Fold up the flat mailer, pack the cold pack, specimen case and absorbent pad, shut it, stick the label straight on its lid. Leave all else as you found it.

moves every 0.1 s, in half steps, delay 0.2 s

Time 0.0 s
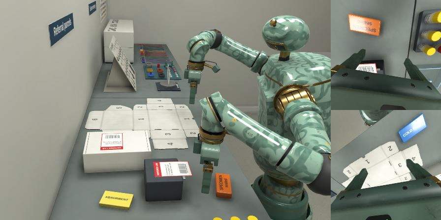C524 R532605529500600500484500401110e558553597 L532621414499600500483500402110e593589380

hold
R502496501 L502496501
R503486500e507480497 L503486500e503484500
R503474500e514462495 L503474500e507470497
R504462501e517450493 L503462500e507452497
R504456501e519446494 L503456500e507442497
R500446500500500503500e520440492 L500446500500500503500e507434497
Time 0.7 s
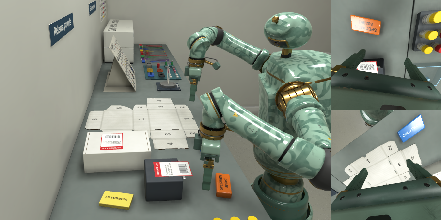C524 R533600529500600500484500401110e560546596 L533616414499600500483500402110e593583379

R500440500e521440491 L502442501e506434499
R502446501e519444491 L502446501e503438500
R502460501e515456493 L502460501e503446500
R500464500e512460494 L500464500e503450500
R500464500e511462495 L500464500e503450500
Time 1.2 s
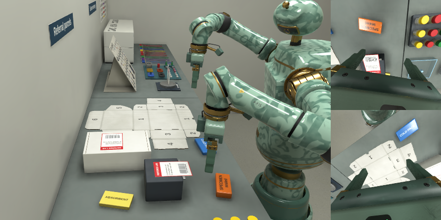C524 R533587529499600500484500401110e565533594 L533603414498600500483500402110e594568379

R500460500e512458494 L500460500500500500500e503446500
R502462501e512458494 L502460501e503444500
R502460501e512458494 L502460501e504440501
R500458500e512456494 L502458501e504434501
R500456500e510454493 L500456500e504430501
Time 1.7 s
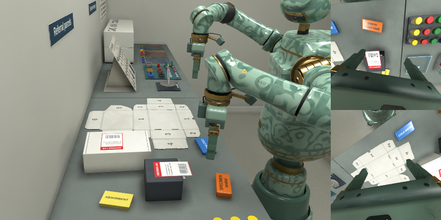C524 R533577529499600500484500401110e568522593 L533593414499600500483500402110e595554379

R502454501e512454494 L500454500e506426502
R502460501e509458494 L502458501e505432504
R500462500e509460494 L500462500500500500500e505432504
R500464500e507462493 L500466500e504430505
R500464500498500499500e506462495 L500464500e503426507
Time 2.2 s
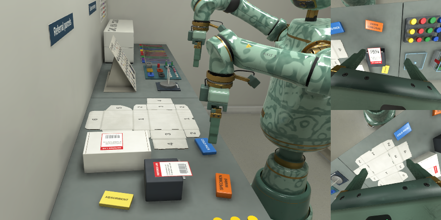C524 R533565529499600500484500401110e571510591 L533581414499600500483500402110e597535379

R500466500e506460495 L502464501e501418508
R500472500500500500500e504464495 L502472501e500420510
R499484502e502478497 L500482500500500500500e499436512
Le497462510
hold
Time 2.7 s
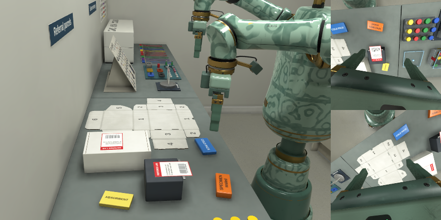C524 R533557529500600500484500401110e573498589 L533573414499600500483500401110e597511382

hold
hold
hold
E496500
E477502
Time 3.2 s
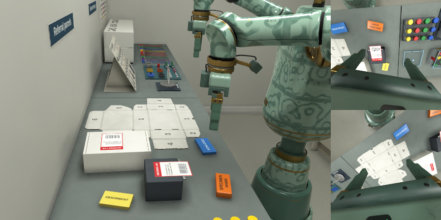C524 R533557529500600500484500401110e573498589 L532573414499600500483500401110e597509383

E446504
E412507
E386509
E374510
E380509
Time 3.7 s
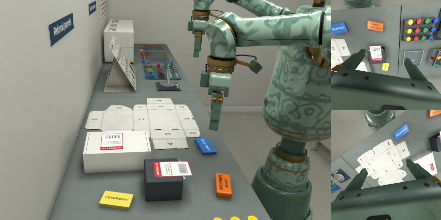C524 R532557529500600500484500401110e573498589 L532573414499600500483500401110e597509383

E404507
E439505
hold
hold
hold
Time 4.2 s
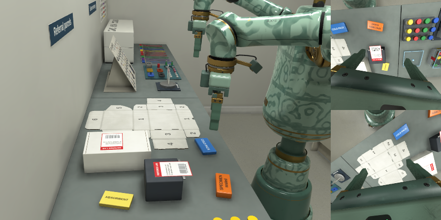C524 R532557529500600500484500401110e573498589 L532573414499600500483500401110e597509383

hold
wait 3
B502496503
B506490508
B511482514
B516474520
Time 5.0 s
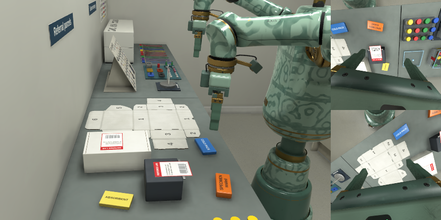C524 R532557529500600500484500401110e571498590 L533573414499600500483500401110e598509384

B521467525
B524463529
B526459533
B528457535
B529455535
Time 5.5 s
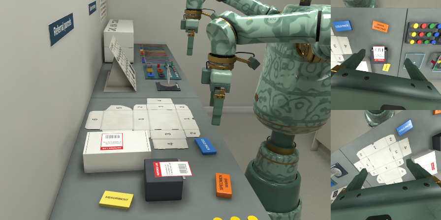C524 R524557536500600500492500400110e560498600 L534573422499600500491500400110e601509396

R500500502 B528456534
B526458533
B524462531
B521466527
B518472522
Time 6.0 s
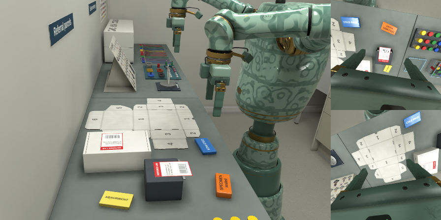C524 R510557546500600499505499400110e537498614 L534573434499600500504500400110e605509417

B513479516
B508487510
hold
L504500496
hold
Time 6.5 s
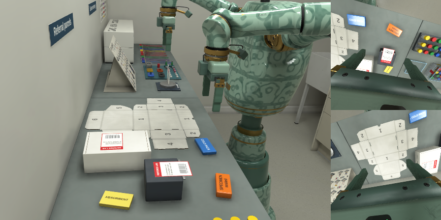C524 R501557551500600499513499401110e524498620 L534573442499600500512500401110e606509429

hold
hold
R500500502500500500460 L500498502500500500460
R502498500500500500460 L502500500500500500460
R502498498500500500460 L502500498500500500460
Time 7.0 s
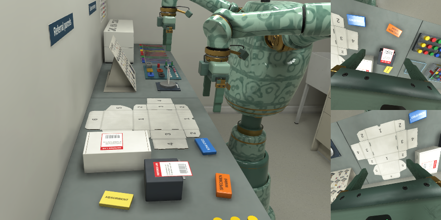C524 R502557551500600500513500401110e523498620 L534573441499600500512500401109e606509429

R500498500500500500460 L500500500500500500460
R500500502500500500460 L500498502500500500460
R502500502500500500460 L502498502500500500471
R502500500500500500470 L502498500
hold
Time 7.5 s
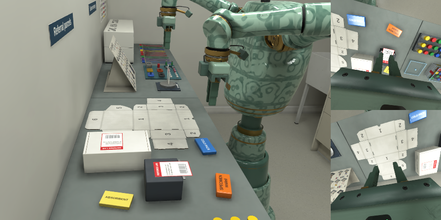C524 R502557551500600500513500401017e523498620 L534573441499600500512500401001e606509429

hold
hold
hold
R502500498498500500500
R507502493496502498500
R512506487492506495500e498504502
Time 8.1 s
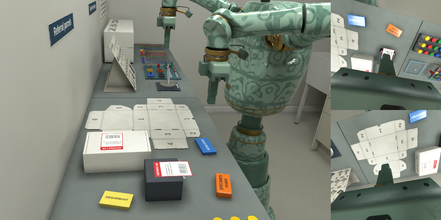C524 R502557551500600499513499401000e523499620 L534573441499600500512500401000e606509429

R517508478489508493500e498506502
R524510468483512488500e496510504
R531512459480516484500e494514501
R537510454476520479500e493516505
R544508447473526475500e491522507
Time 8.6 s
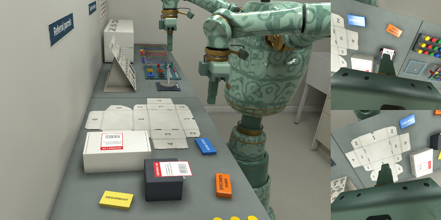C524 R507559543509599487502486401000e522501621 L534573441499600500512500401000e606509429

R549502441469530468500e489526507
R552494433468536462500e489528507
R554486428467542454500e489530507
R555476426468546448500e489534509
R551464425469552438500e489538509
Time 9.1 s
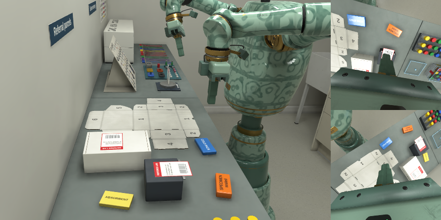C524 R521559527530585456465466413000e520507622 L534573441499600500512500401000e606509429

R542452428470558428500e490536513
R530444431473562418500e490542513
R513436435476564409500e491542511
R494436443479566399500e492544513
R475440455482566391500e493548511
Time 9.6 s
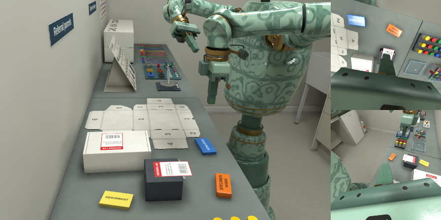C524 R530548509541548423415489448000e518515623 L534573441499600500512500401000e606509429

R455452467487566386500
R438470481489566380500
R426490494492566374500
R419518505492564372500
R418542517494564377500
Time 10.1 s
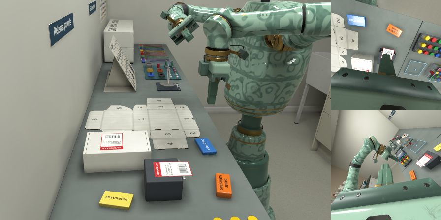C524 R517536499507506400446584501000e516528627 L534573441499600500512500401000e606509429

R422562529497566383500e503552510
R431576539502564394500
R445584542506562408500e504544498
R458590548511560417500e507550493
R476594554518554426500e509550491
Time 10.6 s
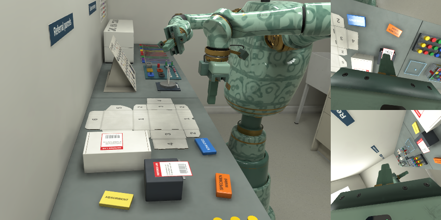C524 R498553507461524411547588503000e517542628 L534573441499600500512500401000e606509429

R497594558524546432500e509546491
R517592560527538437500e509544491
R531586562529532441500e511542491
R537576563532526449500e513540491
R535568566535520458500e513536493
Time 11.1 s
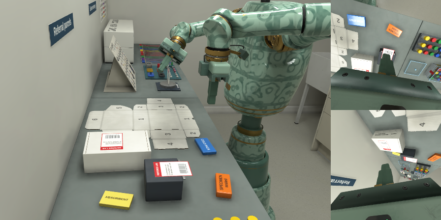C524 R496575520457564436587548490000e519552627 L534573441499600500512500401000e606509429

R526566571538512464500e512536497
R516562576538504470500e514534502
R505558579537498476500e515532506
R497554578536492482500e513528508
R495552576534488484500e513526508
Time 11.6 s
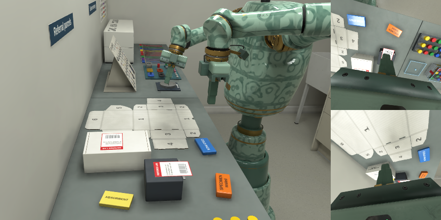C524 R503595541479593469598519491000e523565627 L534573441499600500512500401000e606509429

R494546572530486485500e513524508
R495538566526486487500e511520507
R498532556522488486500e509516507
R499528546517488488500e507512505
R500520536513490491500e506510503
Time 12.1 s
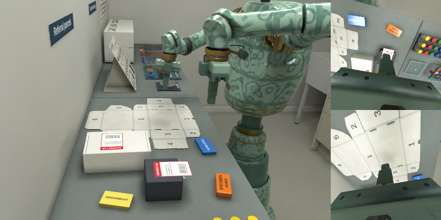C524 R501607559495600492600506506000e527571630 L534573441499600500512500401000e606509429

R501514526509492495500e506508503
R500508516506496497500e504504500
hold
hold
hold
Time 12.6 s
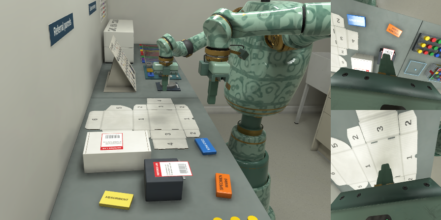C524 R501610565500600500599500512000e528573630 L534573441499600500512500401000e606509429

hold
hold
R502498500
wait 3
L502500500
L504504498500498500500
L510514497502492500500
L516524498504488498500
L522532500506486499500
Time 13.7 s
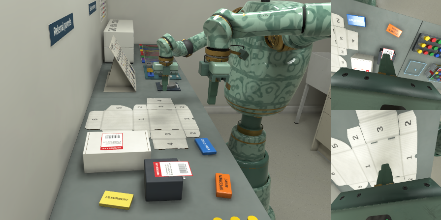C524 R501610565500600500599500512000e528573630 L535573441499600500512500401000e606509429

L524542505506482497500
L524552515508480497500e519554490
L521560527511482495500e515570490
Re498500500 L515564544513484495500e505572493
L509568561513486495500
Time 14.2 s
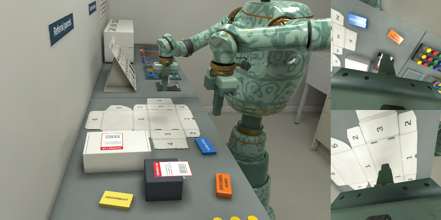C524 R501610565500600500599500512000e528573630 L540584442500600506527505404000e611519427

L501564577513490495500e484578500
L494562592513494495500e467574504
L486552605511500495500e451568509
L483542613506506497500e436562515
L483532615502510498500e428548518
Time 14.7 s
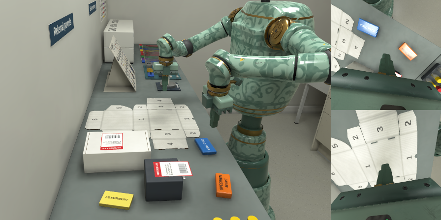C524 R501610565500600500599500512000e528573630 L541603462504598519538516409000e604544427

L483522613500512500500e421538523
L486514603496514502500e419522525
L491508594492516503500e416510529
L493504578489516505500e422500529
L497500564489516507500e430490528
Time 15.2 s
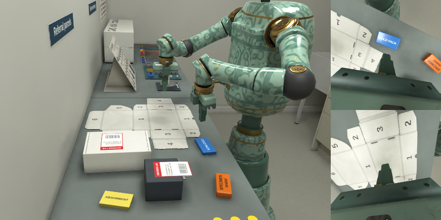C524 R501610565500600500599500512000e528573630 L536610489507598518530515406000e587552432

L498498550487514509500e437482527
L500498536487512509500e447480524
L499498524489510507500e459480522
L500496516491508505500e470482517
L501498510494504503500e479488512
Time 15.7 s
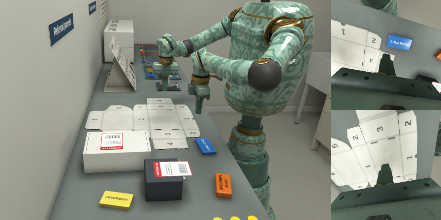C524 R501610565500600500599500512000e528573630 L535611505503600505516505401000e568549439

L502500504496502502500e487494507
hold
hold
L502498500
hold
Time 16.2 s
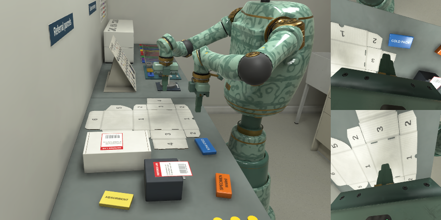C524 R501610565500600500599500512000e528573630 L535610508500600500512500401000e563546442

hold
R502558504500498500540 L494556503
R501614508500498500540 L487612505
R501638508500498500540 L487636507
R501630508500500500540 L489628507
R503596506500500502540 L496592504
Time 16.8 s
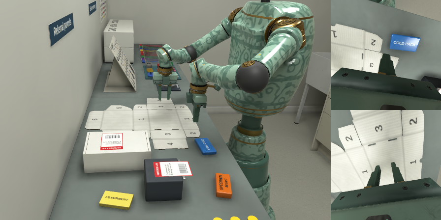C524 R501629566501600500599499513040e536584629 L532629508501600500512500401000e563557446

R502554502500498502530 L498552502502500502500
R502522500 L500522502
hold
hold
hold
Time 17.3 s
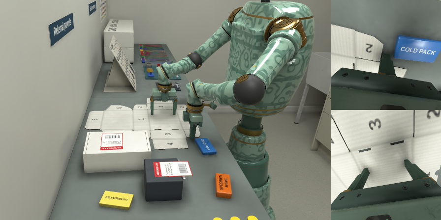C524 R501643567500600500599500513100e541589628 L531643509500600500512500401000e564565449

R502506500
R502508500
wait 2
L500504500
L500506500
hold
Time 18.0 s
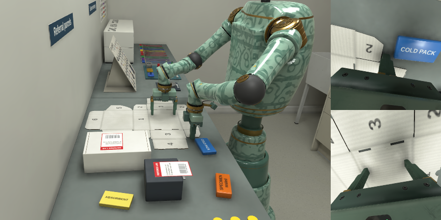C524 R501643567500600500599500513100e541589628 L532643509500600500512500401000e564565449

hold
L498504500
L498506500
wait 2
R502512500 L500504502
R502516500 L500502504
L499500510
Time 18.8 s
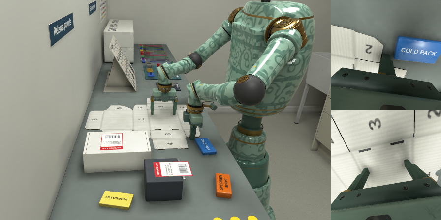C524 R501643567500600500599500513100e541589628 L532644509500600500512500401000e564565449

L498500514
hold
hold
L497500508
L497498508
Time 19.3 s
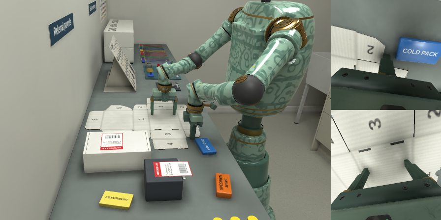C524 R501643567500600500599500513100e541589628 L532644510500600499512499401000e563566450

L497492508
L497484510
L497472512
L496464516
L496460522510500501500
L495460530518500502500
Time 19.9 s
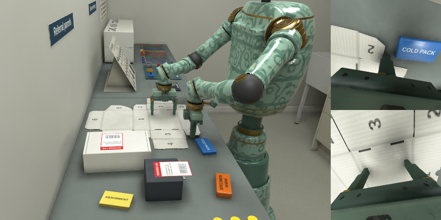C524 R501643567500600500599500513100e541589628 L532641510500600499512499401000e562564450

L492464539524500503500
L490470549526498503500
L491484559524498503500
L491496561520500502500
L491508559514500502500
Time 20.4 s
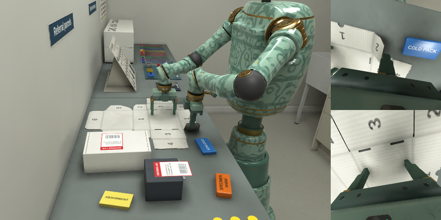C524 R501643567500600500599500513100e541589628 L530630520498599515513516402000e562562449

L492518557508500501500
L494530554504500500500
L495538544
L496542532
L496540518
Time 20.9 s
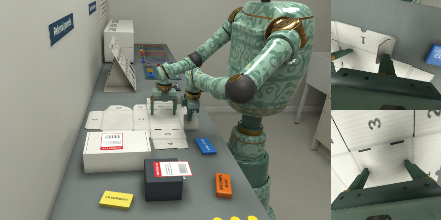C524 R501643567500600500599500513100e541589628 L529635535497597524512524404000e558569458

L497528508
L500512502
hold
L500496498
L501472488492500499500
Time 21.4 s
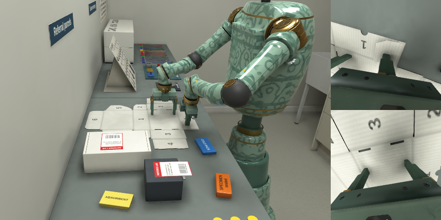C524 R501643567500600500599500513100e541589628 L528642539497597524512524404000e557573461

L499446470482500498500
L497440435470500495500
L488452406462500494500
L450476408474500497500
L408498423488500499500
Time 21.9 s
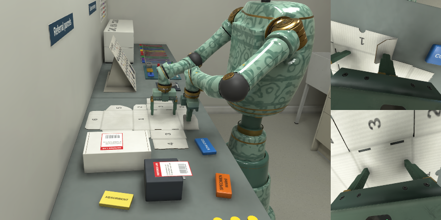C524 R501643567500600500599500513100e541589628 L528632529499600509513509401000e553562458

L388510439
L383514445
L383516447
L385520449
L396540458
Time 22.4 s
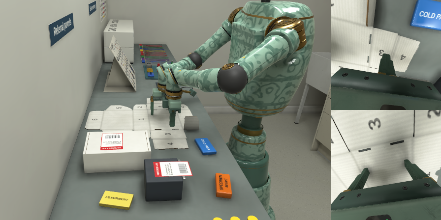C524 R501643567500600500599500513100e541589628 L506632512500600500513500401000e551560459

L411560468
L446556482
L480536496
L496518500
hold
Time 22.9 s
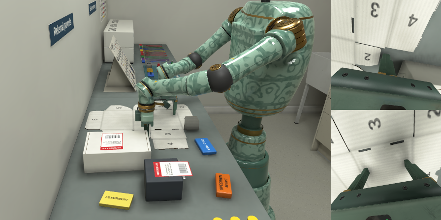C524 R501643567500600500599500513100e541589628 L482643502501600500513500401000e544565474

hold
L500506504
L499502508
L498500514
L498500516
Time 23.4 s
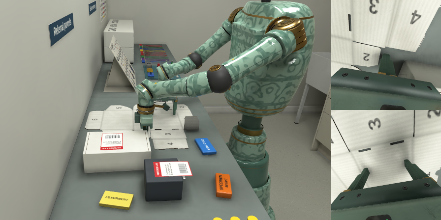C524 R501643567500600500599500513100e541589628 L482643502499600500513500401000e544565474

hold
hold
L497500506
L497500508
hold
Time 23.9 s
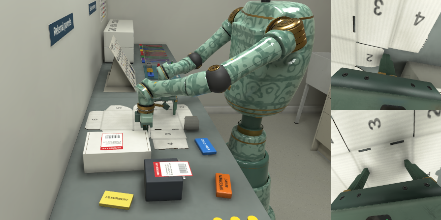C524 R501643567500600500599500513100e541589628 L482643504500600500513500401000e544565475

hold
L499500508
L499498508
L499492510
L499484510
L499474512
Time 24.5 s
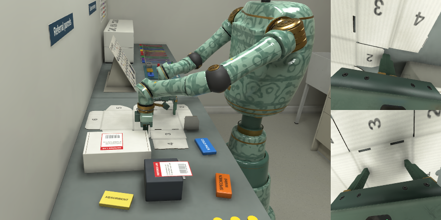C524 R501643567500600500599500513100e541589628 L482643504500600499513499401000e544565475

L496466516504500498500
L495462524510500499500
L494460532518500502500
L495464542522500502500
L494472550524500503500
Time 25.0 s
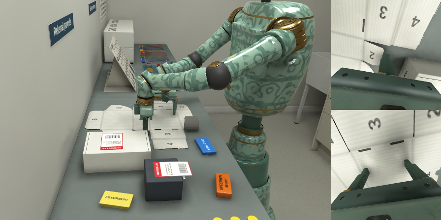C524 R501643567500600500599500513100e541589628 L482635507500600503513503401000e543562473

L493486560524500503500
L491500561520500502500
L491510561514500502500
L493520560508500501500
L494530554504500500500
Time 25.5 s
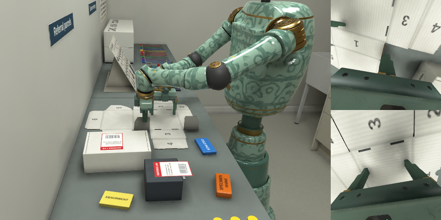C524 R501643567500600500599500513100e541589628 L480630522497597522513522403000e543563475

L493538544
L495542530
L498542520
L499528508
L500512502
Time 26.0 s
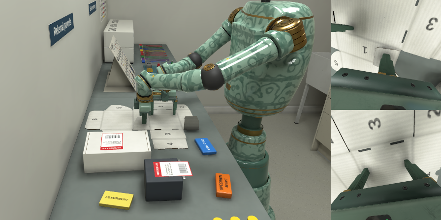C524 R501643567500600500599500513100e541589628 L478639532497597524512524404000e541567485

hold
L498496496
L500472486492500499500e492476485
R502510500 L503442476486500498500
R503470506 L514416469
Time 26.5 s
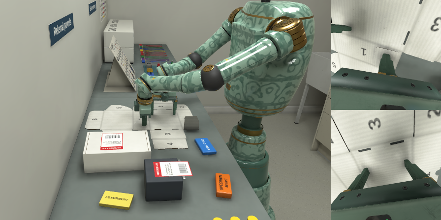C524 R501643567500600500599500513100e541589628 L479639532497598522512522403000e541567486

R506432515500504500460 L523406470496504500540
R511432525500524500460 L530428483496526502540
R518462536500546500460 L530466503496550502540
R521486545500556500460 L528490517494562503540
R525496547500560500460e519506546 L530498521494564503540
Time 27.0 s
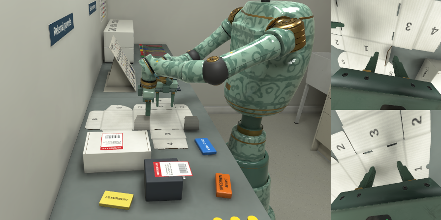C524 R503632572499600500600501495058e539586635 L485621527499599516494516401052e541558474

R527500547500560498473e521506547 L532502522496564504519
R529500548500558498500e519502548 L532502522495562506500
R527500549502560500500e520498551 L532502524493562505500
R527500549502560500500e523496549 L532500524493564505500
R527500547500560500500e523496549 L532500524494564503500
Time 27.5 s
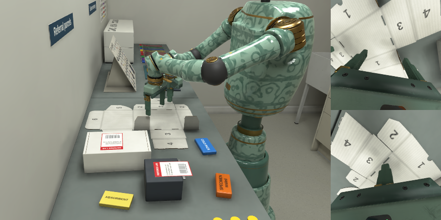C524 R509632584500600500585500448000e543587646 L492621533502599510443509418100e541559476

R527500547500560500500e525494549 L532502524494562503500
R527500547500560500500e525492547 L530504521495562506500
R527502547500560500500e527492545 L528510519495560506500
R525506543500560500500e528494541 L528530519496552504500
R522514539500554500500e528496533 L522550517496540504500
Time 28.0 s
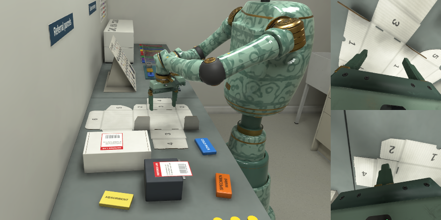C524 R516632597499600500544500410000e550586659 L500622539501600503407502464100e540560479

R522540533500534498500e538508524 L513576510498520502500
R525564527 L506590505
R516558516 L502574500
R506534505 L500542498
R502514498 L500518498
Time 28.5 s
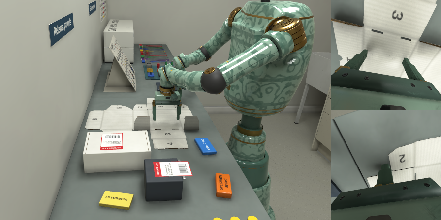C524 R522642606501600500513500401000e560587668 L503640542501600500401501488100e543570484

hold
hold
R502502496 L502510500
L502514500
R501500490 L502516500
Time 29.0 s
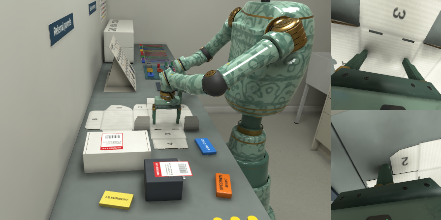C524 R522644607500600500513500401000e562588668 L503643542499600500401499487100e545573485

R502500486
hold
hold
hold
R498500496
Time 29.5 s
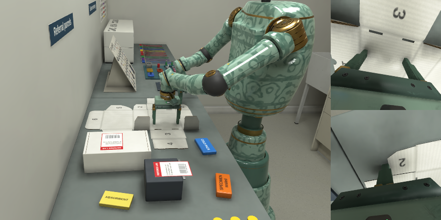C524 R523644605500600500513500401000e561588666 L503643542499600499401499487100e545573485

R499500492
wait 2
L502516500502500498500
R499498492
R499492492498500500500
R499484492498502500500
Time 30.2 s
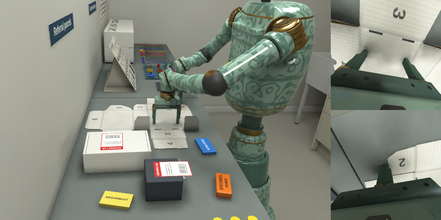C524 R523644605500600501513501401000e561589666 L503643542499600500401499487100e545573485

R499472488
R498464484496500500500
R499460476490500499500
R499460470482500498500
R501464460476500497500
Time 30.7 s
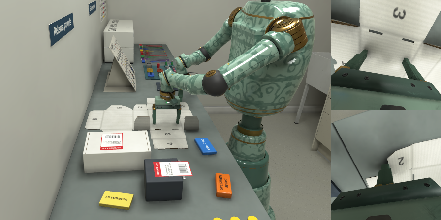C524 R523639604500600501512501401000e558587666 L503643542499600499401499488100e545573485

R502472450474500499500
R503484440476500499500e506520481
R505494438480500498500
R507508438486500498500
R505520440492500499500
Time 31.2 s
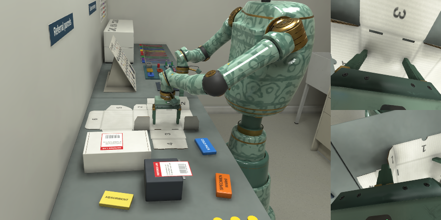C524 R524630593502598483512483402000e558587666 L503643542499600500401499488100e545573485

R504530446
R503538456
R503542470
R502540482
R501526492
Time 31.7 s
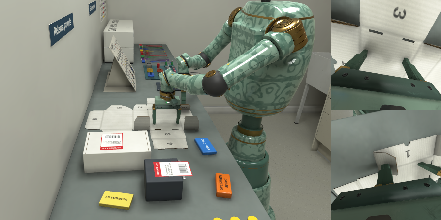C524 R526637578503597476511476404000e558595653 L503643542499600500401499488100e545573485

R498512498
hold
R498498502502500500500 L502516500
R497472512508500501500
R493446527516500502500e469478507
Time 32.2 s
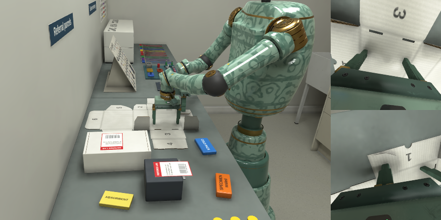C524 R526642576503597476512476404000e559596652 L503643542499600500401499488100e545573485

R477440562530500503500
R456452588538500504500
R421474578526500503500
R391496552510500499500e471478493
R375508536e473490475
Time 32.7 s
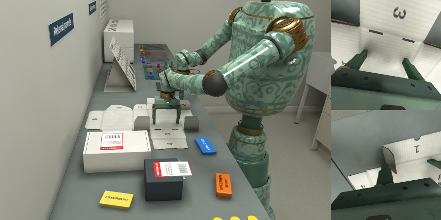C524 R520630590499600498512498401000e548586656 L503643542499600500401499488100e545573485

R374512528e468490462
R374514526e463486456
R374518526
R387538519
R404556513
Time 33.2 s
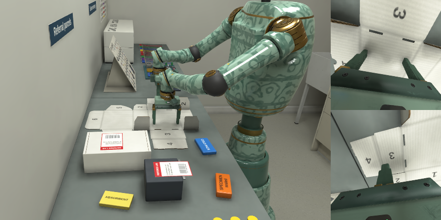C524 R487633599501600500512500401000e539582645 L503643542499600500401499488100e545573485

R445552506
R480534502
R494518499
hold
hold
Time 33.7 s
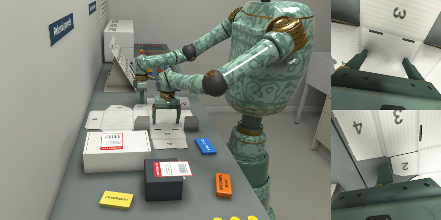C524 R471644601501600500512500401000e534580635 L503643542499600500401499488100e545573485

R498506500
R498508500
R498510500
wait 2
R500506498
R500502496
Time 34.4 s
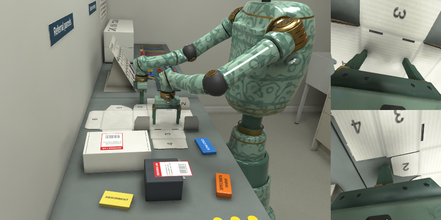C524 R471644601500600500512500401000e534580635 L503643542499600500401499488100e545573485

R501500490
R502500486
hold
hold
hold
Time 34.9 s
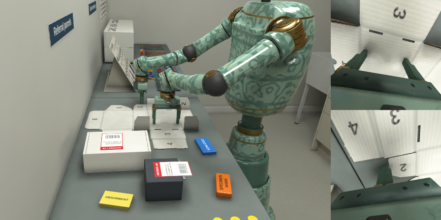C524 R472644599500600500512500401000e534580634 L503643542499600500401499488100e545573485

hold
R498502500
hold
R496502500
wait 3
R500502498
R500502496
R499502494
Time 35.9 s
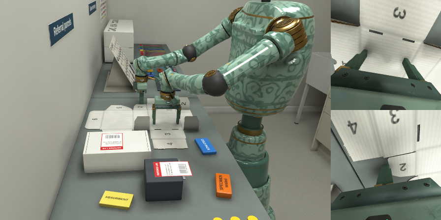C524 R471644599500600500512500401000e534580634 L503643542499600500401499488100e545573485

hold
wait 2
R501500492
R501494492
R499486490498500500500
R499474488
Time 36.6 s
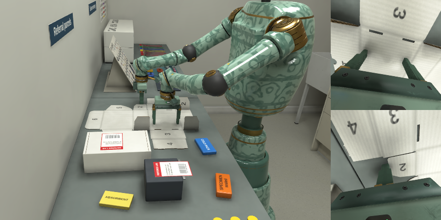C524 R471644598500600501512501401000e534580633 L503643542499600500401499488100e545573485

R502466484496500500500
R503462476490500499500
R504462468482500498500
R505466458476500497500
R506474448476500497500
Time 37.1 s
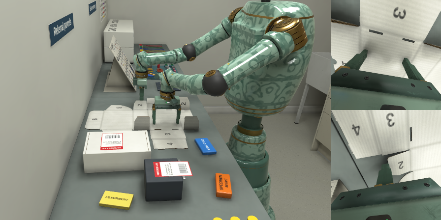C524 R472636596500600498511498401000e533579635 L503643542499600500401499487100e545573485

R507488438476500497500
R505498438480500498500
R505510438486500498500
R505520440492498499500
R504532446
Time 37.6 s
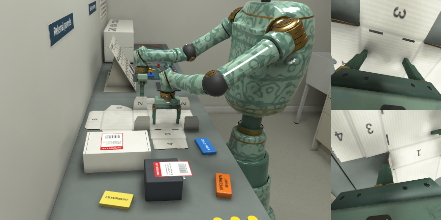C524 R473631582502598479511479403000e533580631 L503643542499600500401499487100e545573485

R503538456498500500500
R501542470
R500540482
R501528492
R500514498
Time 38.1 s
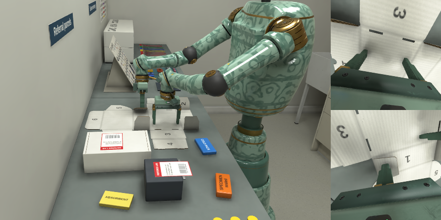C524 R475640570503597476512476404000e533581622 L503643542499600500401499487100e545573485

hold
R500500502
R499474512508500501500
R497448528514500502500
R501442561
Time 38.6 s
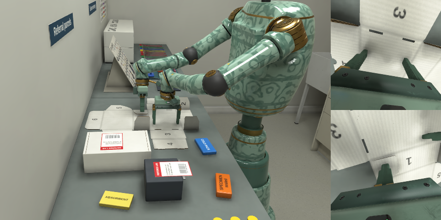C524 R475641570503597477512477403000e534581622 L503643542499600500401499487100e545573485

R514452588502496498500
R545470580497472492500
R577484553493446487500
R595494531490430485500
R606498520488424483500
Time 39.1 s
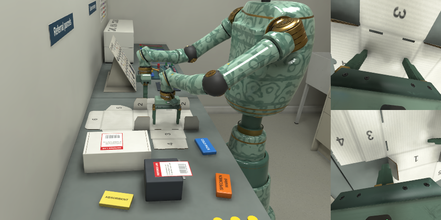C524 R479630585505598481520481404000e536582637 L503643542499600500401499487100e545573485

R611500519488422481500
R613502519488420481500
R611502517488420483500
R611500517488420483500e519506526
R609500518488422481500
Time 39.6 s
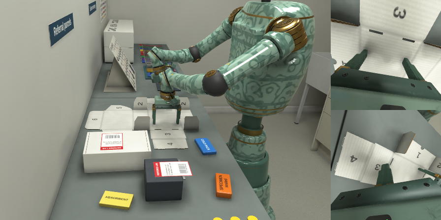C524 R510629592532594485576465445000e544585652 L503643542499600500401499487100e545573485

R609504514488424481500e507494523
R603514498492440485500
R591526478493456489500
R558536466497476494500
R524536464
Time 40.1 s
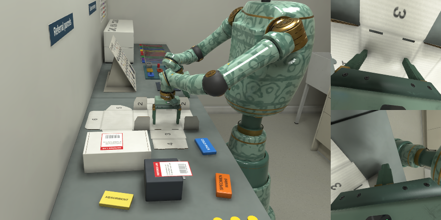C524 R539631594548588503588452503000e548587655 L503643542499600500401499487100e545573485

R506522479500498498500
R499506494
hold
R498500500
hold
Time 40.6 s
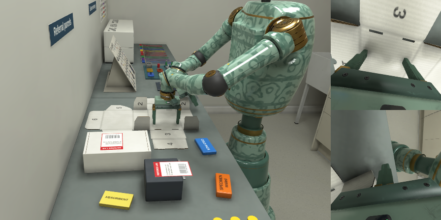C524 R544637588550587506586450510000e549590649 L503643542499600500401499487100e545573485

R488502499
R478500498498502500500
R472490495
R470482497
R466474496
R458470497
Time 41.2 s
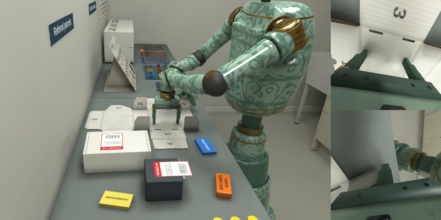C524 R540636587550587505586450510000e546589648 L503643542499600500401499487100e545573485

R454470497
R450468496500500502500
R448468494499500508500
R446472494498500516500
R442478493497500528500
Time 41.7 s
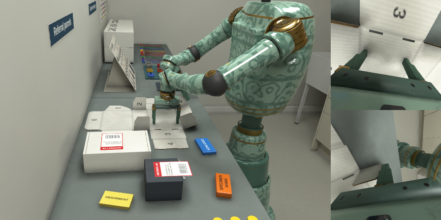C524 R530628586549587505586451510000e538581646 L503643542499600500401499486100e545573485

R440486495498500536500
R438498495497500540500
R438508493495500542500
R446516494495500542500
R454518495496500540500e541544493
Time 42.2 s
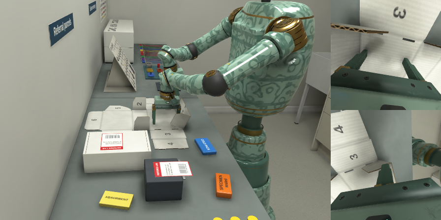C524 R517624585526596503596474511000e537580646 L503643542499600500401499486100e545573485

R468516496497500526500
R482512498
R490512499
hold
hold
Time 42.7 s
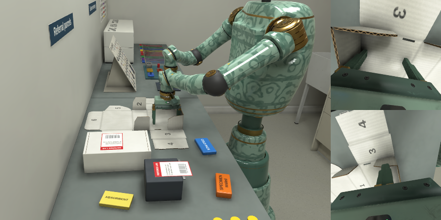C524 R508626584500600499599500511000e543587644 L503643542499600500401499486100e545573485

hold
R498510502 L502468504500502498460
R504510502 L501420508500502498460
R508510505 L511392513500502500460
L534398522500502500477
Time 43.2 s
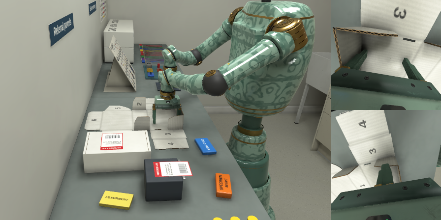C524 R507626583500600499599500511000e543588644 L503638542500600500401500487082e543569483

R506510503 L564424525
L584458526
L566508518
L539546508
L518566504
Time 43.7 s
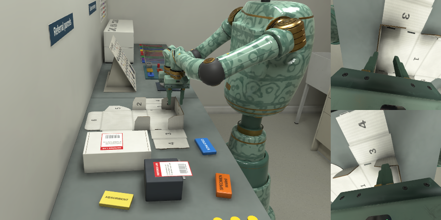C524 R507626584499600499599501511000e544588645 L517620548499600500401499488044e540562480

L506564501500498498460
L502540500500498498460
L500512502500500500468
hold
L502500502
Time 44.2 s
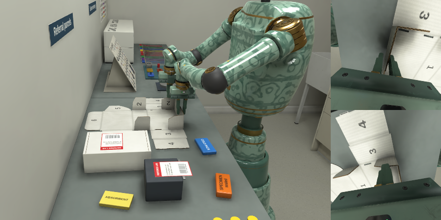C524 R507626584499600499599501511000e544588645 L521633549500600500401500487003e544569481

hold
hold
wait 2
R474480501499498506530 L502506502
R442452499498498514500 L502512502
R408458492498498522500e477488471
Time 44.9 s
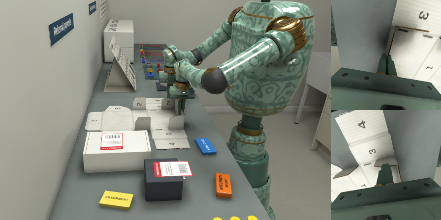C524 R507626584499600499599501511000e543587645 L520633549500600500401500486003e544569482

R389484485497498528500
R381498483496498534500
R379500484496498536500
R377500484496498536500
R379500484494498534500
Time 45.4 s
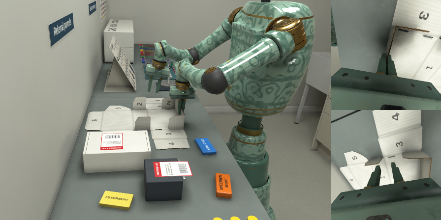C524 R484619581479598497597521512030e539585637 L520633549500600500401500486003e544569482

R391508486495498530500
R405518489497498524500
R434516493498498516500
R464508496497500510500
R486504498
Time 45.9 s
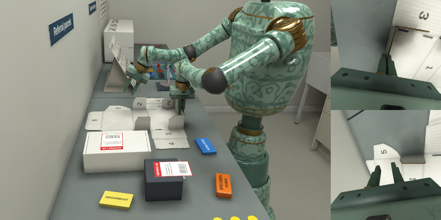C524 R452622577453588493587547513030e532578628 L520633549500600500401500486003e544569482

R496502500500500502500
hold
hold
R496536498
R494568497
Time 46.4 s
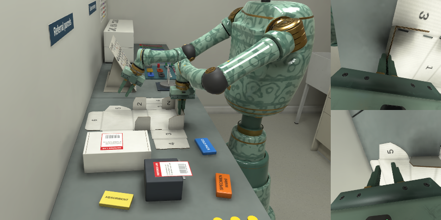C524 R449622576451587493586550512030e531578627 L520633549500600500401500486003e544569482

R504566498
R516544500
R522524502500498500500
R520508504
R524494505
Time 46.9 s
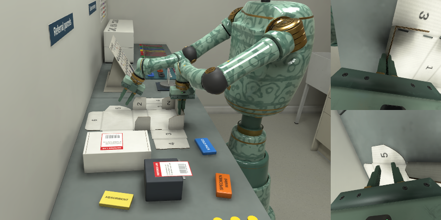C524 R451635576451587493586550512030e534581626 L520633549500600500401500486003e544569482

R528484503
R534478504
R538472504
R542470505
R544470505
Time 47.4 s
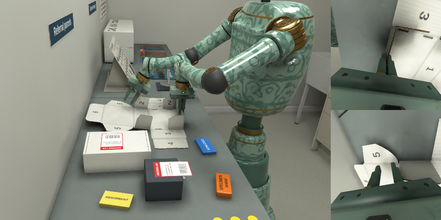C524 R457632577450586492585551513029e537584631 L521633549500600500401500488003e544569482

R547472507501498490500
R552474506502498482500
R560482507505500472500
R567492510506502464527
R571508510506500460500
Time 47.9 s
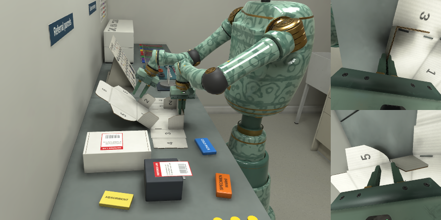C524 R468623579455589493588546514029e540587637 L521633549501600500401501489003e544569481

R573522512507500457500
R573528512507500455500
R569520512505502456500
R563510509503502472500
R559510509
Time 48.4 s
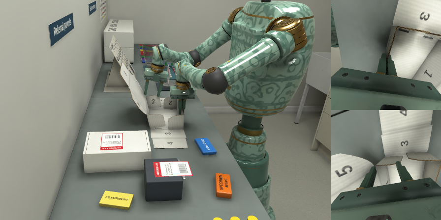C524 R489625582492600499598508516056e540587635 L521633549501600500401501489003e544569482

R538514506
R514518502
R500516500
hold
hold
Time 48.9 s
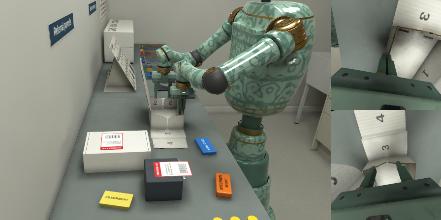C524 R499626583499600500599501515056e543589639 L521633549500600500401500489003e544569482

L498506500500496500522
L500496500
L498472500
L496444500
L496432498
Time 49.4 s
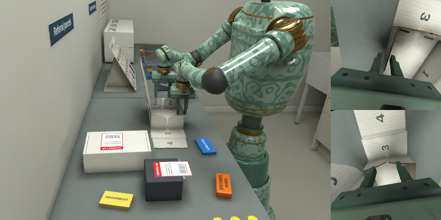C524 R499626583499600500599501515056e543589639 L521631549500600500401500487025e543568481

L495436489
L496460447
L495484401
L496496379
L496498377498498500476
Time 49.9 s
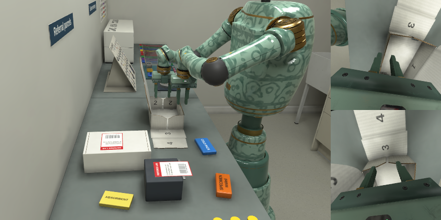C524 R499626583499600500599501515056e543589639 L521618538500600500401500487025e544559470

L492498390498482500500
L490500406498462498500
L488502424498440498500e539492456
L485504438498424500500
L484506444498416500500
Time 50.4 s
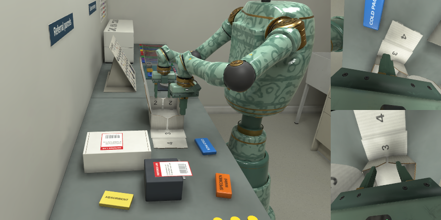C524 R499626583499600500599501515056e543589639 L519617511500600500408500461000e557555450

L484504446500414500500
L486504446500414500500
L486506448500414498500
L486510450498414498500
L487518456498418500500
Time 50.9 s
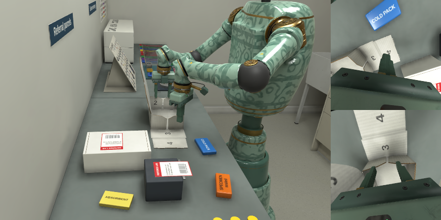C524 R499626583499600500599501515056e543589639 L516618496500600501465501406000e564552443

L487544458500436500500
L486570460500458500500
L491594471500480500500
L493602487
L496578496
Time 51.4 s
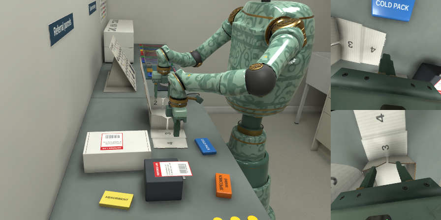C524 R499626583499600500599501515056e543589639 L513630485500600500515500401000e567555442

L498544502
L500518504
L498506502500500500500
hold
hold
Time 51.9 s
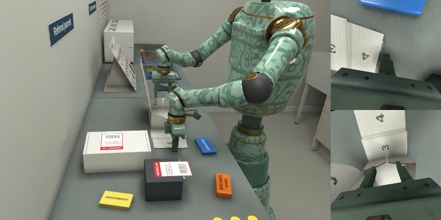C524 R499626583499600500599501515056e543589639 L512644484500600500515500401000e567562445

L499504510
L498502516
L498500522
L498500520
hold
L499500508
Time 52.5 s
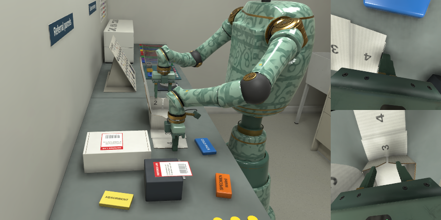C524 R499626583499600500599501515056e543589639 L512644487500600500516500401000e566563446

hold
hold
L499500508502506500500
L499498510502510500500
L499492510502508500500
L497482510
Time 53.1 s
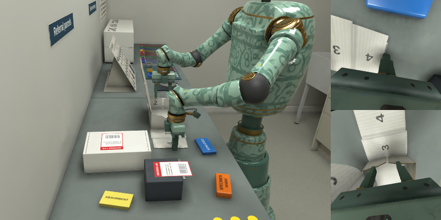C524 R499626583499600500599501515056e543589639 L512644487500600500514500401000e566563447

L496468514502502500500
L496460518504502500500
R500514502 L495456526514502502500
L494456534526500503500
L495462544536500502500
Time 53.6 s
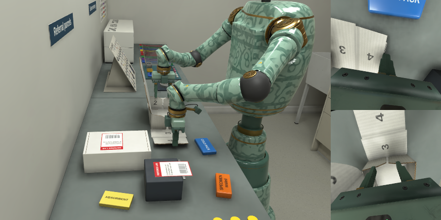C524 R499626583499600500599501515056e543588639 L512637488500600501510501401000e566559445

L494474552540500503500
L493490560540500503500
L493506558534500504500
L495526546524500503500
L498536532514500502500
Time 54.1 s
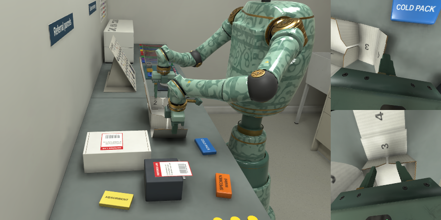C524 R499626583499600500599501515056e543588639 L511630500497595532510532406000e570561443

L499514528508502501500
L497486526504502500512
L497470524
L498466522500500500538
L497470524
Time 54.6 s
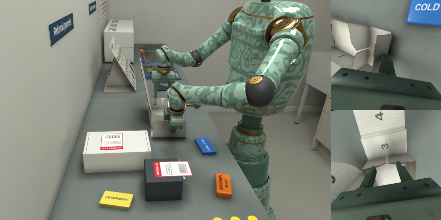C524 R499626583499600500599501515056e543588639 L510633507496591541509541409006e569564445

L499478528500500500528
L498484536
L499490544
L500496554
L501502563
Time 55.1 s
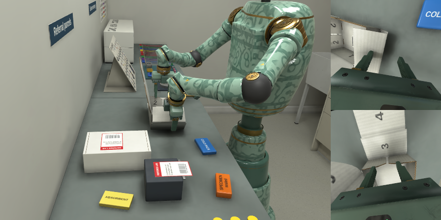C524 R499626583499600500599501515056e543588639 L510626515495591541510541409069e565562447

L501506563
L499506558
R500514502 L498506550
L499508540496502498500
L507514525485504488500
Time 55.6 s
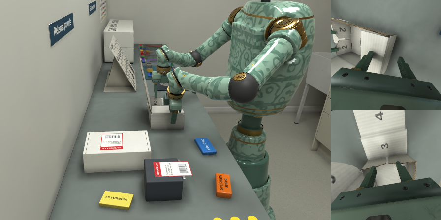C524 R499626583499600500599501515056e543588639 L510626529496591541510541409070e559565454

L515518510472508477493
L520524498467508470500
L523528495465508470487
L523526493467506470500
L521522492469504468486
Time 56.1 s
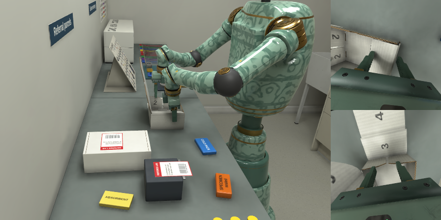C524 R499626583499600500599501515056e543588639 L513631534514597522511521403052e547563468

L517518488479502471500
L513512487493502477490
L508508483498500486478
L504508480499500494481
L502508486
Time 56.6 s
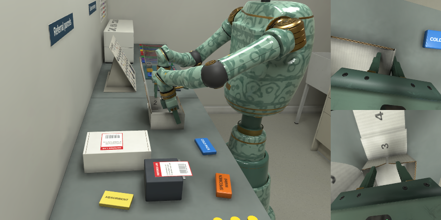C524 R499626583499600500599501515056e543588639 L517635532537593505510501401028e542563478

L501508490
L501518490
L501530488
L501538490498500500497
L501536492
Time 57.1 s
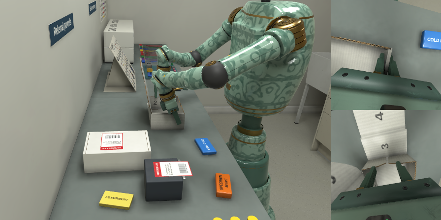C524 R499626583499600499599501515056e543588639 L518636531539592505511501401011e542563477

L501540492
L503536494
L503534494502502500503
L505530494502502498497
L505528494500500496497
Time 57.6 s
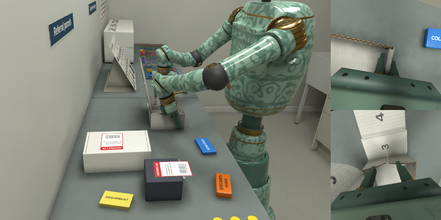C524 R499626583499600500599501515056e543588638 L518641530538592504511500401009e543565479

hold
hold
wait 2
L509526495501500492496
L508528497501500492509
hold
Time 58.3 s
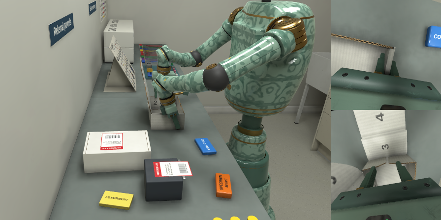C524 R499626583499600500599501515056e543589638 L517641530536593504511500401009e543566478

L508528497
hold
hold
hold
hold
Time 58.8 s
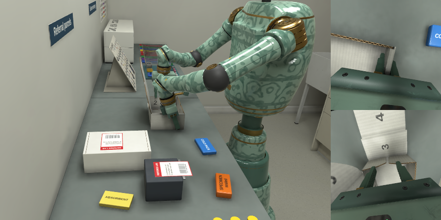C524 R499626583499600500599501515056e543589638 L517642530534594504511500401010e543566478

L511528495
L513530495
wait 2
L513510495
L513492495502500486510
L511490495501502488504
L506496497501500492488
hold
L502504498
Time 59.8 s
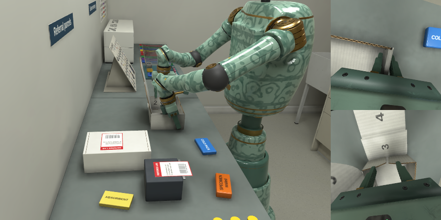C524 R499626583499600499599501515056e543589639 L518640530537593504510500401009e543565477

L502512498
L502522498
L502532498
L502540498
L502540498
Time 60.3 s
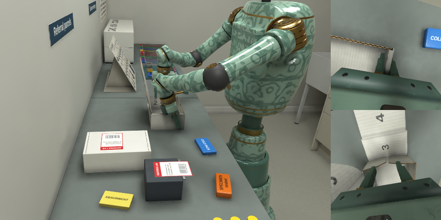C524 R499626583499600500599501515056e543589638 L518640530537593504511500401009e543565478

hold
hold
R494502499500500500500 L496502500500500498500
hold
R496504502 L498502502
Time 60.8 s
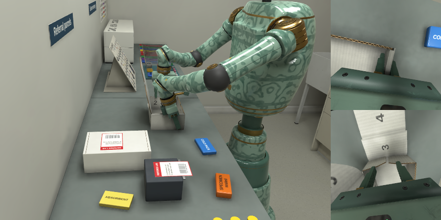C524 R499626583499600500599501515056e543589639 L518641529535594503511500401009e543565477

hold
hold
R498508500 L502500502501500494510
R498512500
R500514500 L502498500
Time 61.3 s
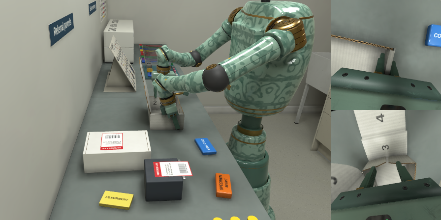C524 R498626583499600500599501515056e542588639 L517641529534594503511500401009e543565477

L502498500501502492500
hold
R500512500 L500500500
hold
hold
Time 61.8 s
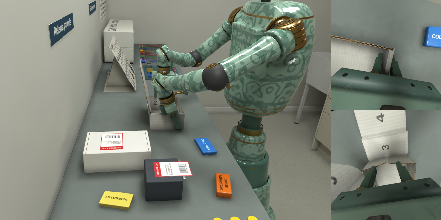C524 R498626583498600500599502515056e543588639 L517640530537593504510500401019e543565478

hold
L498502500500500498490
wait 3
L502506500500500496500
L506516501501500492500
L508524499
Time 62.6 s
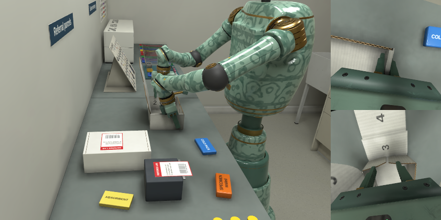C524 R498626583498600500599502515056e543588639 L517640530537593504510500401009e543565478

L508530497501500492500
L510534497
L511534495
L513534495
L515536496
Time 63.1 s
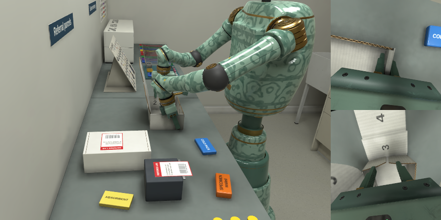C524 R498626583498600500599502515056e543588638 L517641530537593504510500401010e543566478

L515536496
L517534496502500484500
L517534496
hold
hold
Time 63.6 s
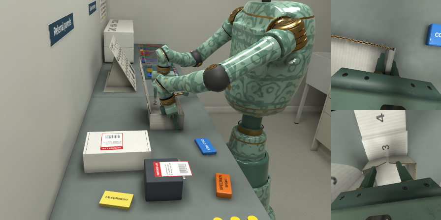C524 R498626583498600500599502515056e543588638 L517642529534594504510500401010e543566478

hold
hold
L514524498
R500510498 L512516497
R501510490 L510514497
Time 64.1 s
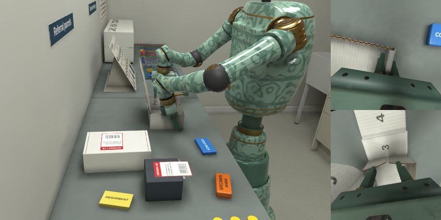C524 R498626583498600500599502515056e543588638 L517642529534594504510500401010e543566478

R502508482
R502500484
R501488494
R495470508
R493460525
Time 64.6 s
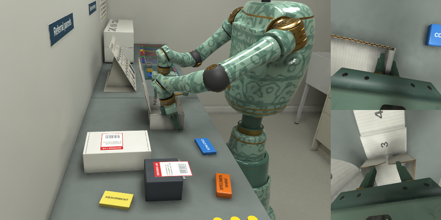C524 R499626581499600500599501516056e542588637 L517642529534594504510500401010e543566478

R491470563e491466565
R491484594500506498460e508472585
R494494590500532498460e518482572
R495500566500560498460e518488552
R494502552500576500500
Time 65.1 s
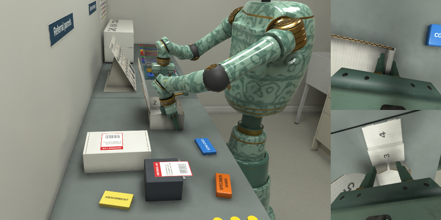C524 R498618596499600500599501510056e540582650 L517642529535594504510500401010e543566478

R496504550500582500500
R498506550500582500461
R496506550500582498500e516488536
R497506548500580498500e517492532
R497506546500582500500e518490532
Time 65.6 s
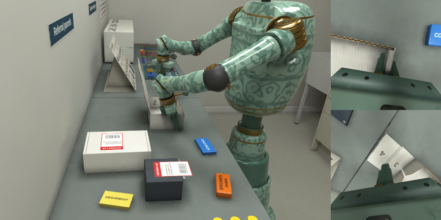C524 R497619612499600500577500436000e545577665 L517642529535594504510500401010e543566478

R495512542500584500500e517490528
R496522536500578500500e518496520
R494548536500556500500e525512511
R492572535500532500500e528526501
R493592523500514500500e526536487
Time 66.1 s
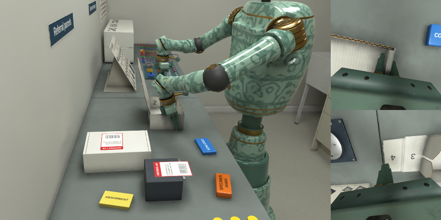C524 R497623622500600499521500402000e549575671 L517642529535594504510500401010e543566478

R493596509e521538476
R496574504
R498542500
R498518498
hold
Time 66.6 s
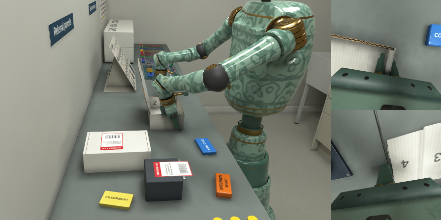C524 R496644627500600499510499401000e555584667 L517642529535594504510500401010e543566478

R498510498
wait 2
R500508496
R501506492
R501506488
R502506482
hold
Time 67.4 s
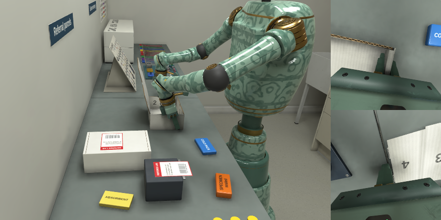C524 R496644627499600500510500401000e555584667 L517642529535594504510500401010e543566478

hold
hold
R501504488
R502504486498498498500
R501496490
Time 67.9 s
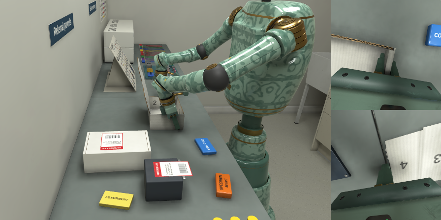C524 R496644626499600500510500401000e555584667 L517642529535594504510500401010e543566478

R501486492
R499472490
R500462484
R499456474488498499500
R500458466474498497500
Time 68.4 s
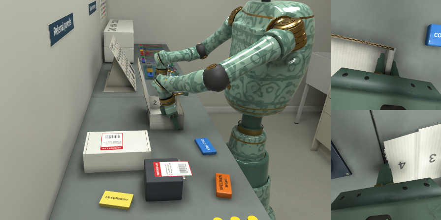C524 R496639624500600500511500401000e554582668 L517642529535594504510500400010e543566478

R501466456464498496500
R504476446458498495500
R505492436458498495500
R505512434464498496500e516532480
R504528450474500497500
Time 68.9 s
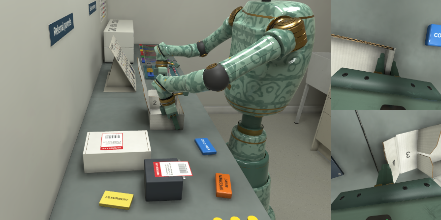C524 R498631614503596471511471405000e556582670 L517642529535594503510500401010e543566478

R504538466486500498500
R501516474494498499500
R501488474498498500512
R501470476
R500466478500500500538
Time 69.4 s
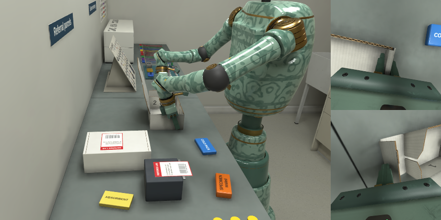C524 R499634605504591460511459409006e557587665 L517642529535594504510500401010e543566478

R503472476
R507480473500500498528
R510486467
R511492457
R512498447500498500500
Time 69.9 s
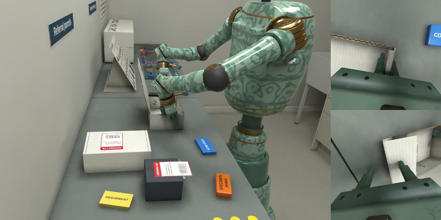C524 R500628600504591460510459409069e555585665 L517642529535594504510500400010e543566478

R513502439e492518465
R513506439e494520461
R512506443
R510506451
R508508461502500498500
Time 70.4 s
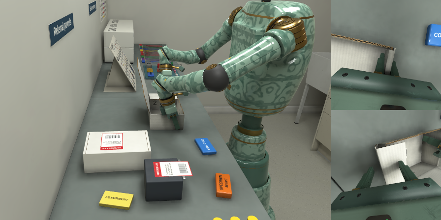C524 R504627585504591459510459409069e553588658 L517642529535594504510500400010e543566478

R512514479517496490500
R517518496532492482492
R517524506539492478500
R519528510539494476490
R519526514539496476500
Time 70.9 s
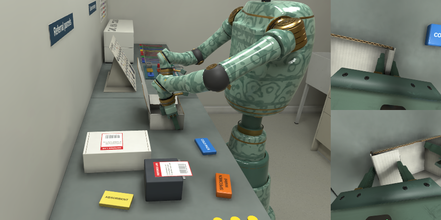C524 R508630579514596474511473404062e546588650 L517642529535594504510500400010e543566478

R517522514535496476486
R512516515525498477500
R508512515512500479478
R502510518504500486500
R500512514501498494490
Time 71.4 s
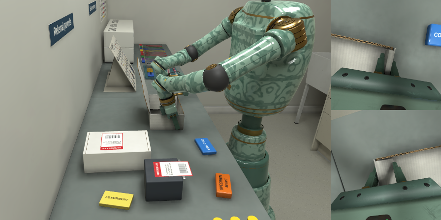C524 R513636583536593504511500401019e536581639 L517642529535594503510500400010e543566478

hold
R501510508
R501520508
R501532510
R501540510e517522490
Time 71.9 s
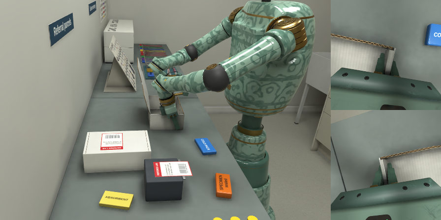C524 R513637584538592503511499401011e536581640 L517642529535594504510500400010e543566478

R499538510e517522490
R499534510
R501536512
R503536512503500494500
R503536512
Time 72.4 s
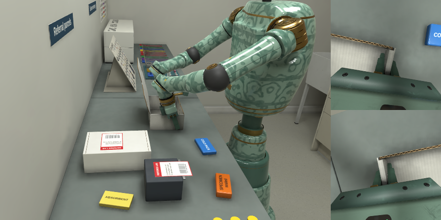C524 R512642584535593503512499401010e539584638 L517642529535594504510500400010e543566478

hold
hold
hold
R503516506504500486516 L508508501502500486516
R500498502503500488500 L504492500501498490500
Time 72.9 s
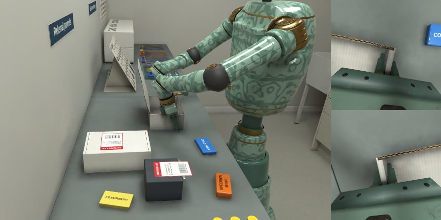C524 R512642584533594503512499401010e539585639 L517642529535593504510500400010e543566478

R494468501502502500500 L494454499499498510500
R488438501498502516500 L484412496496498534500
R488420503497500530500 L485390492495498546500
R485420504496500534474e496476540 L489396487497504546540
R481424508496500532500e496478536 L510434467501536528540
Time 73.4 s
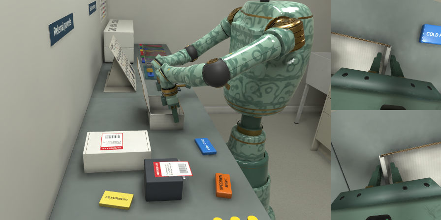C524 R509631585520598502511500401026e537580645 L514626528515599501511500401026e543555468

R480426516497500528500e496474538 L536470446501568510529
R487436541498498518500 L558492432502582502500
R497444566 L567498427502586500500
R501450581498500500500 L569500427500586498500
R501456583 L566500429498586498500
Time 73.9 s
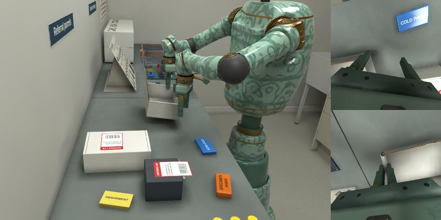C524 R505614592499600500512500401008e536574654 L523616516501600500463500407084e551550454

R501456583e527464565 L567502427498588500500
R503456581e529466560 L566504429500584500500
R503458577e532466556 L553518444500566500500
R502464569 L537532462500544500500
R499478546 L520528480498526498500
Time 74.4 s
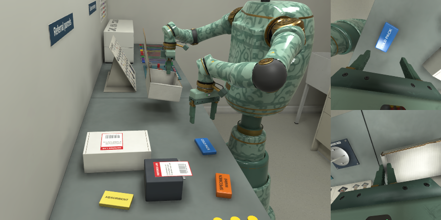C524 R506600615499600500512500401008e544562676 L541618496500600498406500465084e576549435

R499488524 L509516489498512498500
R499494510 L503506494500504500500
hold
hold
hold
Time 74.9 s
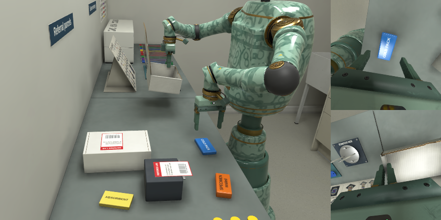C524 R506597622500600500512500401008e547558680 L544622493501600498403500477084e580550434

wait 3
R502498498
hold
hold
R502500500
hold
L500518498
L500552496504502500500
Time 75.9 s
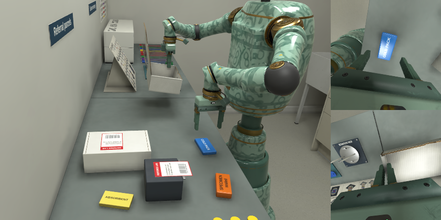C524 R506597622500600500512500401008e547558680 L544622493501600498403500477084e580550434

L498574496
L500576498
L502564500
L502550500
L502532500500500502500
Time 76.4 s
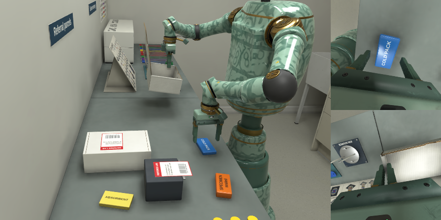C524 R506597622500600500512500401008e547558680 L544639492501600500402501478084e580558436

hold
L500500500500500500469
hold
L500500500
hold
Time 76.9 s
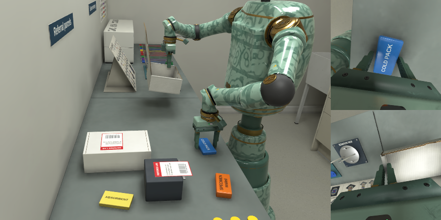C524 R506597622500600500512500401008e547558680 L544643492500600499402500478057e580560437

L502476500
L500436500
L498406500
L500396498500500500500
L500418498
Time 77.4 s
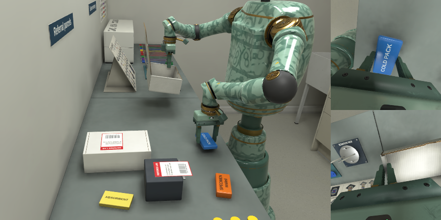C524 R506597622500600500512500401008e547558680 L544632492500600500402500478058e581555435

L502460500
hold
L500498500
hold
L490488513500490500500
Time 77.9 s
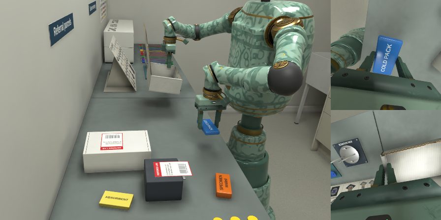C524 R506597622500600500512500401008e547558680 L544621492500600500402500478058e581550433

L472472537500474500500
L454470565500456500500
L442484590500442500500
L434496603500434500500
L432498607500430500500
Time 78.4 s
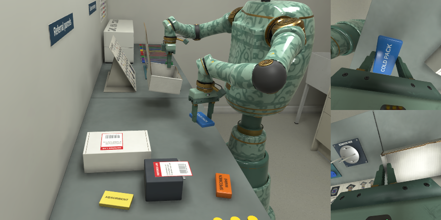C524 R506597622500600500512500401008e547558680 L535616505500600500413500450058e566551441

L432498605500430500500
L432498605500430502500
L432498605500430502500
R500498500498500500500 L432500605500430502500
L432500603502432502500
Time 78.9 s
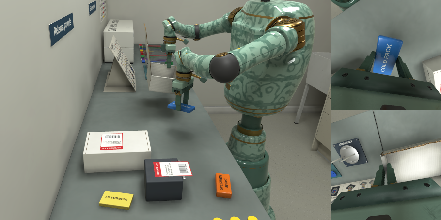C524 R506597622500600500512500401008e547558680 L518616531501600499456500410058e546552462

L432500605502430502500
R502498498 L447498581502444502500
L476498538502474502500
R508498487496494500500
R508498483
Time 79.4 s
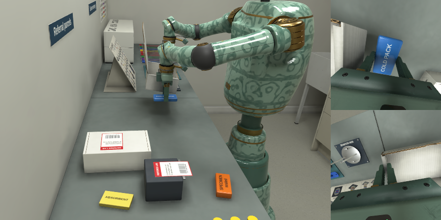C524 R505597624499600501508501400009e547558680 L501616554500600501511501401058e534551490

hold
R506500485494490497500 L507498493492498497500
R507500477494486497500 L515494459490498497500
R508504463494486495500 L519494418490498499500
R508512449497490494500 L525498382
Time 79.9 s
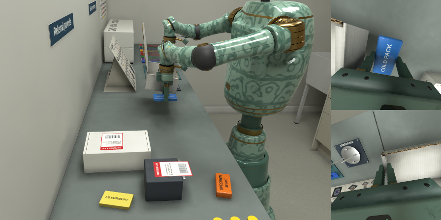C524 R505597623500600500509500400009e547558681 L502616553500600501511501401058e534551489

R507526434499498492500 L531500365
R509538421501500490500e461532437 L534500361
R510546413501500490500e462538427 L532500373
R512550413501500490500e468540424 L531500389
R511552417499500492500e476540425 L524500412
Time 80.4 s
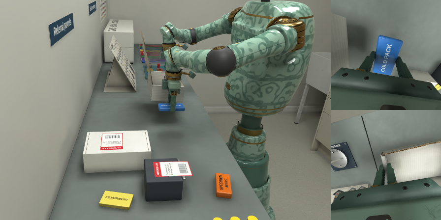C524 R508604606508600500515498401008e539563670 L509615521500600498513498401058e543548464

R509554422499500494500e486542428 L517500440
R507550438498500496500e497540441 L510500469
R507548455e507538455
R505542472 L502498498
R504534486
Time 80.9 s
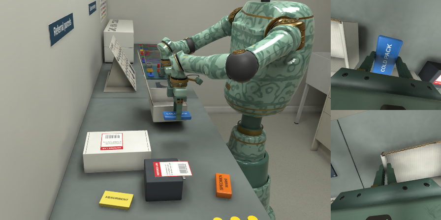C524 R510620585516599500515498401008e534575649 L514615505501600498512498401058e555546449

R503528494
R500520498
R500514502
R500508502
R502506502
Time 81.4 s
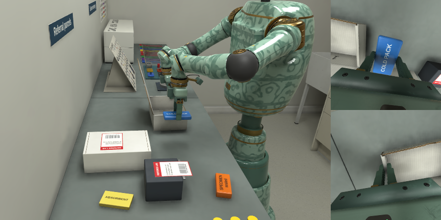C524 R510627583515599499515497401008e537580646 L514615504501600498512498401058e555546449

hold
R502504502502500496532
hold
hold
hold
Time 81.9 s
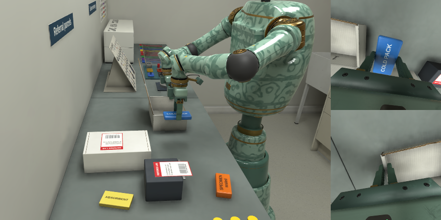C524 R510628583514599500514498401026e537580646 L514615504501600498512498401058e555546449

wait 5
R502498500
hold
hold
R495452509498498518460 L494500538
R489408525498498532500e488462549 L485500577
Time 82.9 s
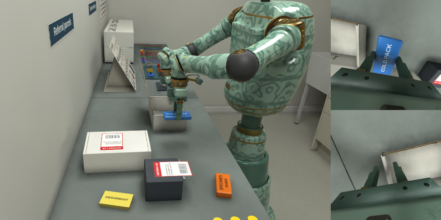C524 R511628583516599500515498401040e537580646 L514615504501600498512498401058e555546449

R489412565499500524500e500456570 L483498595500498500500
R489440601e520458589 L483500593
R489452619e534456594 L482500591502498502500
R488456623e542456591 L482500591
R488458621e547456584 L484498589504500502500
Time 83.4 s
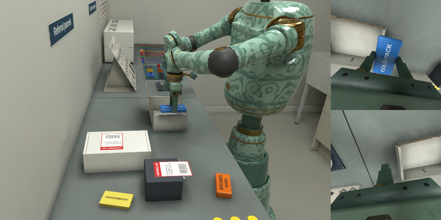C524 R508610599499600499515500401000e538571661 L510616525501600498513497401058e545548462

R488456623e552454578 L484498591
R488456621e552454570 L482500591502498500500
R489460615e552454560 L482500585502498500500
R494476572e532472534 L490498551
R499490524 L498498516
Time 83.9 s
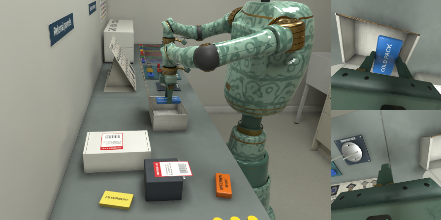C524 R504598635499600500516500401000e553557686 L504616551501600499515499401058e534550487

hold
hold
hold
hold
L502498500
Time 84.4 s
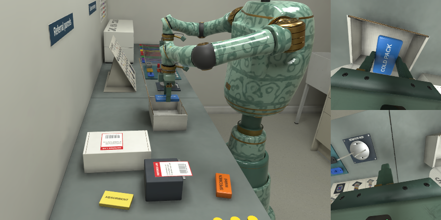C524 R503596638500600500515500401000e555556687 L504616553500600500515500401058e534550489

R500500498
hold
hold
hold
R502500500 L502540500
L502584500
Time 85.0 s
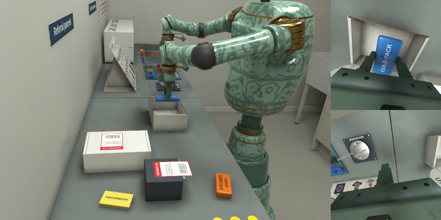C524 R503597638500600500515500401000e555556687 L504616554500600500515500401058e534550489

L504602500
L502598500502500502500
L502574500
L504546500
L502520500
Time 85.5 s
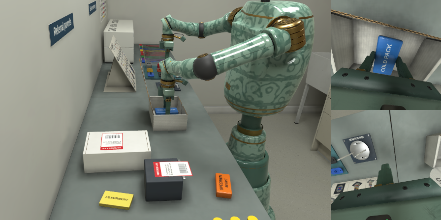C524 R503597638500600500515500401000e555556687 L504636553500600500515500401058e537562493

L500506500500500500517
hold
hold
L502498500
hold
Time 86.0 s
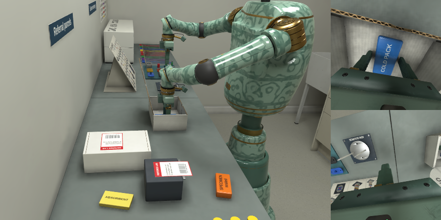C524 R503597638500600500515500401000e555556687 L504643553500600500515500401075e539566494

hold
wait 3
L500500498
hold
hold
hold
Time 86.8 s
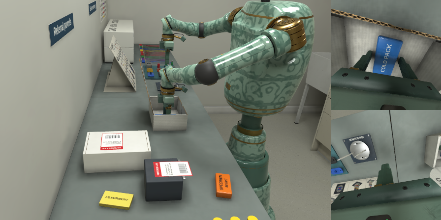C524 R503597638500600500515500401000e555556687 L504642553500600500515500401075e539566494

L508446501
L518394500
L523378491500496500500
L527392475500492500500
L534428431498480498500
L540474392498466498500
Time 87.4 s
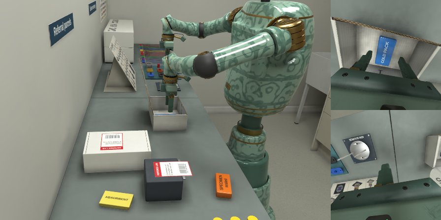C524 R503597638500600500515500401000e555556687 L508622552499600501517501401075e535552485

L545494370500460498500
L547498366500460498500e566490381
L547500370498460498500e575492390
L545500372498460498500
L545500372498460498500
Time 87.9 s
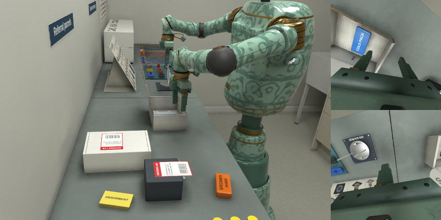C524 R503597638500600500515500401000e555556687 L518616526499600501543501410075e546547461

L545498368498460500500
L545500368498460500500
L547500368498460498500
L545500370498460498500
L545500372498460500500
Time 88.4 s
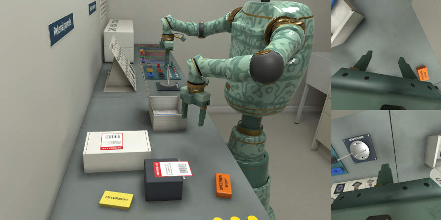C524 R503597638500600500515500401000e555556687 L530616491499600500573501432075e572543436

L545500370498460500500
L543498372500462500500
L543500370500460498500
L542502374498462498500
L535516401498470500500
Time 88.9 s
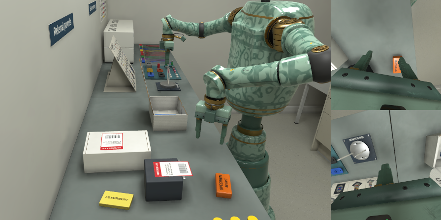C524 R503597638500600500515500401000e555556687 L543616453500600501594501466075e608535426

L526530428498478500500
L515526459498488500500
L506516479498494500500
L503506492
L502500498500498500500
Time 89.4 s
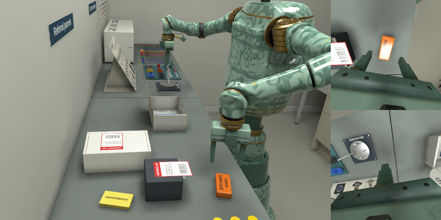C524 R503597638500600500515500401000e555556687 L551621433500600500599500487075e615534426

hold
hold
L498536504
L497572506
L500580504
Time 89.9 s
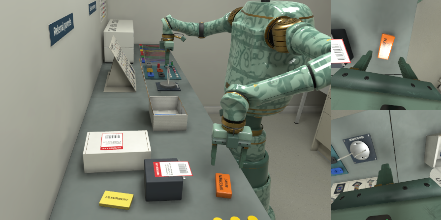C524 R503597638500600500515500401000e555556687 L551622432500600500599500489075e615534426

L502570502
L502556502
L502540502
L502520500
L502506500500500500469
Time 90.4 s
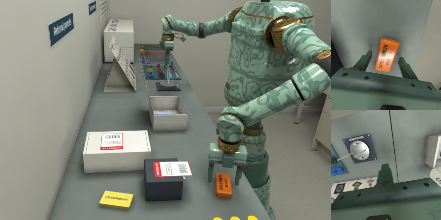C524 R503597638500600500515500401000e555556687 L550641432500600500599500489075e605540426

hold
L500498500
hold
L500492500
L500456500
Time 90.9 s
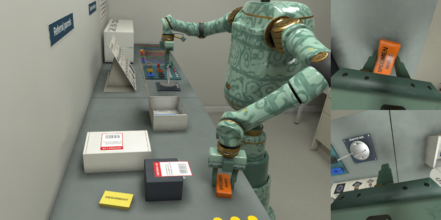C524 R503597638500600500515500401000e555556687 L551643432501600500599499489047e604541426

L500416500
L500400500
L500402500
L500440500
hold
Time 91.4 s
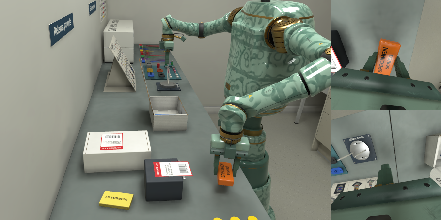C524 R503597638500600500515500401000e555556687 L551625432500600500599500489047e614534426

hold
hold
L500498500
hold
L494488517500506502500
L482472548500516502500
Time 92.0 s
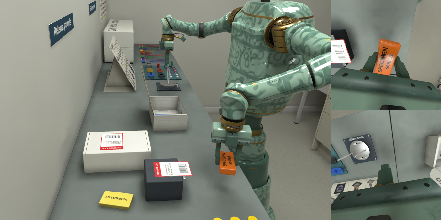C524 R503597638500600500515500401000e555556687 L551621432501600500599499489047e614533426

L471470579500524500500
L462484602500530498500
L457496612502534500500e423522503
L457500616502536500500e417518507
L457498616502536500500e404516515
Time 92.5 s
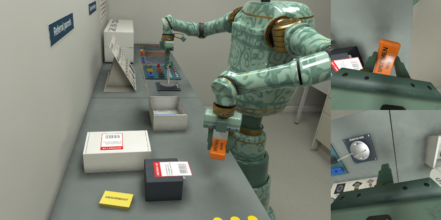C524 R503597638500600500515500401000e555556687 L544616451500600500595500469047e604537426

L459500616502536500500e401520523
L459500614502536502500
L459500616502536500500
L457498616500536500500
L457498616500534502500
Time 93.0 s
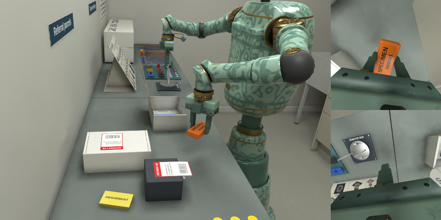C524 R503597638500600500515500401000e555556687 L531616482500600500579500439047e576542434

L459498616502534502500
L459498614502536500500
L457498614502536500500
L457500614502536500500
L457500616502536502500
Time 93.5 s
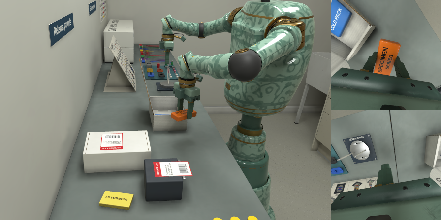C524 R503597638500600500515500401000e555556687 L520616511500600500557500418047e554546449

L456498618502536502500
L457498616502536502500
L457500614502536500500
L468500587502526500500
L485498543502512502500
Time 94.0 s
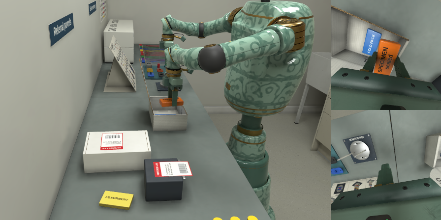C524 R503597638500600500515500401000e555556687 L508616542500600500526500404047e537549478

hold
hold
hold
hold
L500538500
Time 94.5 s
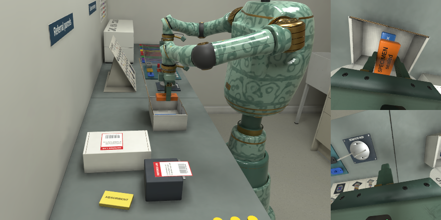C524 R503597638500600500515500401000e555556687 L504616554500600501515501401047e534550489

L502576498
L502590498
L502582500
L502560500
L502536498498500500500
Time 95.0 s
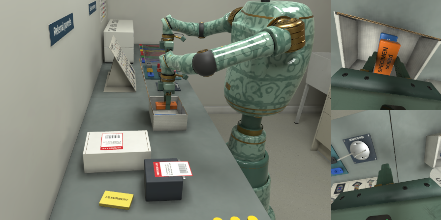C524 R503597638500600500515500401000e555556687 L504631553500600500515500401047e537560492

L500516498
L502506500500500500517
L502502500
hold
hold
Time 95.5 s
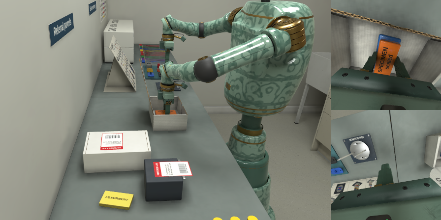C524 R503597638500600500515500401000e555556687 L504638553500600499515499401059e538563494

hold
hold
L510448501
L522400502
L536386502
L546402503
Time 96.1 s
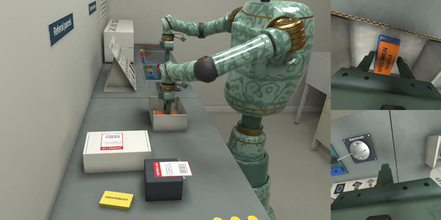C524 R503597638500600500515500401000e555556687 L505635554500600500515500401064e537561492

L532442502
L514478502
hold
hold
B500501499
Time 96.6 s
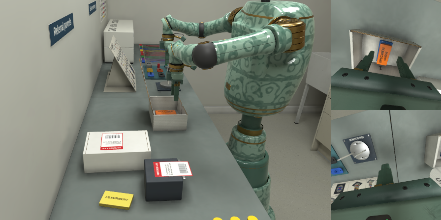C524 R503597638500600500515500401000e555556687 L512615555500600500515500401064e534549487

B499507491
B497519476
B496532459
B496541447
B496546441
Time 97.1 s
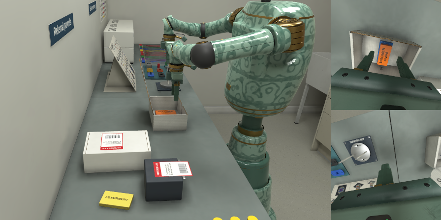C524 R508597639500600500511500401000e565556683 L513615555501600499510499400064e531549485

B496546440
B496542445
B496533457
B497521473
B499509489
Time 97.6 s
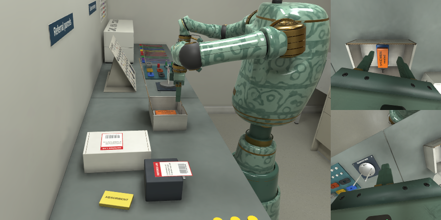C524 R530597635500600500490500401000e594556668 L517615552500600500489500401064e520549481

hold
hold
hold
hold
L498500443500494510518
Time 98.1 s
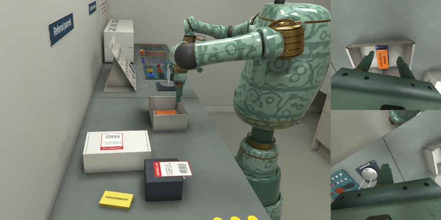C524 R533597634500600500486500401000e596556666 L517615552500600500486500401064e519549481

L494502389502486522500
L492502367502484524500
L493502363500484524500
L494502365501484526500
L492502367500484524500
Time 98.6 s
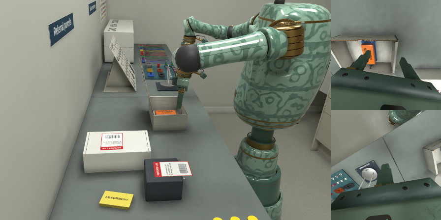C524 R533597634500600500486500401000e596556666 L516615533488599500494499400082e519546462

L486502368500486522500
L476502370499490518500
L465502374500498510500
L453502374499504504500
L445500378498508502500
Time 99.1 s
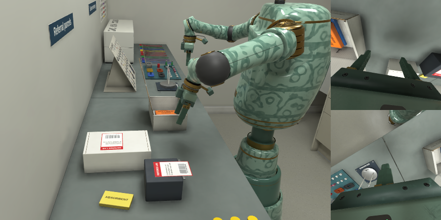C524 R533597634500600500486500401000e596556666 L513616497468595498506501400082e533545429

L444498380498510500500
L446500380498510500500
L443500378500510500500
L444500380500510500500
L444498380498510502500
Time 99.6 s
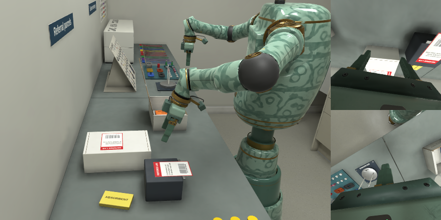C524 R533597634500600500486500401000e596556666 L498616460466594501499500400082e559538406

L446500380498510500500
L446500382498510500500
L444500380498510500500
L446502384500510500500
L451516411500508502500
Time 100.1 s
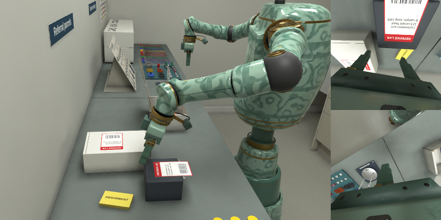C524 R533597634500600500486500401000e596556666 L484616431466594504491501400082e565537403

L461532442498506502500e461514519
L474528466498504500500e467510518
L485514484
L497506494498502500500
hold
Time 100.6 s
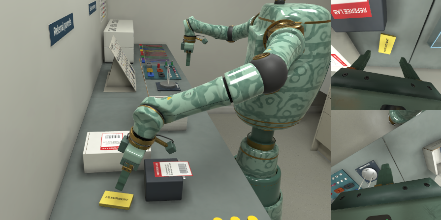C524 R532597634500600500486500401000e596556666 L473621409466594506484501401082e557540408

hold
L500500502
hold
hold
L500500502
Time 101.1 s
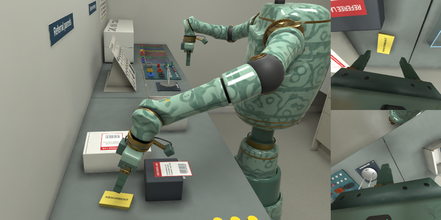C524 R533597634500600500486500401000e596556666 L472622409466594506484500401082e557540408

hold
L500500502
hold
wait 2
L501530508500496500500
L499562514500492500500
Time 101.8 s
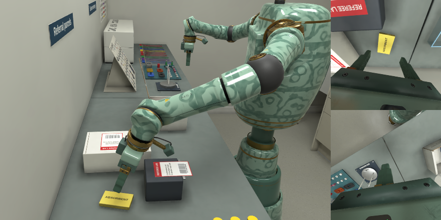C524 R533597634500600500486500401000e596556666 L472622409466594506484500401082e557540408

L488574512
L481570506500498500500
L480560504
L486544502
L492522501
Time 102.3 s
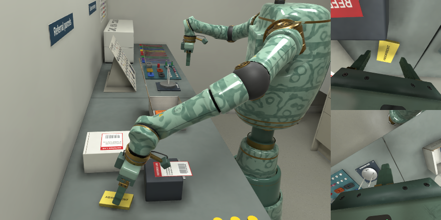C524 R533597634500600500486500401000e596556666 L469638411466594505487500401082e548550415

L500506500500500500469
hold
hold
hold
L502492500
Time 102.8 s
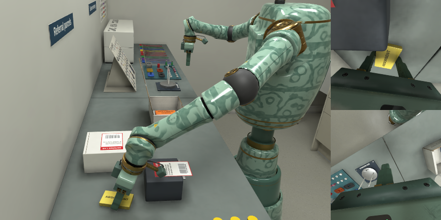C524 R533597634500600500486500401000e596556666 L468642411466594504487500401055e547552417

L514456498
L528418495
L535398494
L534402496
L522440498
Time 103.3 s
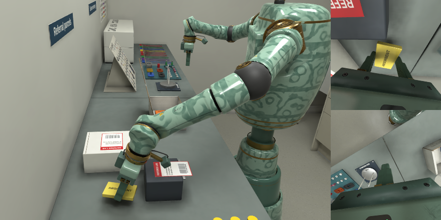C524 R533597634500600500486500401000e596556666 L472631411466594504488500401055e552546412

L508478499
hold
hold
L520482533500498500500
L541466568500494500500
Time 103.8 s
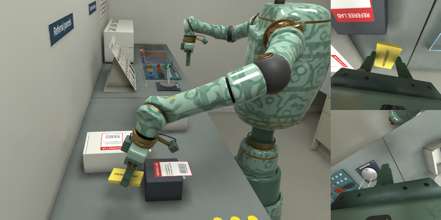C524 R533597634500600500486500401000e596556666 L475621410466594505487501401055e560539406

L552472594498492500500
L555490612500492500500
L554500618500492500500
L552500621502492500500e483500507
L555498624502492500500e470500514
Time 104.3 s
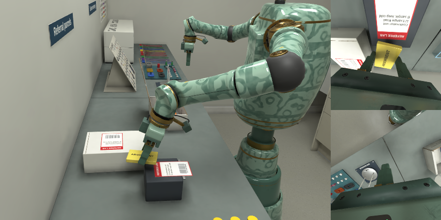C524 R533597634500600500486500401000e596556666 L488616436466594501494499400055e565537403

L555498622500492500500
L554500620500492498500
L552500619502490498500
L552500619502490500500
L552500621502492500500e417520568
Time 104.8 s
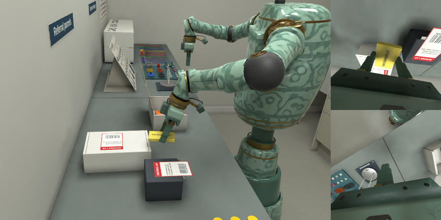C524 R533597634500600500486500401000e596556666 L502616469466594499502499400055e553540410

L550498621500492500500
L542498620500490500500
L524500624502492500500
L507500627502494500500
L495500629
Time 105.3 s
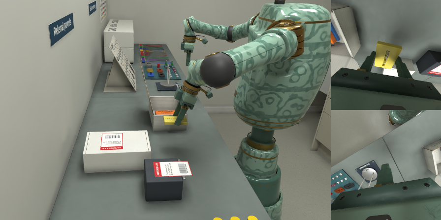C524 R533597634500600500486500401000e596556666 L513616502466594496510500400055e530546435

L489498630502498500500
L485498631502496500500
L485498629500496500500
L485498631
L485498621502498500500
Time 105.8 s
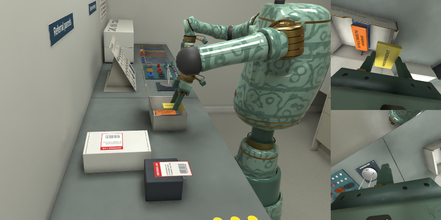C524 R533597634500600500486500401000e596556666 L510616534466594494514499401055e519548463

L491500575
hold
hold
hold
hold
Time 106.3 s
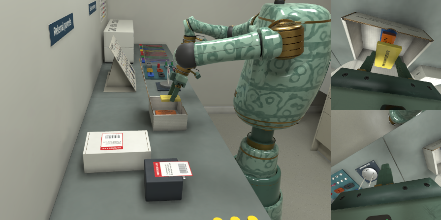C524 R533597634500600500486500401000e596556666 L507616554466594494515499401055e520550487

hold
L487544498
L479584496
L483578497502502502500
L492550499
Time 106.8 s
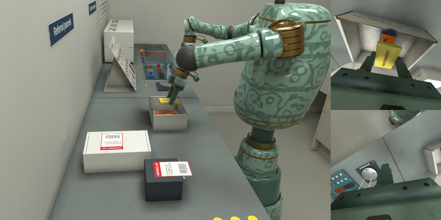C524 R533597634500600500486500401000e596556666 L505625553467594494515499401055e521556487

L498524498
L502508500500500500517
hold
hold
hold
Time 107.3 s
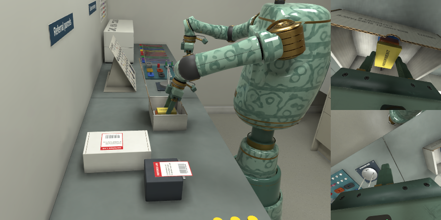C524 R533597634500600500486500401000e596556666 L503632553466594495514500401072e523560487

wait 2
L516458501
L537418501
L558414504e483440507
L566434506
L546462506
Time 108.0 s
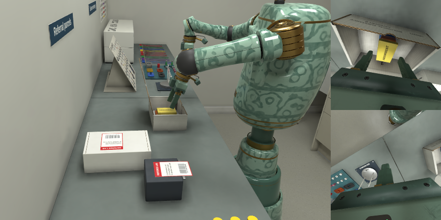C524 R533597634500600500486500401000e596556666 L509621554466594496514501401072e521555487

hold
hold
hold
B500499501
L502498500 B501494507
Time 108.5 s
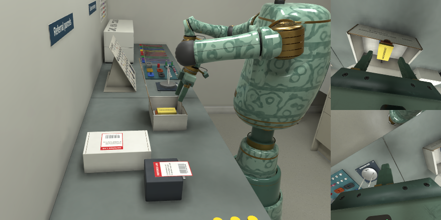C524 R533597634500600500486500401000e596556666 L516615555466594495514500401072e520548489

B502483520
B504472534
B506463544
B507457550
B507455553
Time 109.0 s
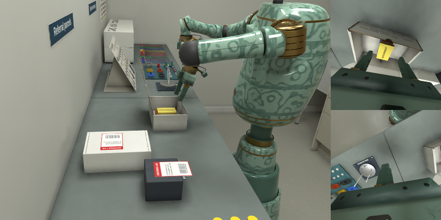C524 R524597637500600500496500400000e584556675 L515615557467594492523500403072e524548491

B506457552
B505462547
B504471536
B503481523
hold
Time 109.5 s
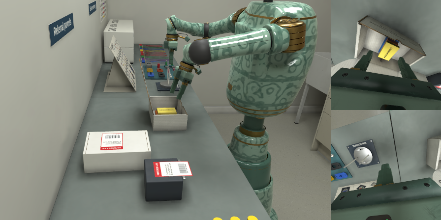C524 R507597641500600500513500401000e559556689 L512615560469594486540500408072e533548497

hold
hold
hold
hold
hold
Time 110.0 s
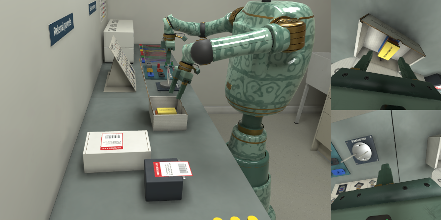C524 R505597640500600500515500401000e557556690 L512615560469594486541500409072e533548498

hold
R503496492500500500532 L503492492500500500460
R505488456 L506458462
R507478416 L508424428
R505472394 L508408408
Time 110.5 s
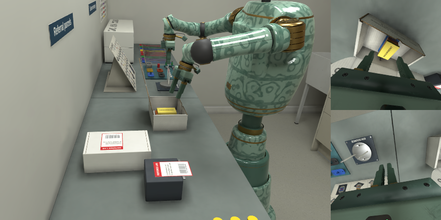C524 R505596639500600500515500401024e557556689 L512613559469594486541500409048e533548497

R499474395500496500500 L504410408500504500500
R485482418496476502500e448512444 L493430419500524498500
R472490439490452503500e467530448 L477454433501548494500
R463496452486438502500e477538451 L466476444501570494500
R454498457486432502500 L459490451503582494500
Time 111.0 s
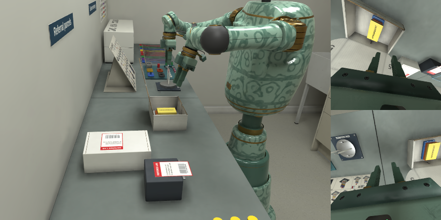C524 R503591613499600497533497405032e540558674 L511591536468595493524501403032e541534469

R452500461486430502500e479524454 L455498453503584494500
R448500462486430502500e477516451 L453498455503586494500
R447500464485430504500e475508451 L453500455503588494500
R447500464485430504500e473506447 L450500456503588494500
R446498462485430504500e472498443 L451500455503588494500
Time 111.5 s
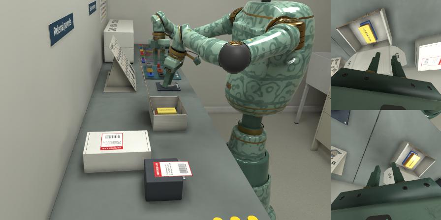C524 R491590603503599485579489440032e535563663 L501590524477596515456504410032e551542455

R446498462485430504500e471494437 L453502455503588494500
R446498464485432504500e471484435 L452500457503586494500
R451500469487438505500 L456500461502580496500
R470498481492462503500 L474500477502550498500
L493500491500518500500
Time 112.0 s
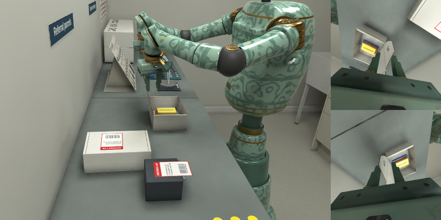C524 R475590592514596476599487509032e525561642 L486590511505596528403511478032e547545461

R500498502500498502500
hold
hold
hold
hold
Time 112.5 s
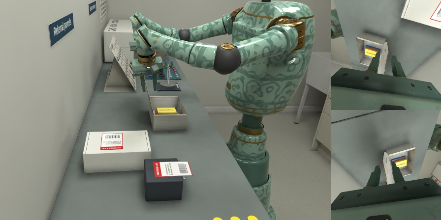C524 R474590591515596476598488515032e525560640 L485590510507596527402512485032e546545463

R507520495 L503520506
R509544489 L504544515
R509554487 L506554517
R509548489500502502468 L504546515500500502468
R507528493 L505528509
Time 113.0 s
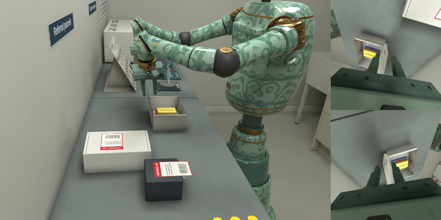C524 R475597589515596476598488515032e526564639 L486596511507596527402512485032e546548464

R504508498 L504510504500500500500
hold
R500500500
hold
R500498498500502500500 L500502500500496502500
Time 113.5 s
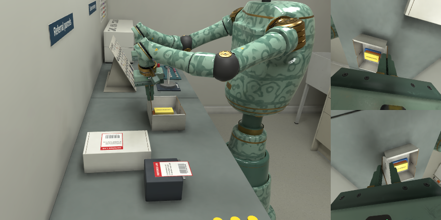C524 R476602588514596476598489514002e528568638 L486601513508596527402512486002e546552465

R506498499502514500500 L506502501498484502500
R512496499504532502500 L512500503496466500500
R523494496506554503500 L521498508494444499500e517498474
R531494493510574503500e520516538 L527494513490424499500e521496470
R536492488510586503500e516510534 L530492521490414497500
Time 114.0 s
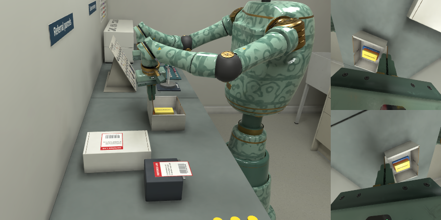C524 R479601588508597476599489490002e530569643 L489601514501597526408511463002e549551460

R534492484510590503500e507498525 L529492527490410497500
R531492477512590501500e495488510 L525492533488408497500
R527494473512592501500e487480495 L518494534488408495500
R519496470512592503500e480472482 L512496537490410495500
R514496467512588503500e473466471 L506496537490412497500
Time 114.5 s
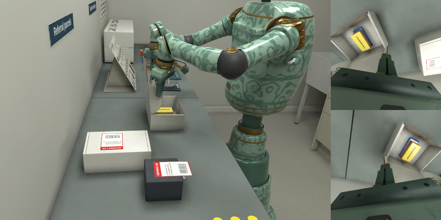C524 R487600583490599486558494419002e531569648 L495599521486599510467505406002e548546459

R509496473510576503500e473468467 L503498530490424497500
R504498478508560503522 L499498524492440499522
R499498488506534503500 L499498512496466500500
R500498496502510502500
hold
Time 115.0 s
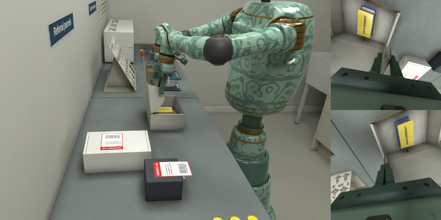C524 R489599577486599502501502400002e525561641 L495599528486599494528498404024e540539470

L502498502500500500500
hold
R502494500500498500500 L502494500500502500500
R504474504498488500500 L505474494502514500500
R507454511498476500500 L509454489504524500500
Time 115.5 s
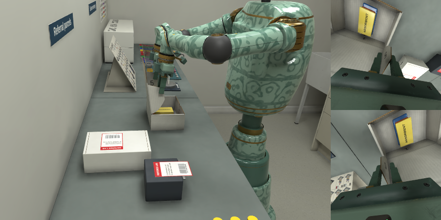C524 R489599577485599502501502400024e525561641 L495599528486599494528498404024e540539470

R508444515496472500500 L511444487504528500500
R508444523496472500476 L509438491502526498476
R496462560498482498500e511488549 L495422506501512488500
R480484594498494498500e525502567 L478408522500496480500
R466508591489506493500e532520560 L454418537500490480500
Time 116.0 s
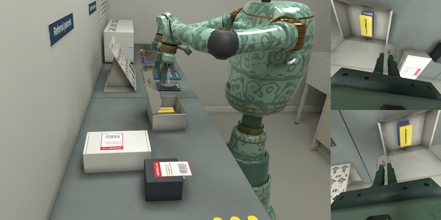C524 R491587581485599496522499402000e524556647 L497585526487599499508501400000e543534465

R457524562479514486500e527530533 L435436543500490484500
R450540515470520479500e513540493 L423466540
R450544479466520476500 L424490534500498498500
R465536472474516483500 L445502522
R482520482485510492500 L471502511
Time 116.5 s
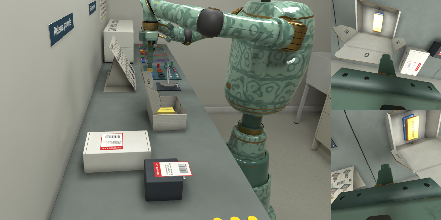C524 R480592596497598479511480403000e530561657 L482569536501600500514500401000e535522484

L489500505
hold
hold
hold
hold
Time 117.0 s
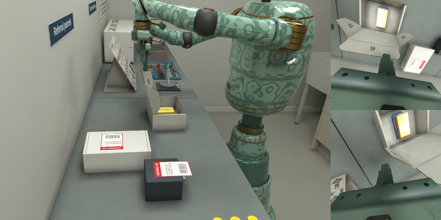C524 R476596593501595470504470405000e530565652 L476569538500600500514500401000e532523494

hold
L502498498
R500498498
hold
hold
R502498500
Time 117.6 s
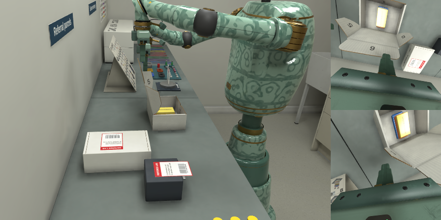C524 R476596593501595470504470405000e530565652 L476569538500600500514500401000e532523494

hold
L494510499
L478528496
L476532497
L488518499
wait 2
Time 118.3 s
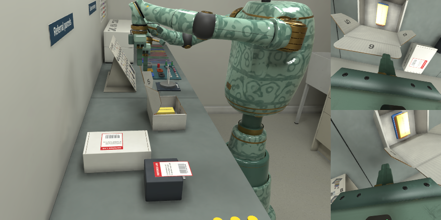C524 R476596593501595470504470405000e530565652 L472573537500600500515500401000e532525497

L522504504
L539500508
L547502509
L551506509
L555512510
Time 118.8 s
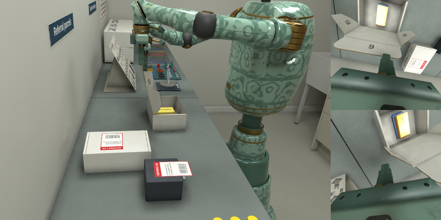C524 R476596593501595470504470405000e530565652 L477572538499600500515500401000e533524491

L559518510
L557532510
L549548509
L541564508
L533564508
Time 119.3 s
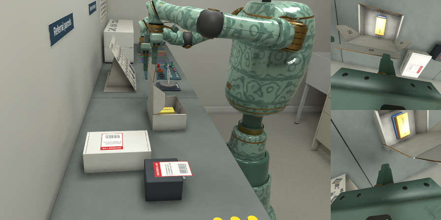C524 R477595593501595470504470405000e530565652 L491573540499600500515500401000e535524483

L528564505
L518564504
L502556500
L496540496
L520500482
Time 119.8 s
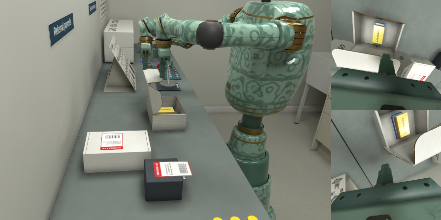C524 R476596593501595470504470405000e530565652 L497588542500600500515500401000e535531481

L548466461e520482448
L543462420
L516476383502498500500
L483498376510494501500
L457516391522490502500
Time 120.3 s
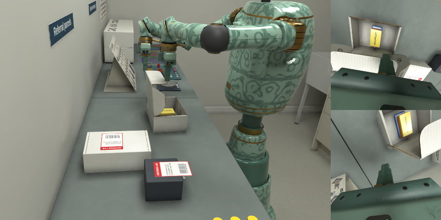C524 R476596593501595470504470405000e530565652 L503588533499600500514500401000e540532471

L433536429534486506500
L420544461539482508500
L437536483529486507500
L467526490516492504500
L486524499506496503500
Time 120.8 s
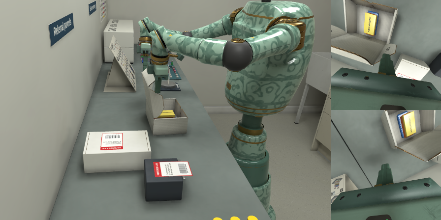C524 R476596593501595470504470405000e530565652 L491593509494597523524524406000e552541454

hold
hold
hold
R491500487500498498500 L504496500
R481502472498496498500 L505476490
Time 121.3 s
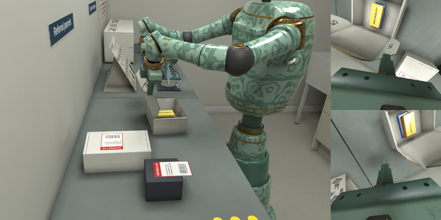C524 R476596593501595470504470405000e530565652 L486593507490595530526532409000e553544454

R478502465498494500500 L506476466
R482500466500494502500 L509492449
R485500468500496502500 L508516459500496500500
R485500474500496500500 L502532480500494500500
R488500485500496500500 L497528494500494500500
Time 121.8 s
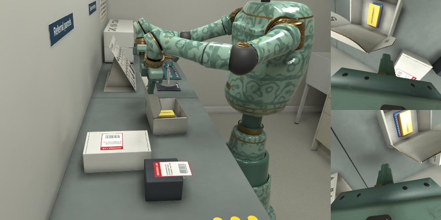C524 R472596585503595469508469405000e526563642 L487591500491595530527531409000e556543449

R493500491 L498516498
L500504500
hold
hold
hold
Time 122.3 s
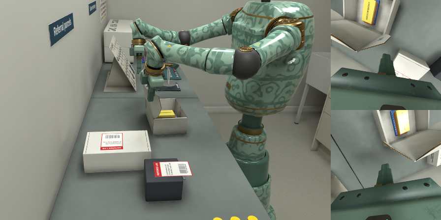C524 R469596582504595469510469405000e525562639 L487596498490595530530531410000e557544449

hold
R509498469 L496498534
R519498438 L493498566500500498500
R517498437500498502500 L491500563
R513500455 L491500545
R510498465 L494498536
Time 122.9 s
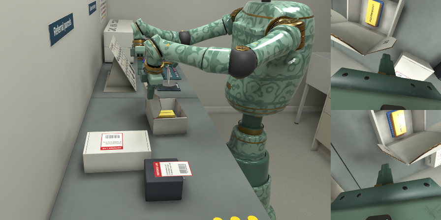C524 R472596574504595469510469405000e524562634 L485596507491595530530531410000e552545454

R509498471 L497498530
R506498479 L498498522
hold
hold
hold
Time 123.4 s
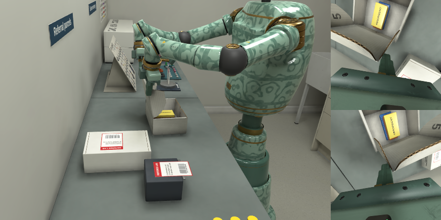C524 R473596568503595470511470405000e524562630 L484596513491595528530530410000e549545458

R513500493 L509500511
R521502494e507518507 L517502512
R533502495 L531500515502500500500
R544502499 L540500516
R556506500 L552504520
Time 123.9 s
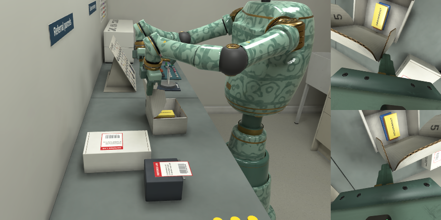C524 R475596568503595470511470405000e525564633 L486596513490595528530530410000e551544456

R566510501 L562508525
R574520504 L570516526
R578528504 L574524526
R574538502e535540530 L569534528
R568546501e538544524 L566542525
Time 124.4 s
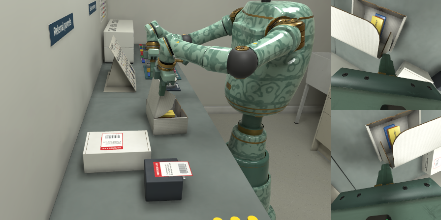C524 R488598571502596471511471405000e529568642 L499598516490596527530529409000e556545450

R562552501e538546520 L558548524
R554556500 L548552521
R543554496 L536550520
R533550495 L528544517
R523538492 L518534516
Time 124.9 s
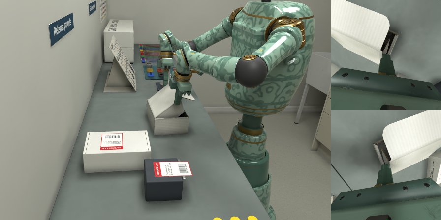C524 R503609574502596470511470405000e538578650 L514609519490596527530528409000e562551447

R517526492 L511522513
R511512491
L503502510
hold
hold
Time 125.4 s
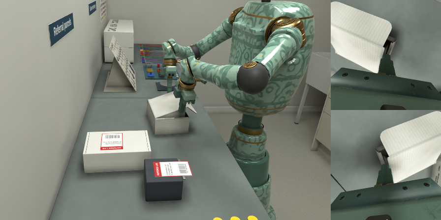C524 R507617575502595470511470405000e542583652 L518617520491596527530529409000e564555447

R495484510 L499480490
R477466524500498496500 L501460474502500500500
R436468519517494496500e453456473 L524438478485504506500
R401480502531488493500e428440420 L553422498466508513500
R390486490537486494500e425432391 L563420509458508514500
R391488488539486496500e437428375 L565424513458508514500
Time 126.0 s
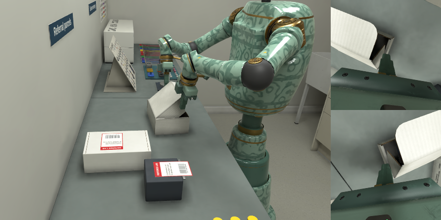C524 R501613578505597475512474404000e537578650 L521609517489597524529526408000e566550444

R422490492530490497500 L549444511467506511500
R468492497 L524474505483504504500
hold
R500500502
hold
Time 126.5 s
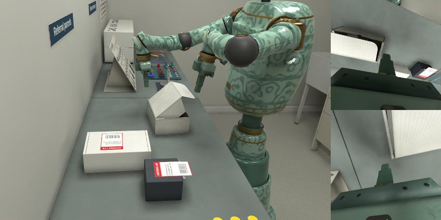C524 R479610575511599502521499402000e524563625 L534594520480598495522500402000e554536451

R509500477 L501498524500500502500
R522502442502500502500 L504494561
R529502419 L499494584500502504500
R528502410 L490496593499502506500e437496596
R524502408 L486496593499500508500
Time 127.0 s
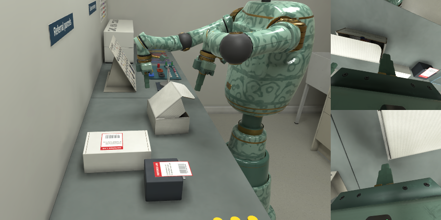C524 R482611567510599503521500402000e525563618 L534593528479598495522500402000e545534462

R524500408 L486496591499500508500
R527502435 L491500567
R531506475 L497506532
R530512499 L491522505
R530516505 L478542496
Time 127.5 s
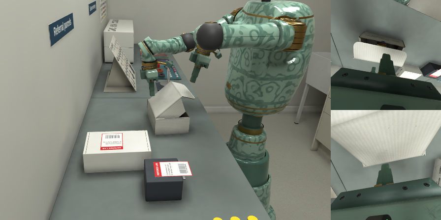C524 R489612546510599503521501402000e527561603 L530593550474596494521499402000e535532483

R522514504 L480548496e507554493
R514510503 L494542497
R510506503 L502536500502500504500
L498534500499500508500
R504502500 L492532499499500510500
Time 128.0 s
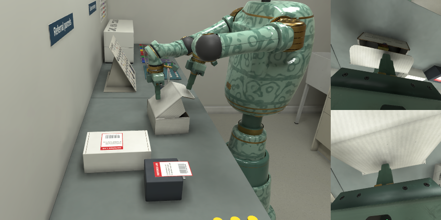C524 R495615547510599502521500402000e528565607 L527603549474596494521500402000e536541481

L486530497499500512500
R502502500 L482528496497500514500
R504504502 L480528496497500514500
R506506503 L480524496497500514500
R506506503 L482520496499500514500
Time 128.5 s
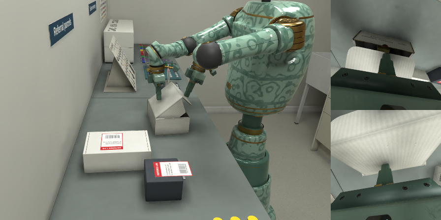C524 R496615547510599502521500402000e528566608 L524612548464593492521500402000e537549483

R506508503 L484518496499500512500
R508510501 L490518497499500508500
R508510501 L496516500497500506500
R508512501 L498514502
R508514503 L500510500
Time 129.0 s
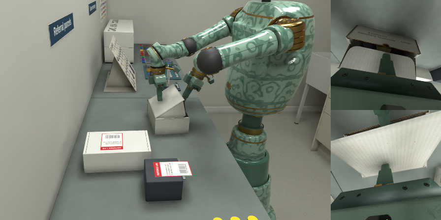C524 R497617548510600502521500402000e528567608 L521617548455589491521500402000e538553483

R508514503 L504508500
R506512503 L502506500
L500502500
R504506500
hold
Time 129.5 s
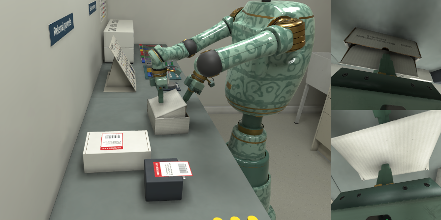C524 R498619548510600502521500402000e529568609 L521620548454588490521500402000e538555484

hold
R506506501 L516492500502500496500
R508508503 L534486500503500492500
R508508503 L544478487502500484500
R506506501 L545474471505500476500
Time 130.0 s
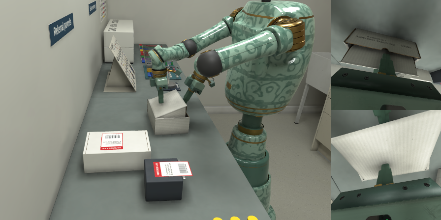C524 R498620548510600502521500402000e529569609 L523620548455589491521500402000e538555484

R504510500 L532476447505500476500
R504514500 L518482427504500478500
R504516500 L513486419504500478500
R504516500 L511488419502500480500
R502514500 L508486420502500480500
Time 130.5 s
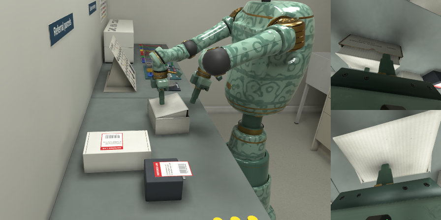C524 R500622548510599502521500402000e530570610 L532614535474596495521501402000e545549465

R502512500 L510486421502500480500
R502512500 L511488419504498480500
R502512500 L508488424504498482500
L505492454501500488500
R500506500
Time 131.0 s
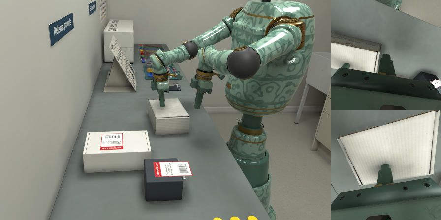C524 R500624548510600502521500402000e531571610 L535611514492600499521501402000e562543445

L500500500
hold
hold
hold
hold
L498502500
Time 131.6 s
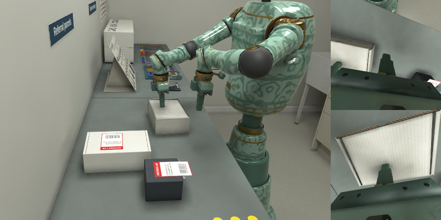C524 R500625548510599502521500402000e531571610 L536610510495600499521500402000e563542444

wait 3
R500508500
R500510500
hold
hold
R500482502
R499458512500500500500
R492450551500500504500e486494559 L500498500
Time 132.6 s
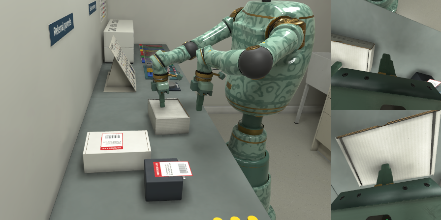C524 R500625548510599502521500402000e531571610 L536610510495600499521500402000e563543444

R488460595499500508500e490502597
R483470617497500508500e496502616
R481474623497500508500e504498617
R483478625499500508500e514496614
R484478615499500506500e519494601
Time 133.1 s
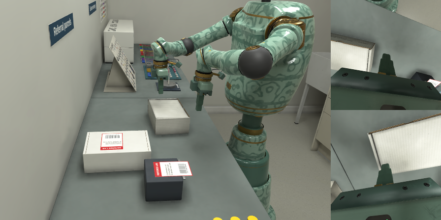C524 R497614569504600501521500402000e528570628 L535610510495600499521500402000e563543444

R490486573500500504500
R497496528
hold
hold
hold
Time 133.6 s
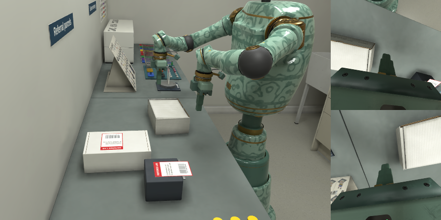C524 R494611588499600500521500402000e531570649 L535610510495600499521500402000e563543444

hold
hold
R500500500
hold
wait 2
B497504500
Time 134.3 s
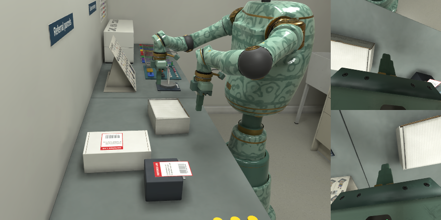C524 R493611588499600500521500402000e531569649 L535610510495600499521500402000e563543444

B492511500
B486519500
B481525500
B478530500
R502498500 B475533501
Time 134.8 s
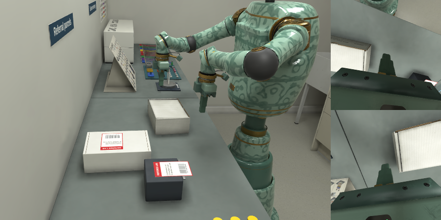C524 R498611583499600500521500402000e535569645 L540610505495600499521500402000e567543440

B474535501
B474535500
B476533500
B479528500
B483523500
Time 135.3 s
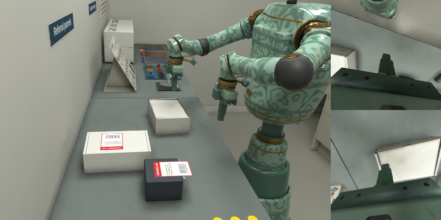C524 R514610566499600500521500402000e550569628 L556610488495600499521500402000e582543424

B488517500
B493509501
hold
hold
hold
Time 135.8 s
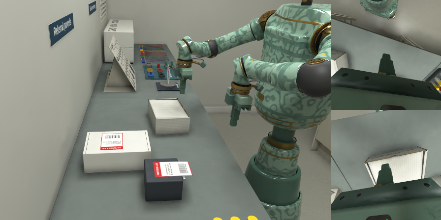C524 R522610557499600500521501402000e559569618 L564610479495600499521500402000e591543414

hold
hold
hold
hold
L465496448483524512540
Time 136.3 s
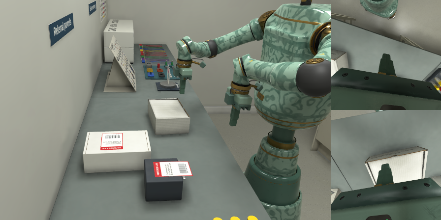C524 R522610557499600500521500402000e559569618 L564610479495600499521500402000e592543414

L429494394463548526500
L415494372454558531500
L417494376452562533500
L418496382450564535500
L425498395450564535500
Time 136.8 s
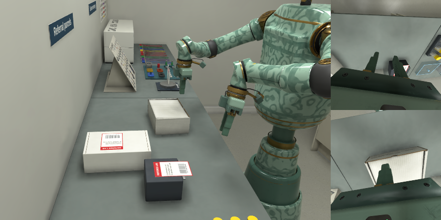C524 R522611557499600500521500402000e559569618 L550609458474594479490476404040e597541410

L436500408450566535500
L448500426450566537500
L465502450450564537500
L483506472450566535500
L501512494454562533500e541504490
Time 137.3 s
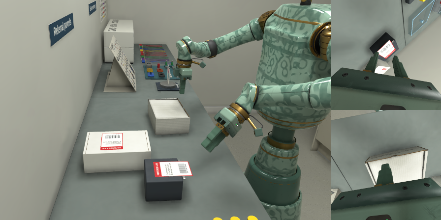C524 R522611557499600500521500402000e559569618 L532609432428562470456425450040e616544402

L513516509461554530500
L515512512472538519500
L511508509485520510500
L504504504493508505500
hold
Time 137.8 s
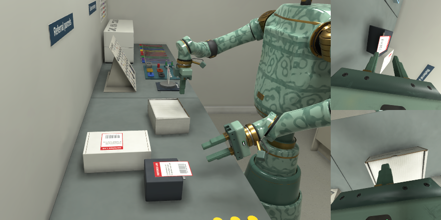C524 R522611557499600500521500402000e559569618 L533612432409539487462408493040e623545400

hold
hold
hold
L502498500
L502496500
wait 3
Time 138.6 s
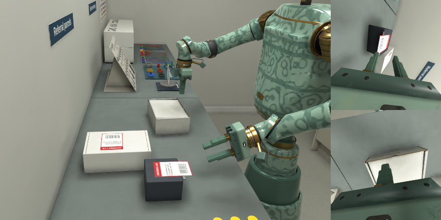C524 R522611557499600500521500402000e559569618 L533612433408537488463407496040e623546400

L489528491500502498500
L476552481
L464548484
L455528491
L458510495500500500500
L466502496e473502509
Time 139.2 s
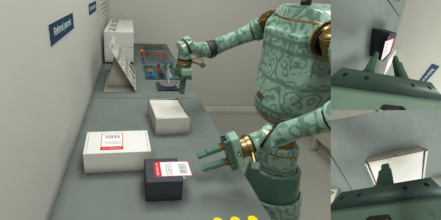C524 R522611557499600500521500402000e559569618 L527621430408538489462407496040e617550403

L480500496
L494498499500500500460
hold
L502498500
hold
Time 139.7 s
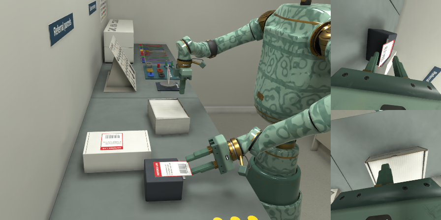C524 R522611557499600500521500402000e559569618 L521622429408538489463407496013e613551404

L502498500
L508490501
L514478502
L522470502
L524464503
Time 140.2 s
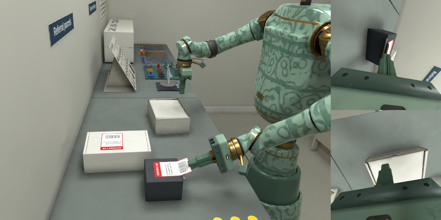C524 R521611557499600500521500402000e559569618 L521621429408538489463407496000e614550404

L526460505
L526458503
L522450502
L518446502
L512460501
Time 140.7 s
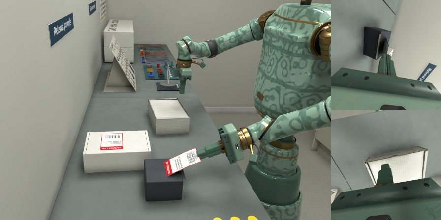C524 R522611557499600500521500402000e559569618 L528611430408538489462407496000e622545401

L506478501
hold
hold
hold
R487498513 L492500551
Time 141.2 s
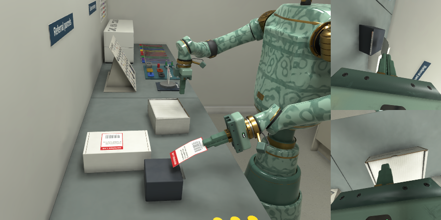C524 R522611557499600500521500402000e559569618 L531603430408538489462407496000e628541399

R473498523500500502500 L485498601500498500500e421526520
R465500528 L481500621500496500500
R465500528 L479500620
R467498527500500502500 L483500621500498500500
R469500527 L483498619500496500500e406552564
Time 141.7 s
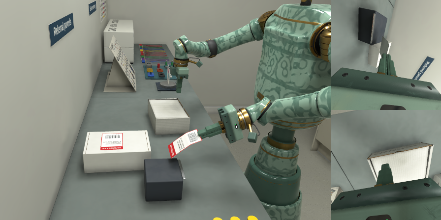C524 R517611561498600500521500402000e559569619 L527603447408538488463407495000e614546403

R469500529500500502500 L483498619e411552577
R467500529498500504500 L481498619500498502500e422554584
R467498527 L483500619e431556593
R469498527 L483500619500498500500e441554600
R467496527 L483498619500496500500e448552607
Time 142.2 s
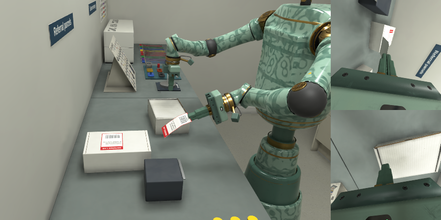C524 R506611569497600499521500402000e559568620 L521603483408537486463407494000e587564426

R467498527500502502500 L481498619e458544612
R467500527500502504500 L481500619502498500500e465536613
R467498527 L483498621502498500500e471528620
R469498527 L483498621500498500500e477518620
R467496527500500502500 L483498621500498500500e484508623
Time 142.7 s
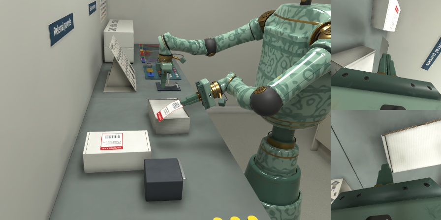C524 R497611577495600499520500402000e558567619 L516603515409537483463407493000e575575457

R467498527500500504500 L483500619e491498622
R471500525 L484500609500500500500e498490614
R482498516 L491498567e500490570
L497498524e499494524
hold
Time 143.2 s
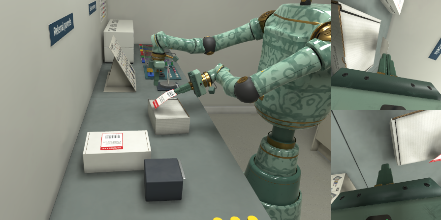C524 R489610584494600498520499402000e556564617 L511603546409538481463407492000e573575486

hold
L500498500500500502500
L500498500
R501504490 L500512496
R501510472500500502500 L503532492500504500500
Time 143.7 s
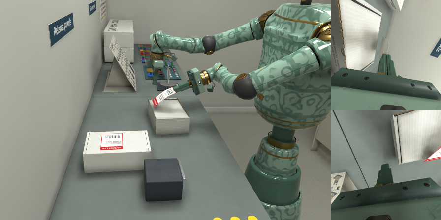C524 R488610584493600498520500402000e556564617 L510603547409537481464407492000e573575487

R500514460500500504500 L507544493
R499514458500500504500 L510542497
R501514458500500504500 L514538502
R501514458500500504500 L518536504
R502510466 L520536504e509512509
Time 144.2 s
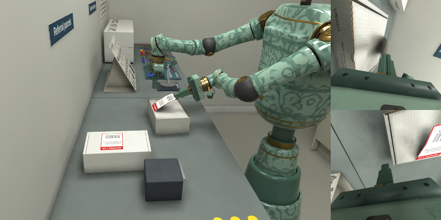C524 R488613576492600498520500402000e556566613 L511611545409537482464407493000e575577486

R502504484 L520534504
R505504468 L514524504
R516510423500500502500
R524516390
R525522384
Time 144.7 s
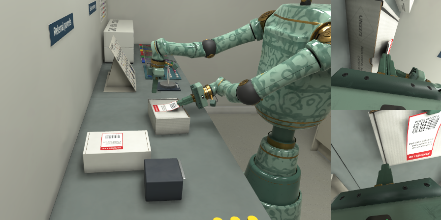C524 R489616565490599498520500402000e555568604 L516621546409537482464407493000e578581488

R520530414
R511538459
R503532490
hold
R502506500
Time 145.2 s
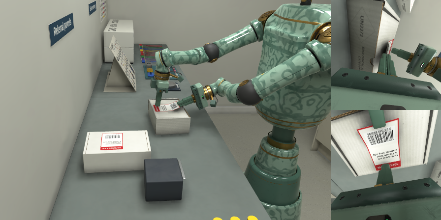C524 R494623544490599498520500402000e556569592 L516621546409537483464407493000e578581488

hold
hold
L502500500502500500510
L502500500502500500508
L500500500500500500500
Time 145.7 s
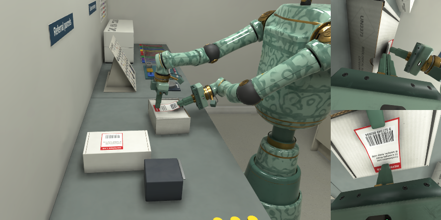C524 R494624544489599498520500402000e556570591 L516621546409537482464407493000e578581488

hold
R500506500 L510498503
L529496511
R500506500500500500500 L546498517500500500494
L557502514
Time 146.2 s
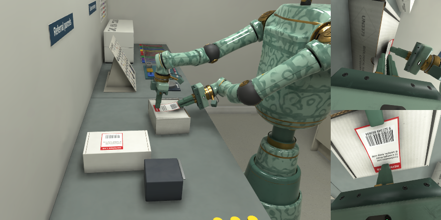C524 R494624544489599498521500402000e556569591 L518620547409537483464407493006e578581488

L549518509e521522508
L526542505
L500546500
L482532496
L480514496
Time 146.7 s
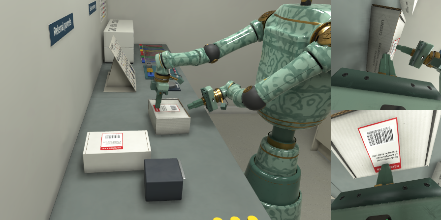C524 R494624544489599498521500402000e556570591 L528627550409536482464407493000e584587491

L488504499
hold
hold
hold
R514506502500500498500
R528506505
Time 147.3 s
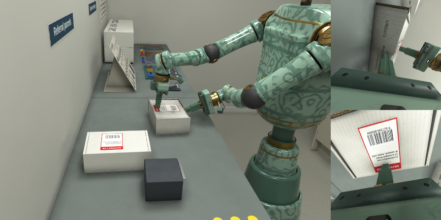C524 R494624544489599498521500402000e556570591 L525629549409537483464407493000e584586491

R541508511500500496500
R547508511501500494500
R549508511501500492500
R549508511503500490500
R549508511503500490500
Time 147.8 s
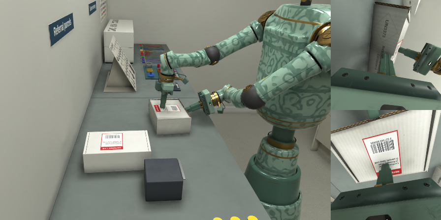C524 R501625545491600498520500402000e558574596 L525629549409537483464407493000e584586491

R549508511503500490500
R549508511501498490500
R547508511501498492500
R533508510
R515508506502500496500
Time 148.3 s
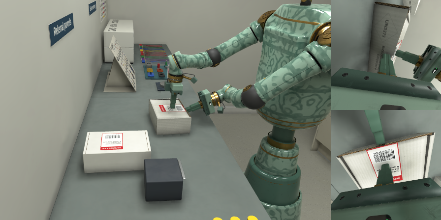C524 R514625548497600499521500402000e561578604 L525629549409537483464407493000e584586491

hold
hold
R503472506 L506478483505498474500
R498440516500500496540 L516454466510496449540e479490437
R485430547500500498540 L516440443512498445540e480488421
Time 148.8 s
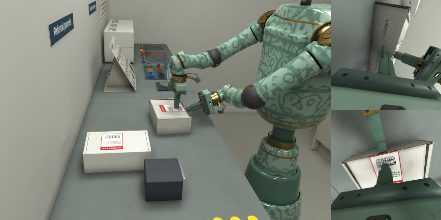C524 R516625549499600500521500402000e561578606 L526629549410539482461408493000e583586489

R477440580500500498540 L512434423510500449540e487492414
R473450600500500498540 L508440408506500460540e498496411
R470454605500500498540 L507446398505500474500e506496410
R470456607 L508450390504498478500e510492409
R472456606 L510452390502498478500e512486411
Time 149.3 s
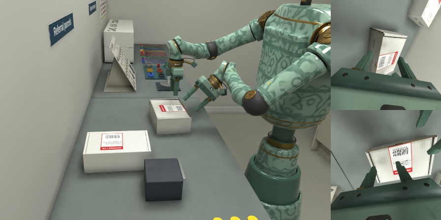C524 R512610564500600500521500402068e559570617 L529615533434574487428433485081e580584471

R472458606 L510452390502500478500
R473462598 L509454398502500480500
R483476561 L505470438
L503488476500498496500
hold
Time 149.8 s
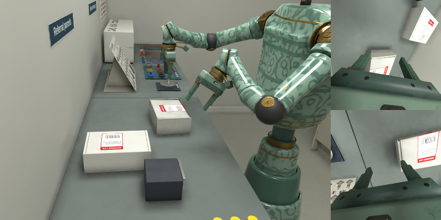C524 R504599592500600500521500402080e561562632 L532602505449586490416448483080e583580447

hold
hold
hold
hold
R502498498 L500500500
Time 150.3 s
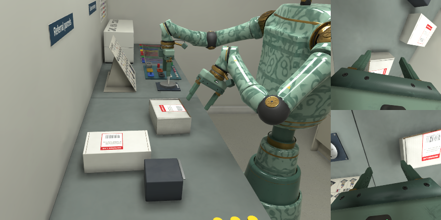C524 R503598594500600500521500402080e561561633 L532601502451587490415450482080e584578445

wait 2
R500500500
hold
R501510474500500502460 L491510511507502495460
R502526430500500504460e489528457 L472526533518504484460
R501540398500500504460e485536434 L459540546525504477460
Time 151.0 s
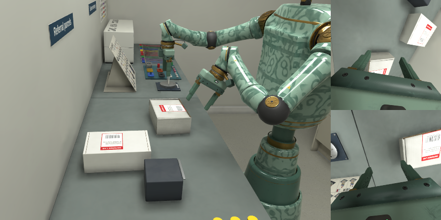C524 R503599592500600500521500402065e561561632 L531602503452587492415452481075e584579445

R500544389500502504460e484532426 L454544549527504477460
R502544390e486528422 L454544551529504477464
R502544390498500504500e491528419 L456544554529506475500
R502544394497500506500 L463544544522504480500
R503548400 L474546531513502491500
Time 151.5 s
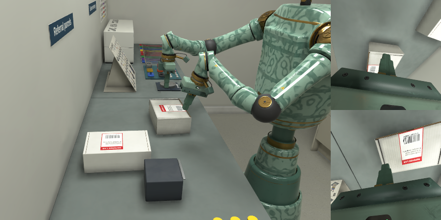C524 R503610563497600499520500402000e557570612 L519613516474595516405478476000e580581456

R503550422500500504500 L488542519
R501548452 L495530510502500500500
R502542478 L500518504
R501530494 L500516502
R500516500 L502512500
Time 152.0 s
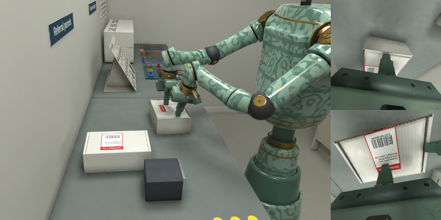C524 R504623545495600499520500402000e558574597 L515623521478595521404484476000e580583462

R500506502
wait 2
L502510498
R498504502 L502514498
R492504499
R486504498
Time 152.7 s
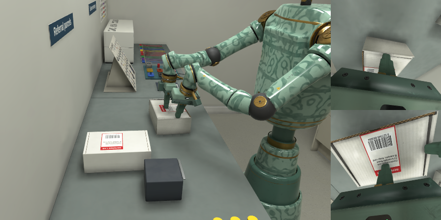C524 R504625545494600499520500402000e559574596 L515624521477595522404483476000e581583462

R482504498
R480504500
R480504500
R482504502
R486504502 L502514498
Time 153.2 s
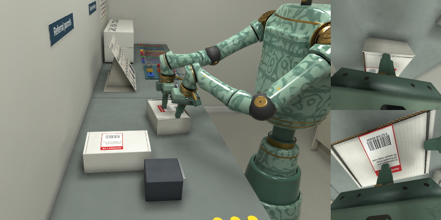C524 R501625544495600498520499402000e557572593 L515624521477595522405482476000e581583462

hold
hold
hold
L502520496
L502526496
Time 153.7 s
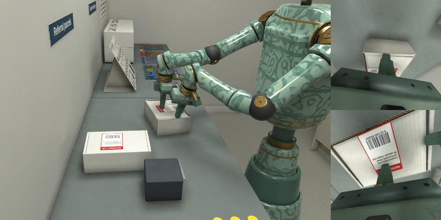C524 R499625544495600499520500402000e557571592 L515624521477595522405482476000e581583462

L505532494
R496506500 L505536494
R490506499 L505538494
R484504496
R478504496
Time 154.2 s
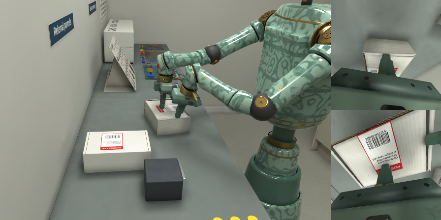C524 R499625544495600499520500402000e557571591 L515624521476594522405481476000e581584462

R476504495 L505538494
R478504496
R480504496
hold
R490506499
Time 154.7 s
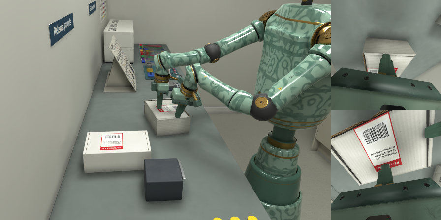C524 R495625543495600499520500402000e555568587 L515624521476594522405481476000e581584461

hold
hold
R498476502 L502516496
R503446512500500500540 L502494496
R505434545500500500540 L505468494
R509438580500500498540 L509442487500500500540
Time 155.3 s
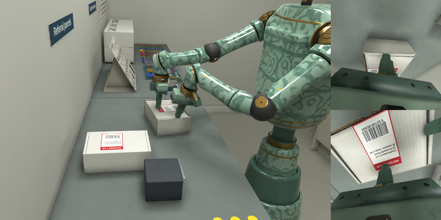C524 R494621543495600499520500402000e555567589 L515624521477595522404483476000e581583461

R511448604500500496540 L516438468500500500540
R508454614501500494540 L520444448500500500540
R505458615 L523450434500500498540
R508458614500500496500 L528452431500500498537
R509458618503500494500 L528450429e517480437
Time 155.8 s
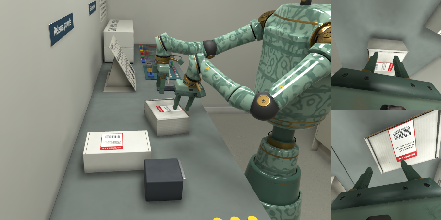C524 R496607567497600499520499402080e556566612 L519610513477595522405483476057e581579450

R508458610 L526454432
R504474569500500496500 L517472458
hold
hold
R500500500
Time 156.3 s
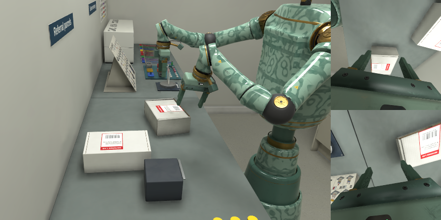C524 R497598591499600499520500402080e558561626 L525600498478595522404483476080e584575438

hold
hold
hold
R502500500
hold
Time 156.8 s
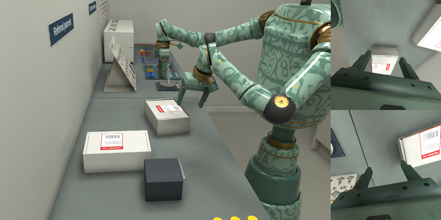C524 R497598592500600500520500402080e558561626 L524600498478595522404483476080e584575438

hold
hold
hold
hold
hold
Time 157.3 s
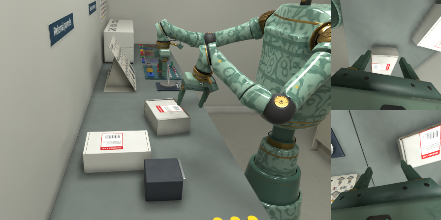C524 R497598592500600500520500402080e558561627 L524600498478595522404483476080e584575438

hold
hold
hold
hold
hold
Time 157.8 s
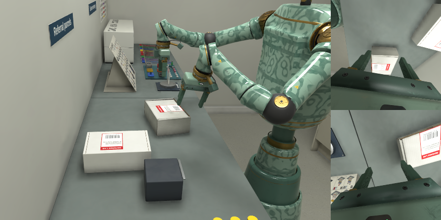C524 R497598592500600500520500402080e558561627 L524600498478595522404483476080e584575438

done
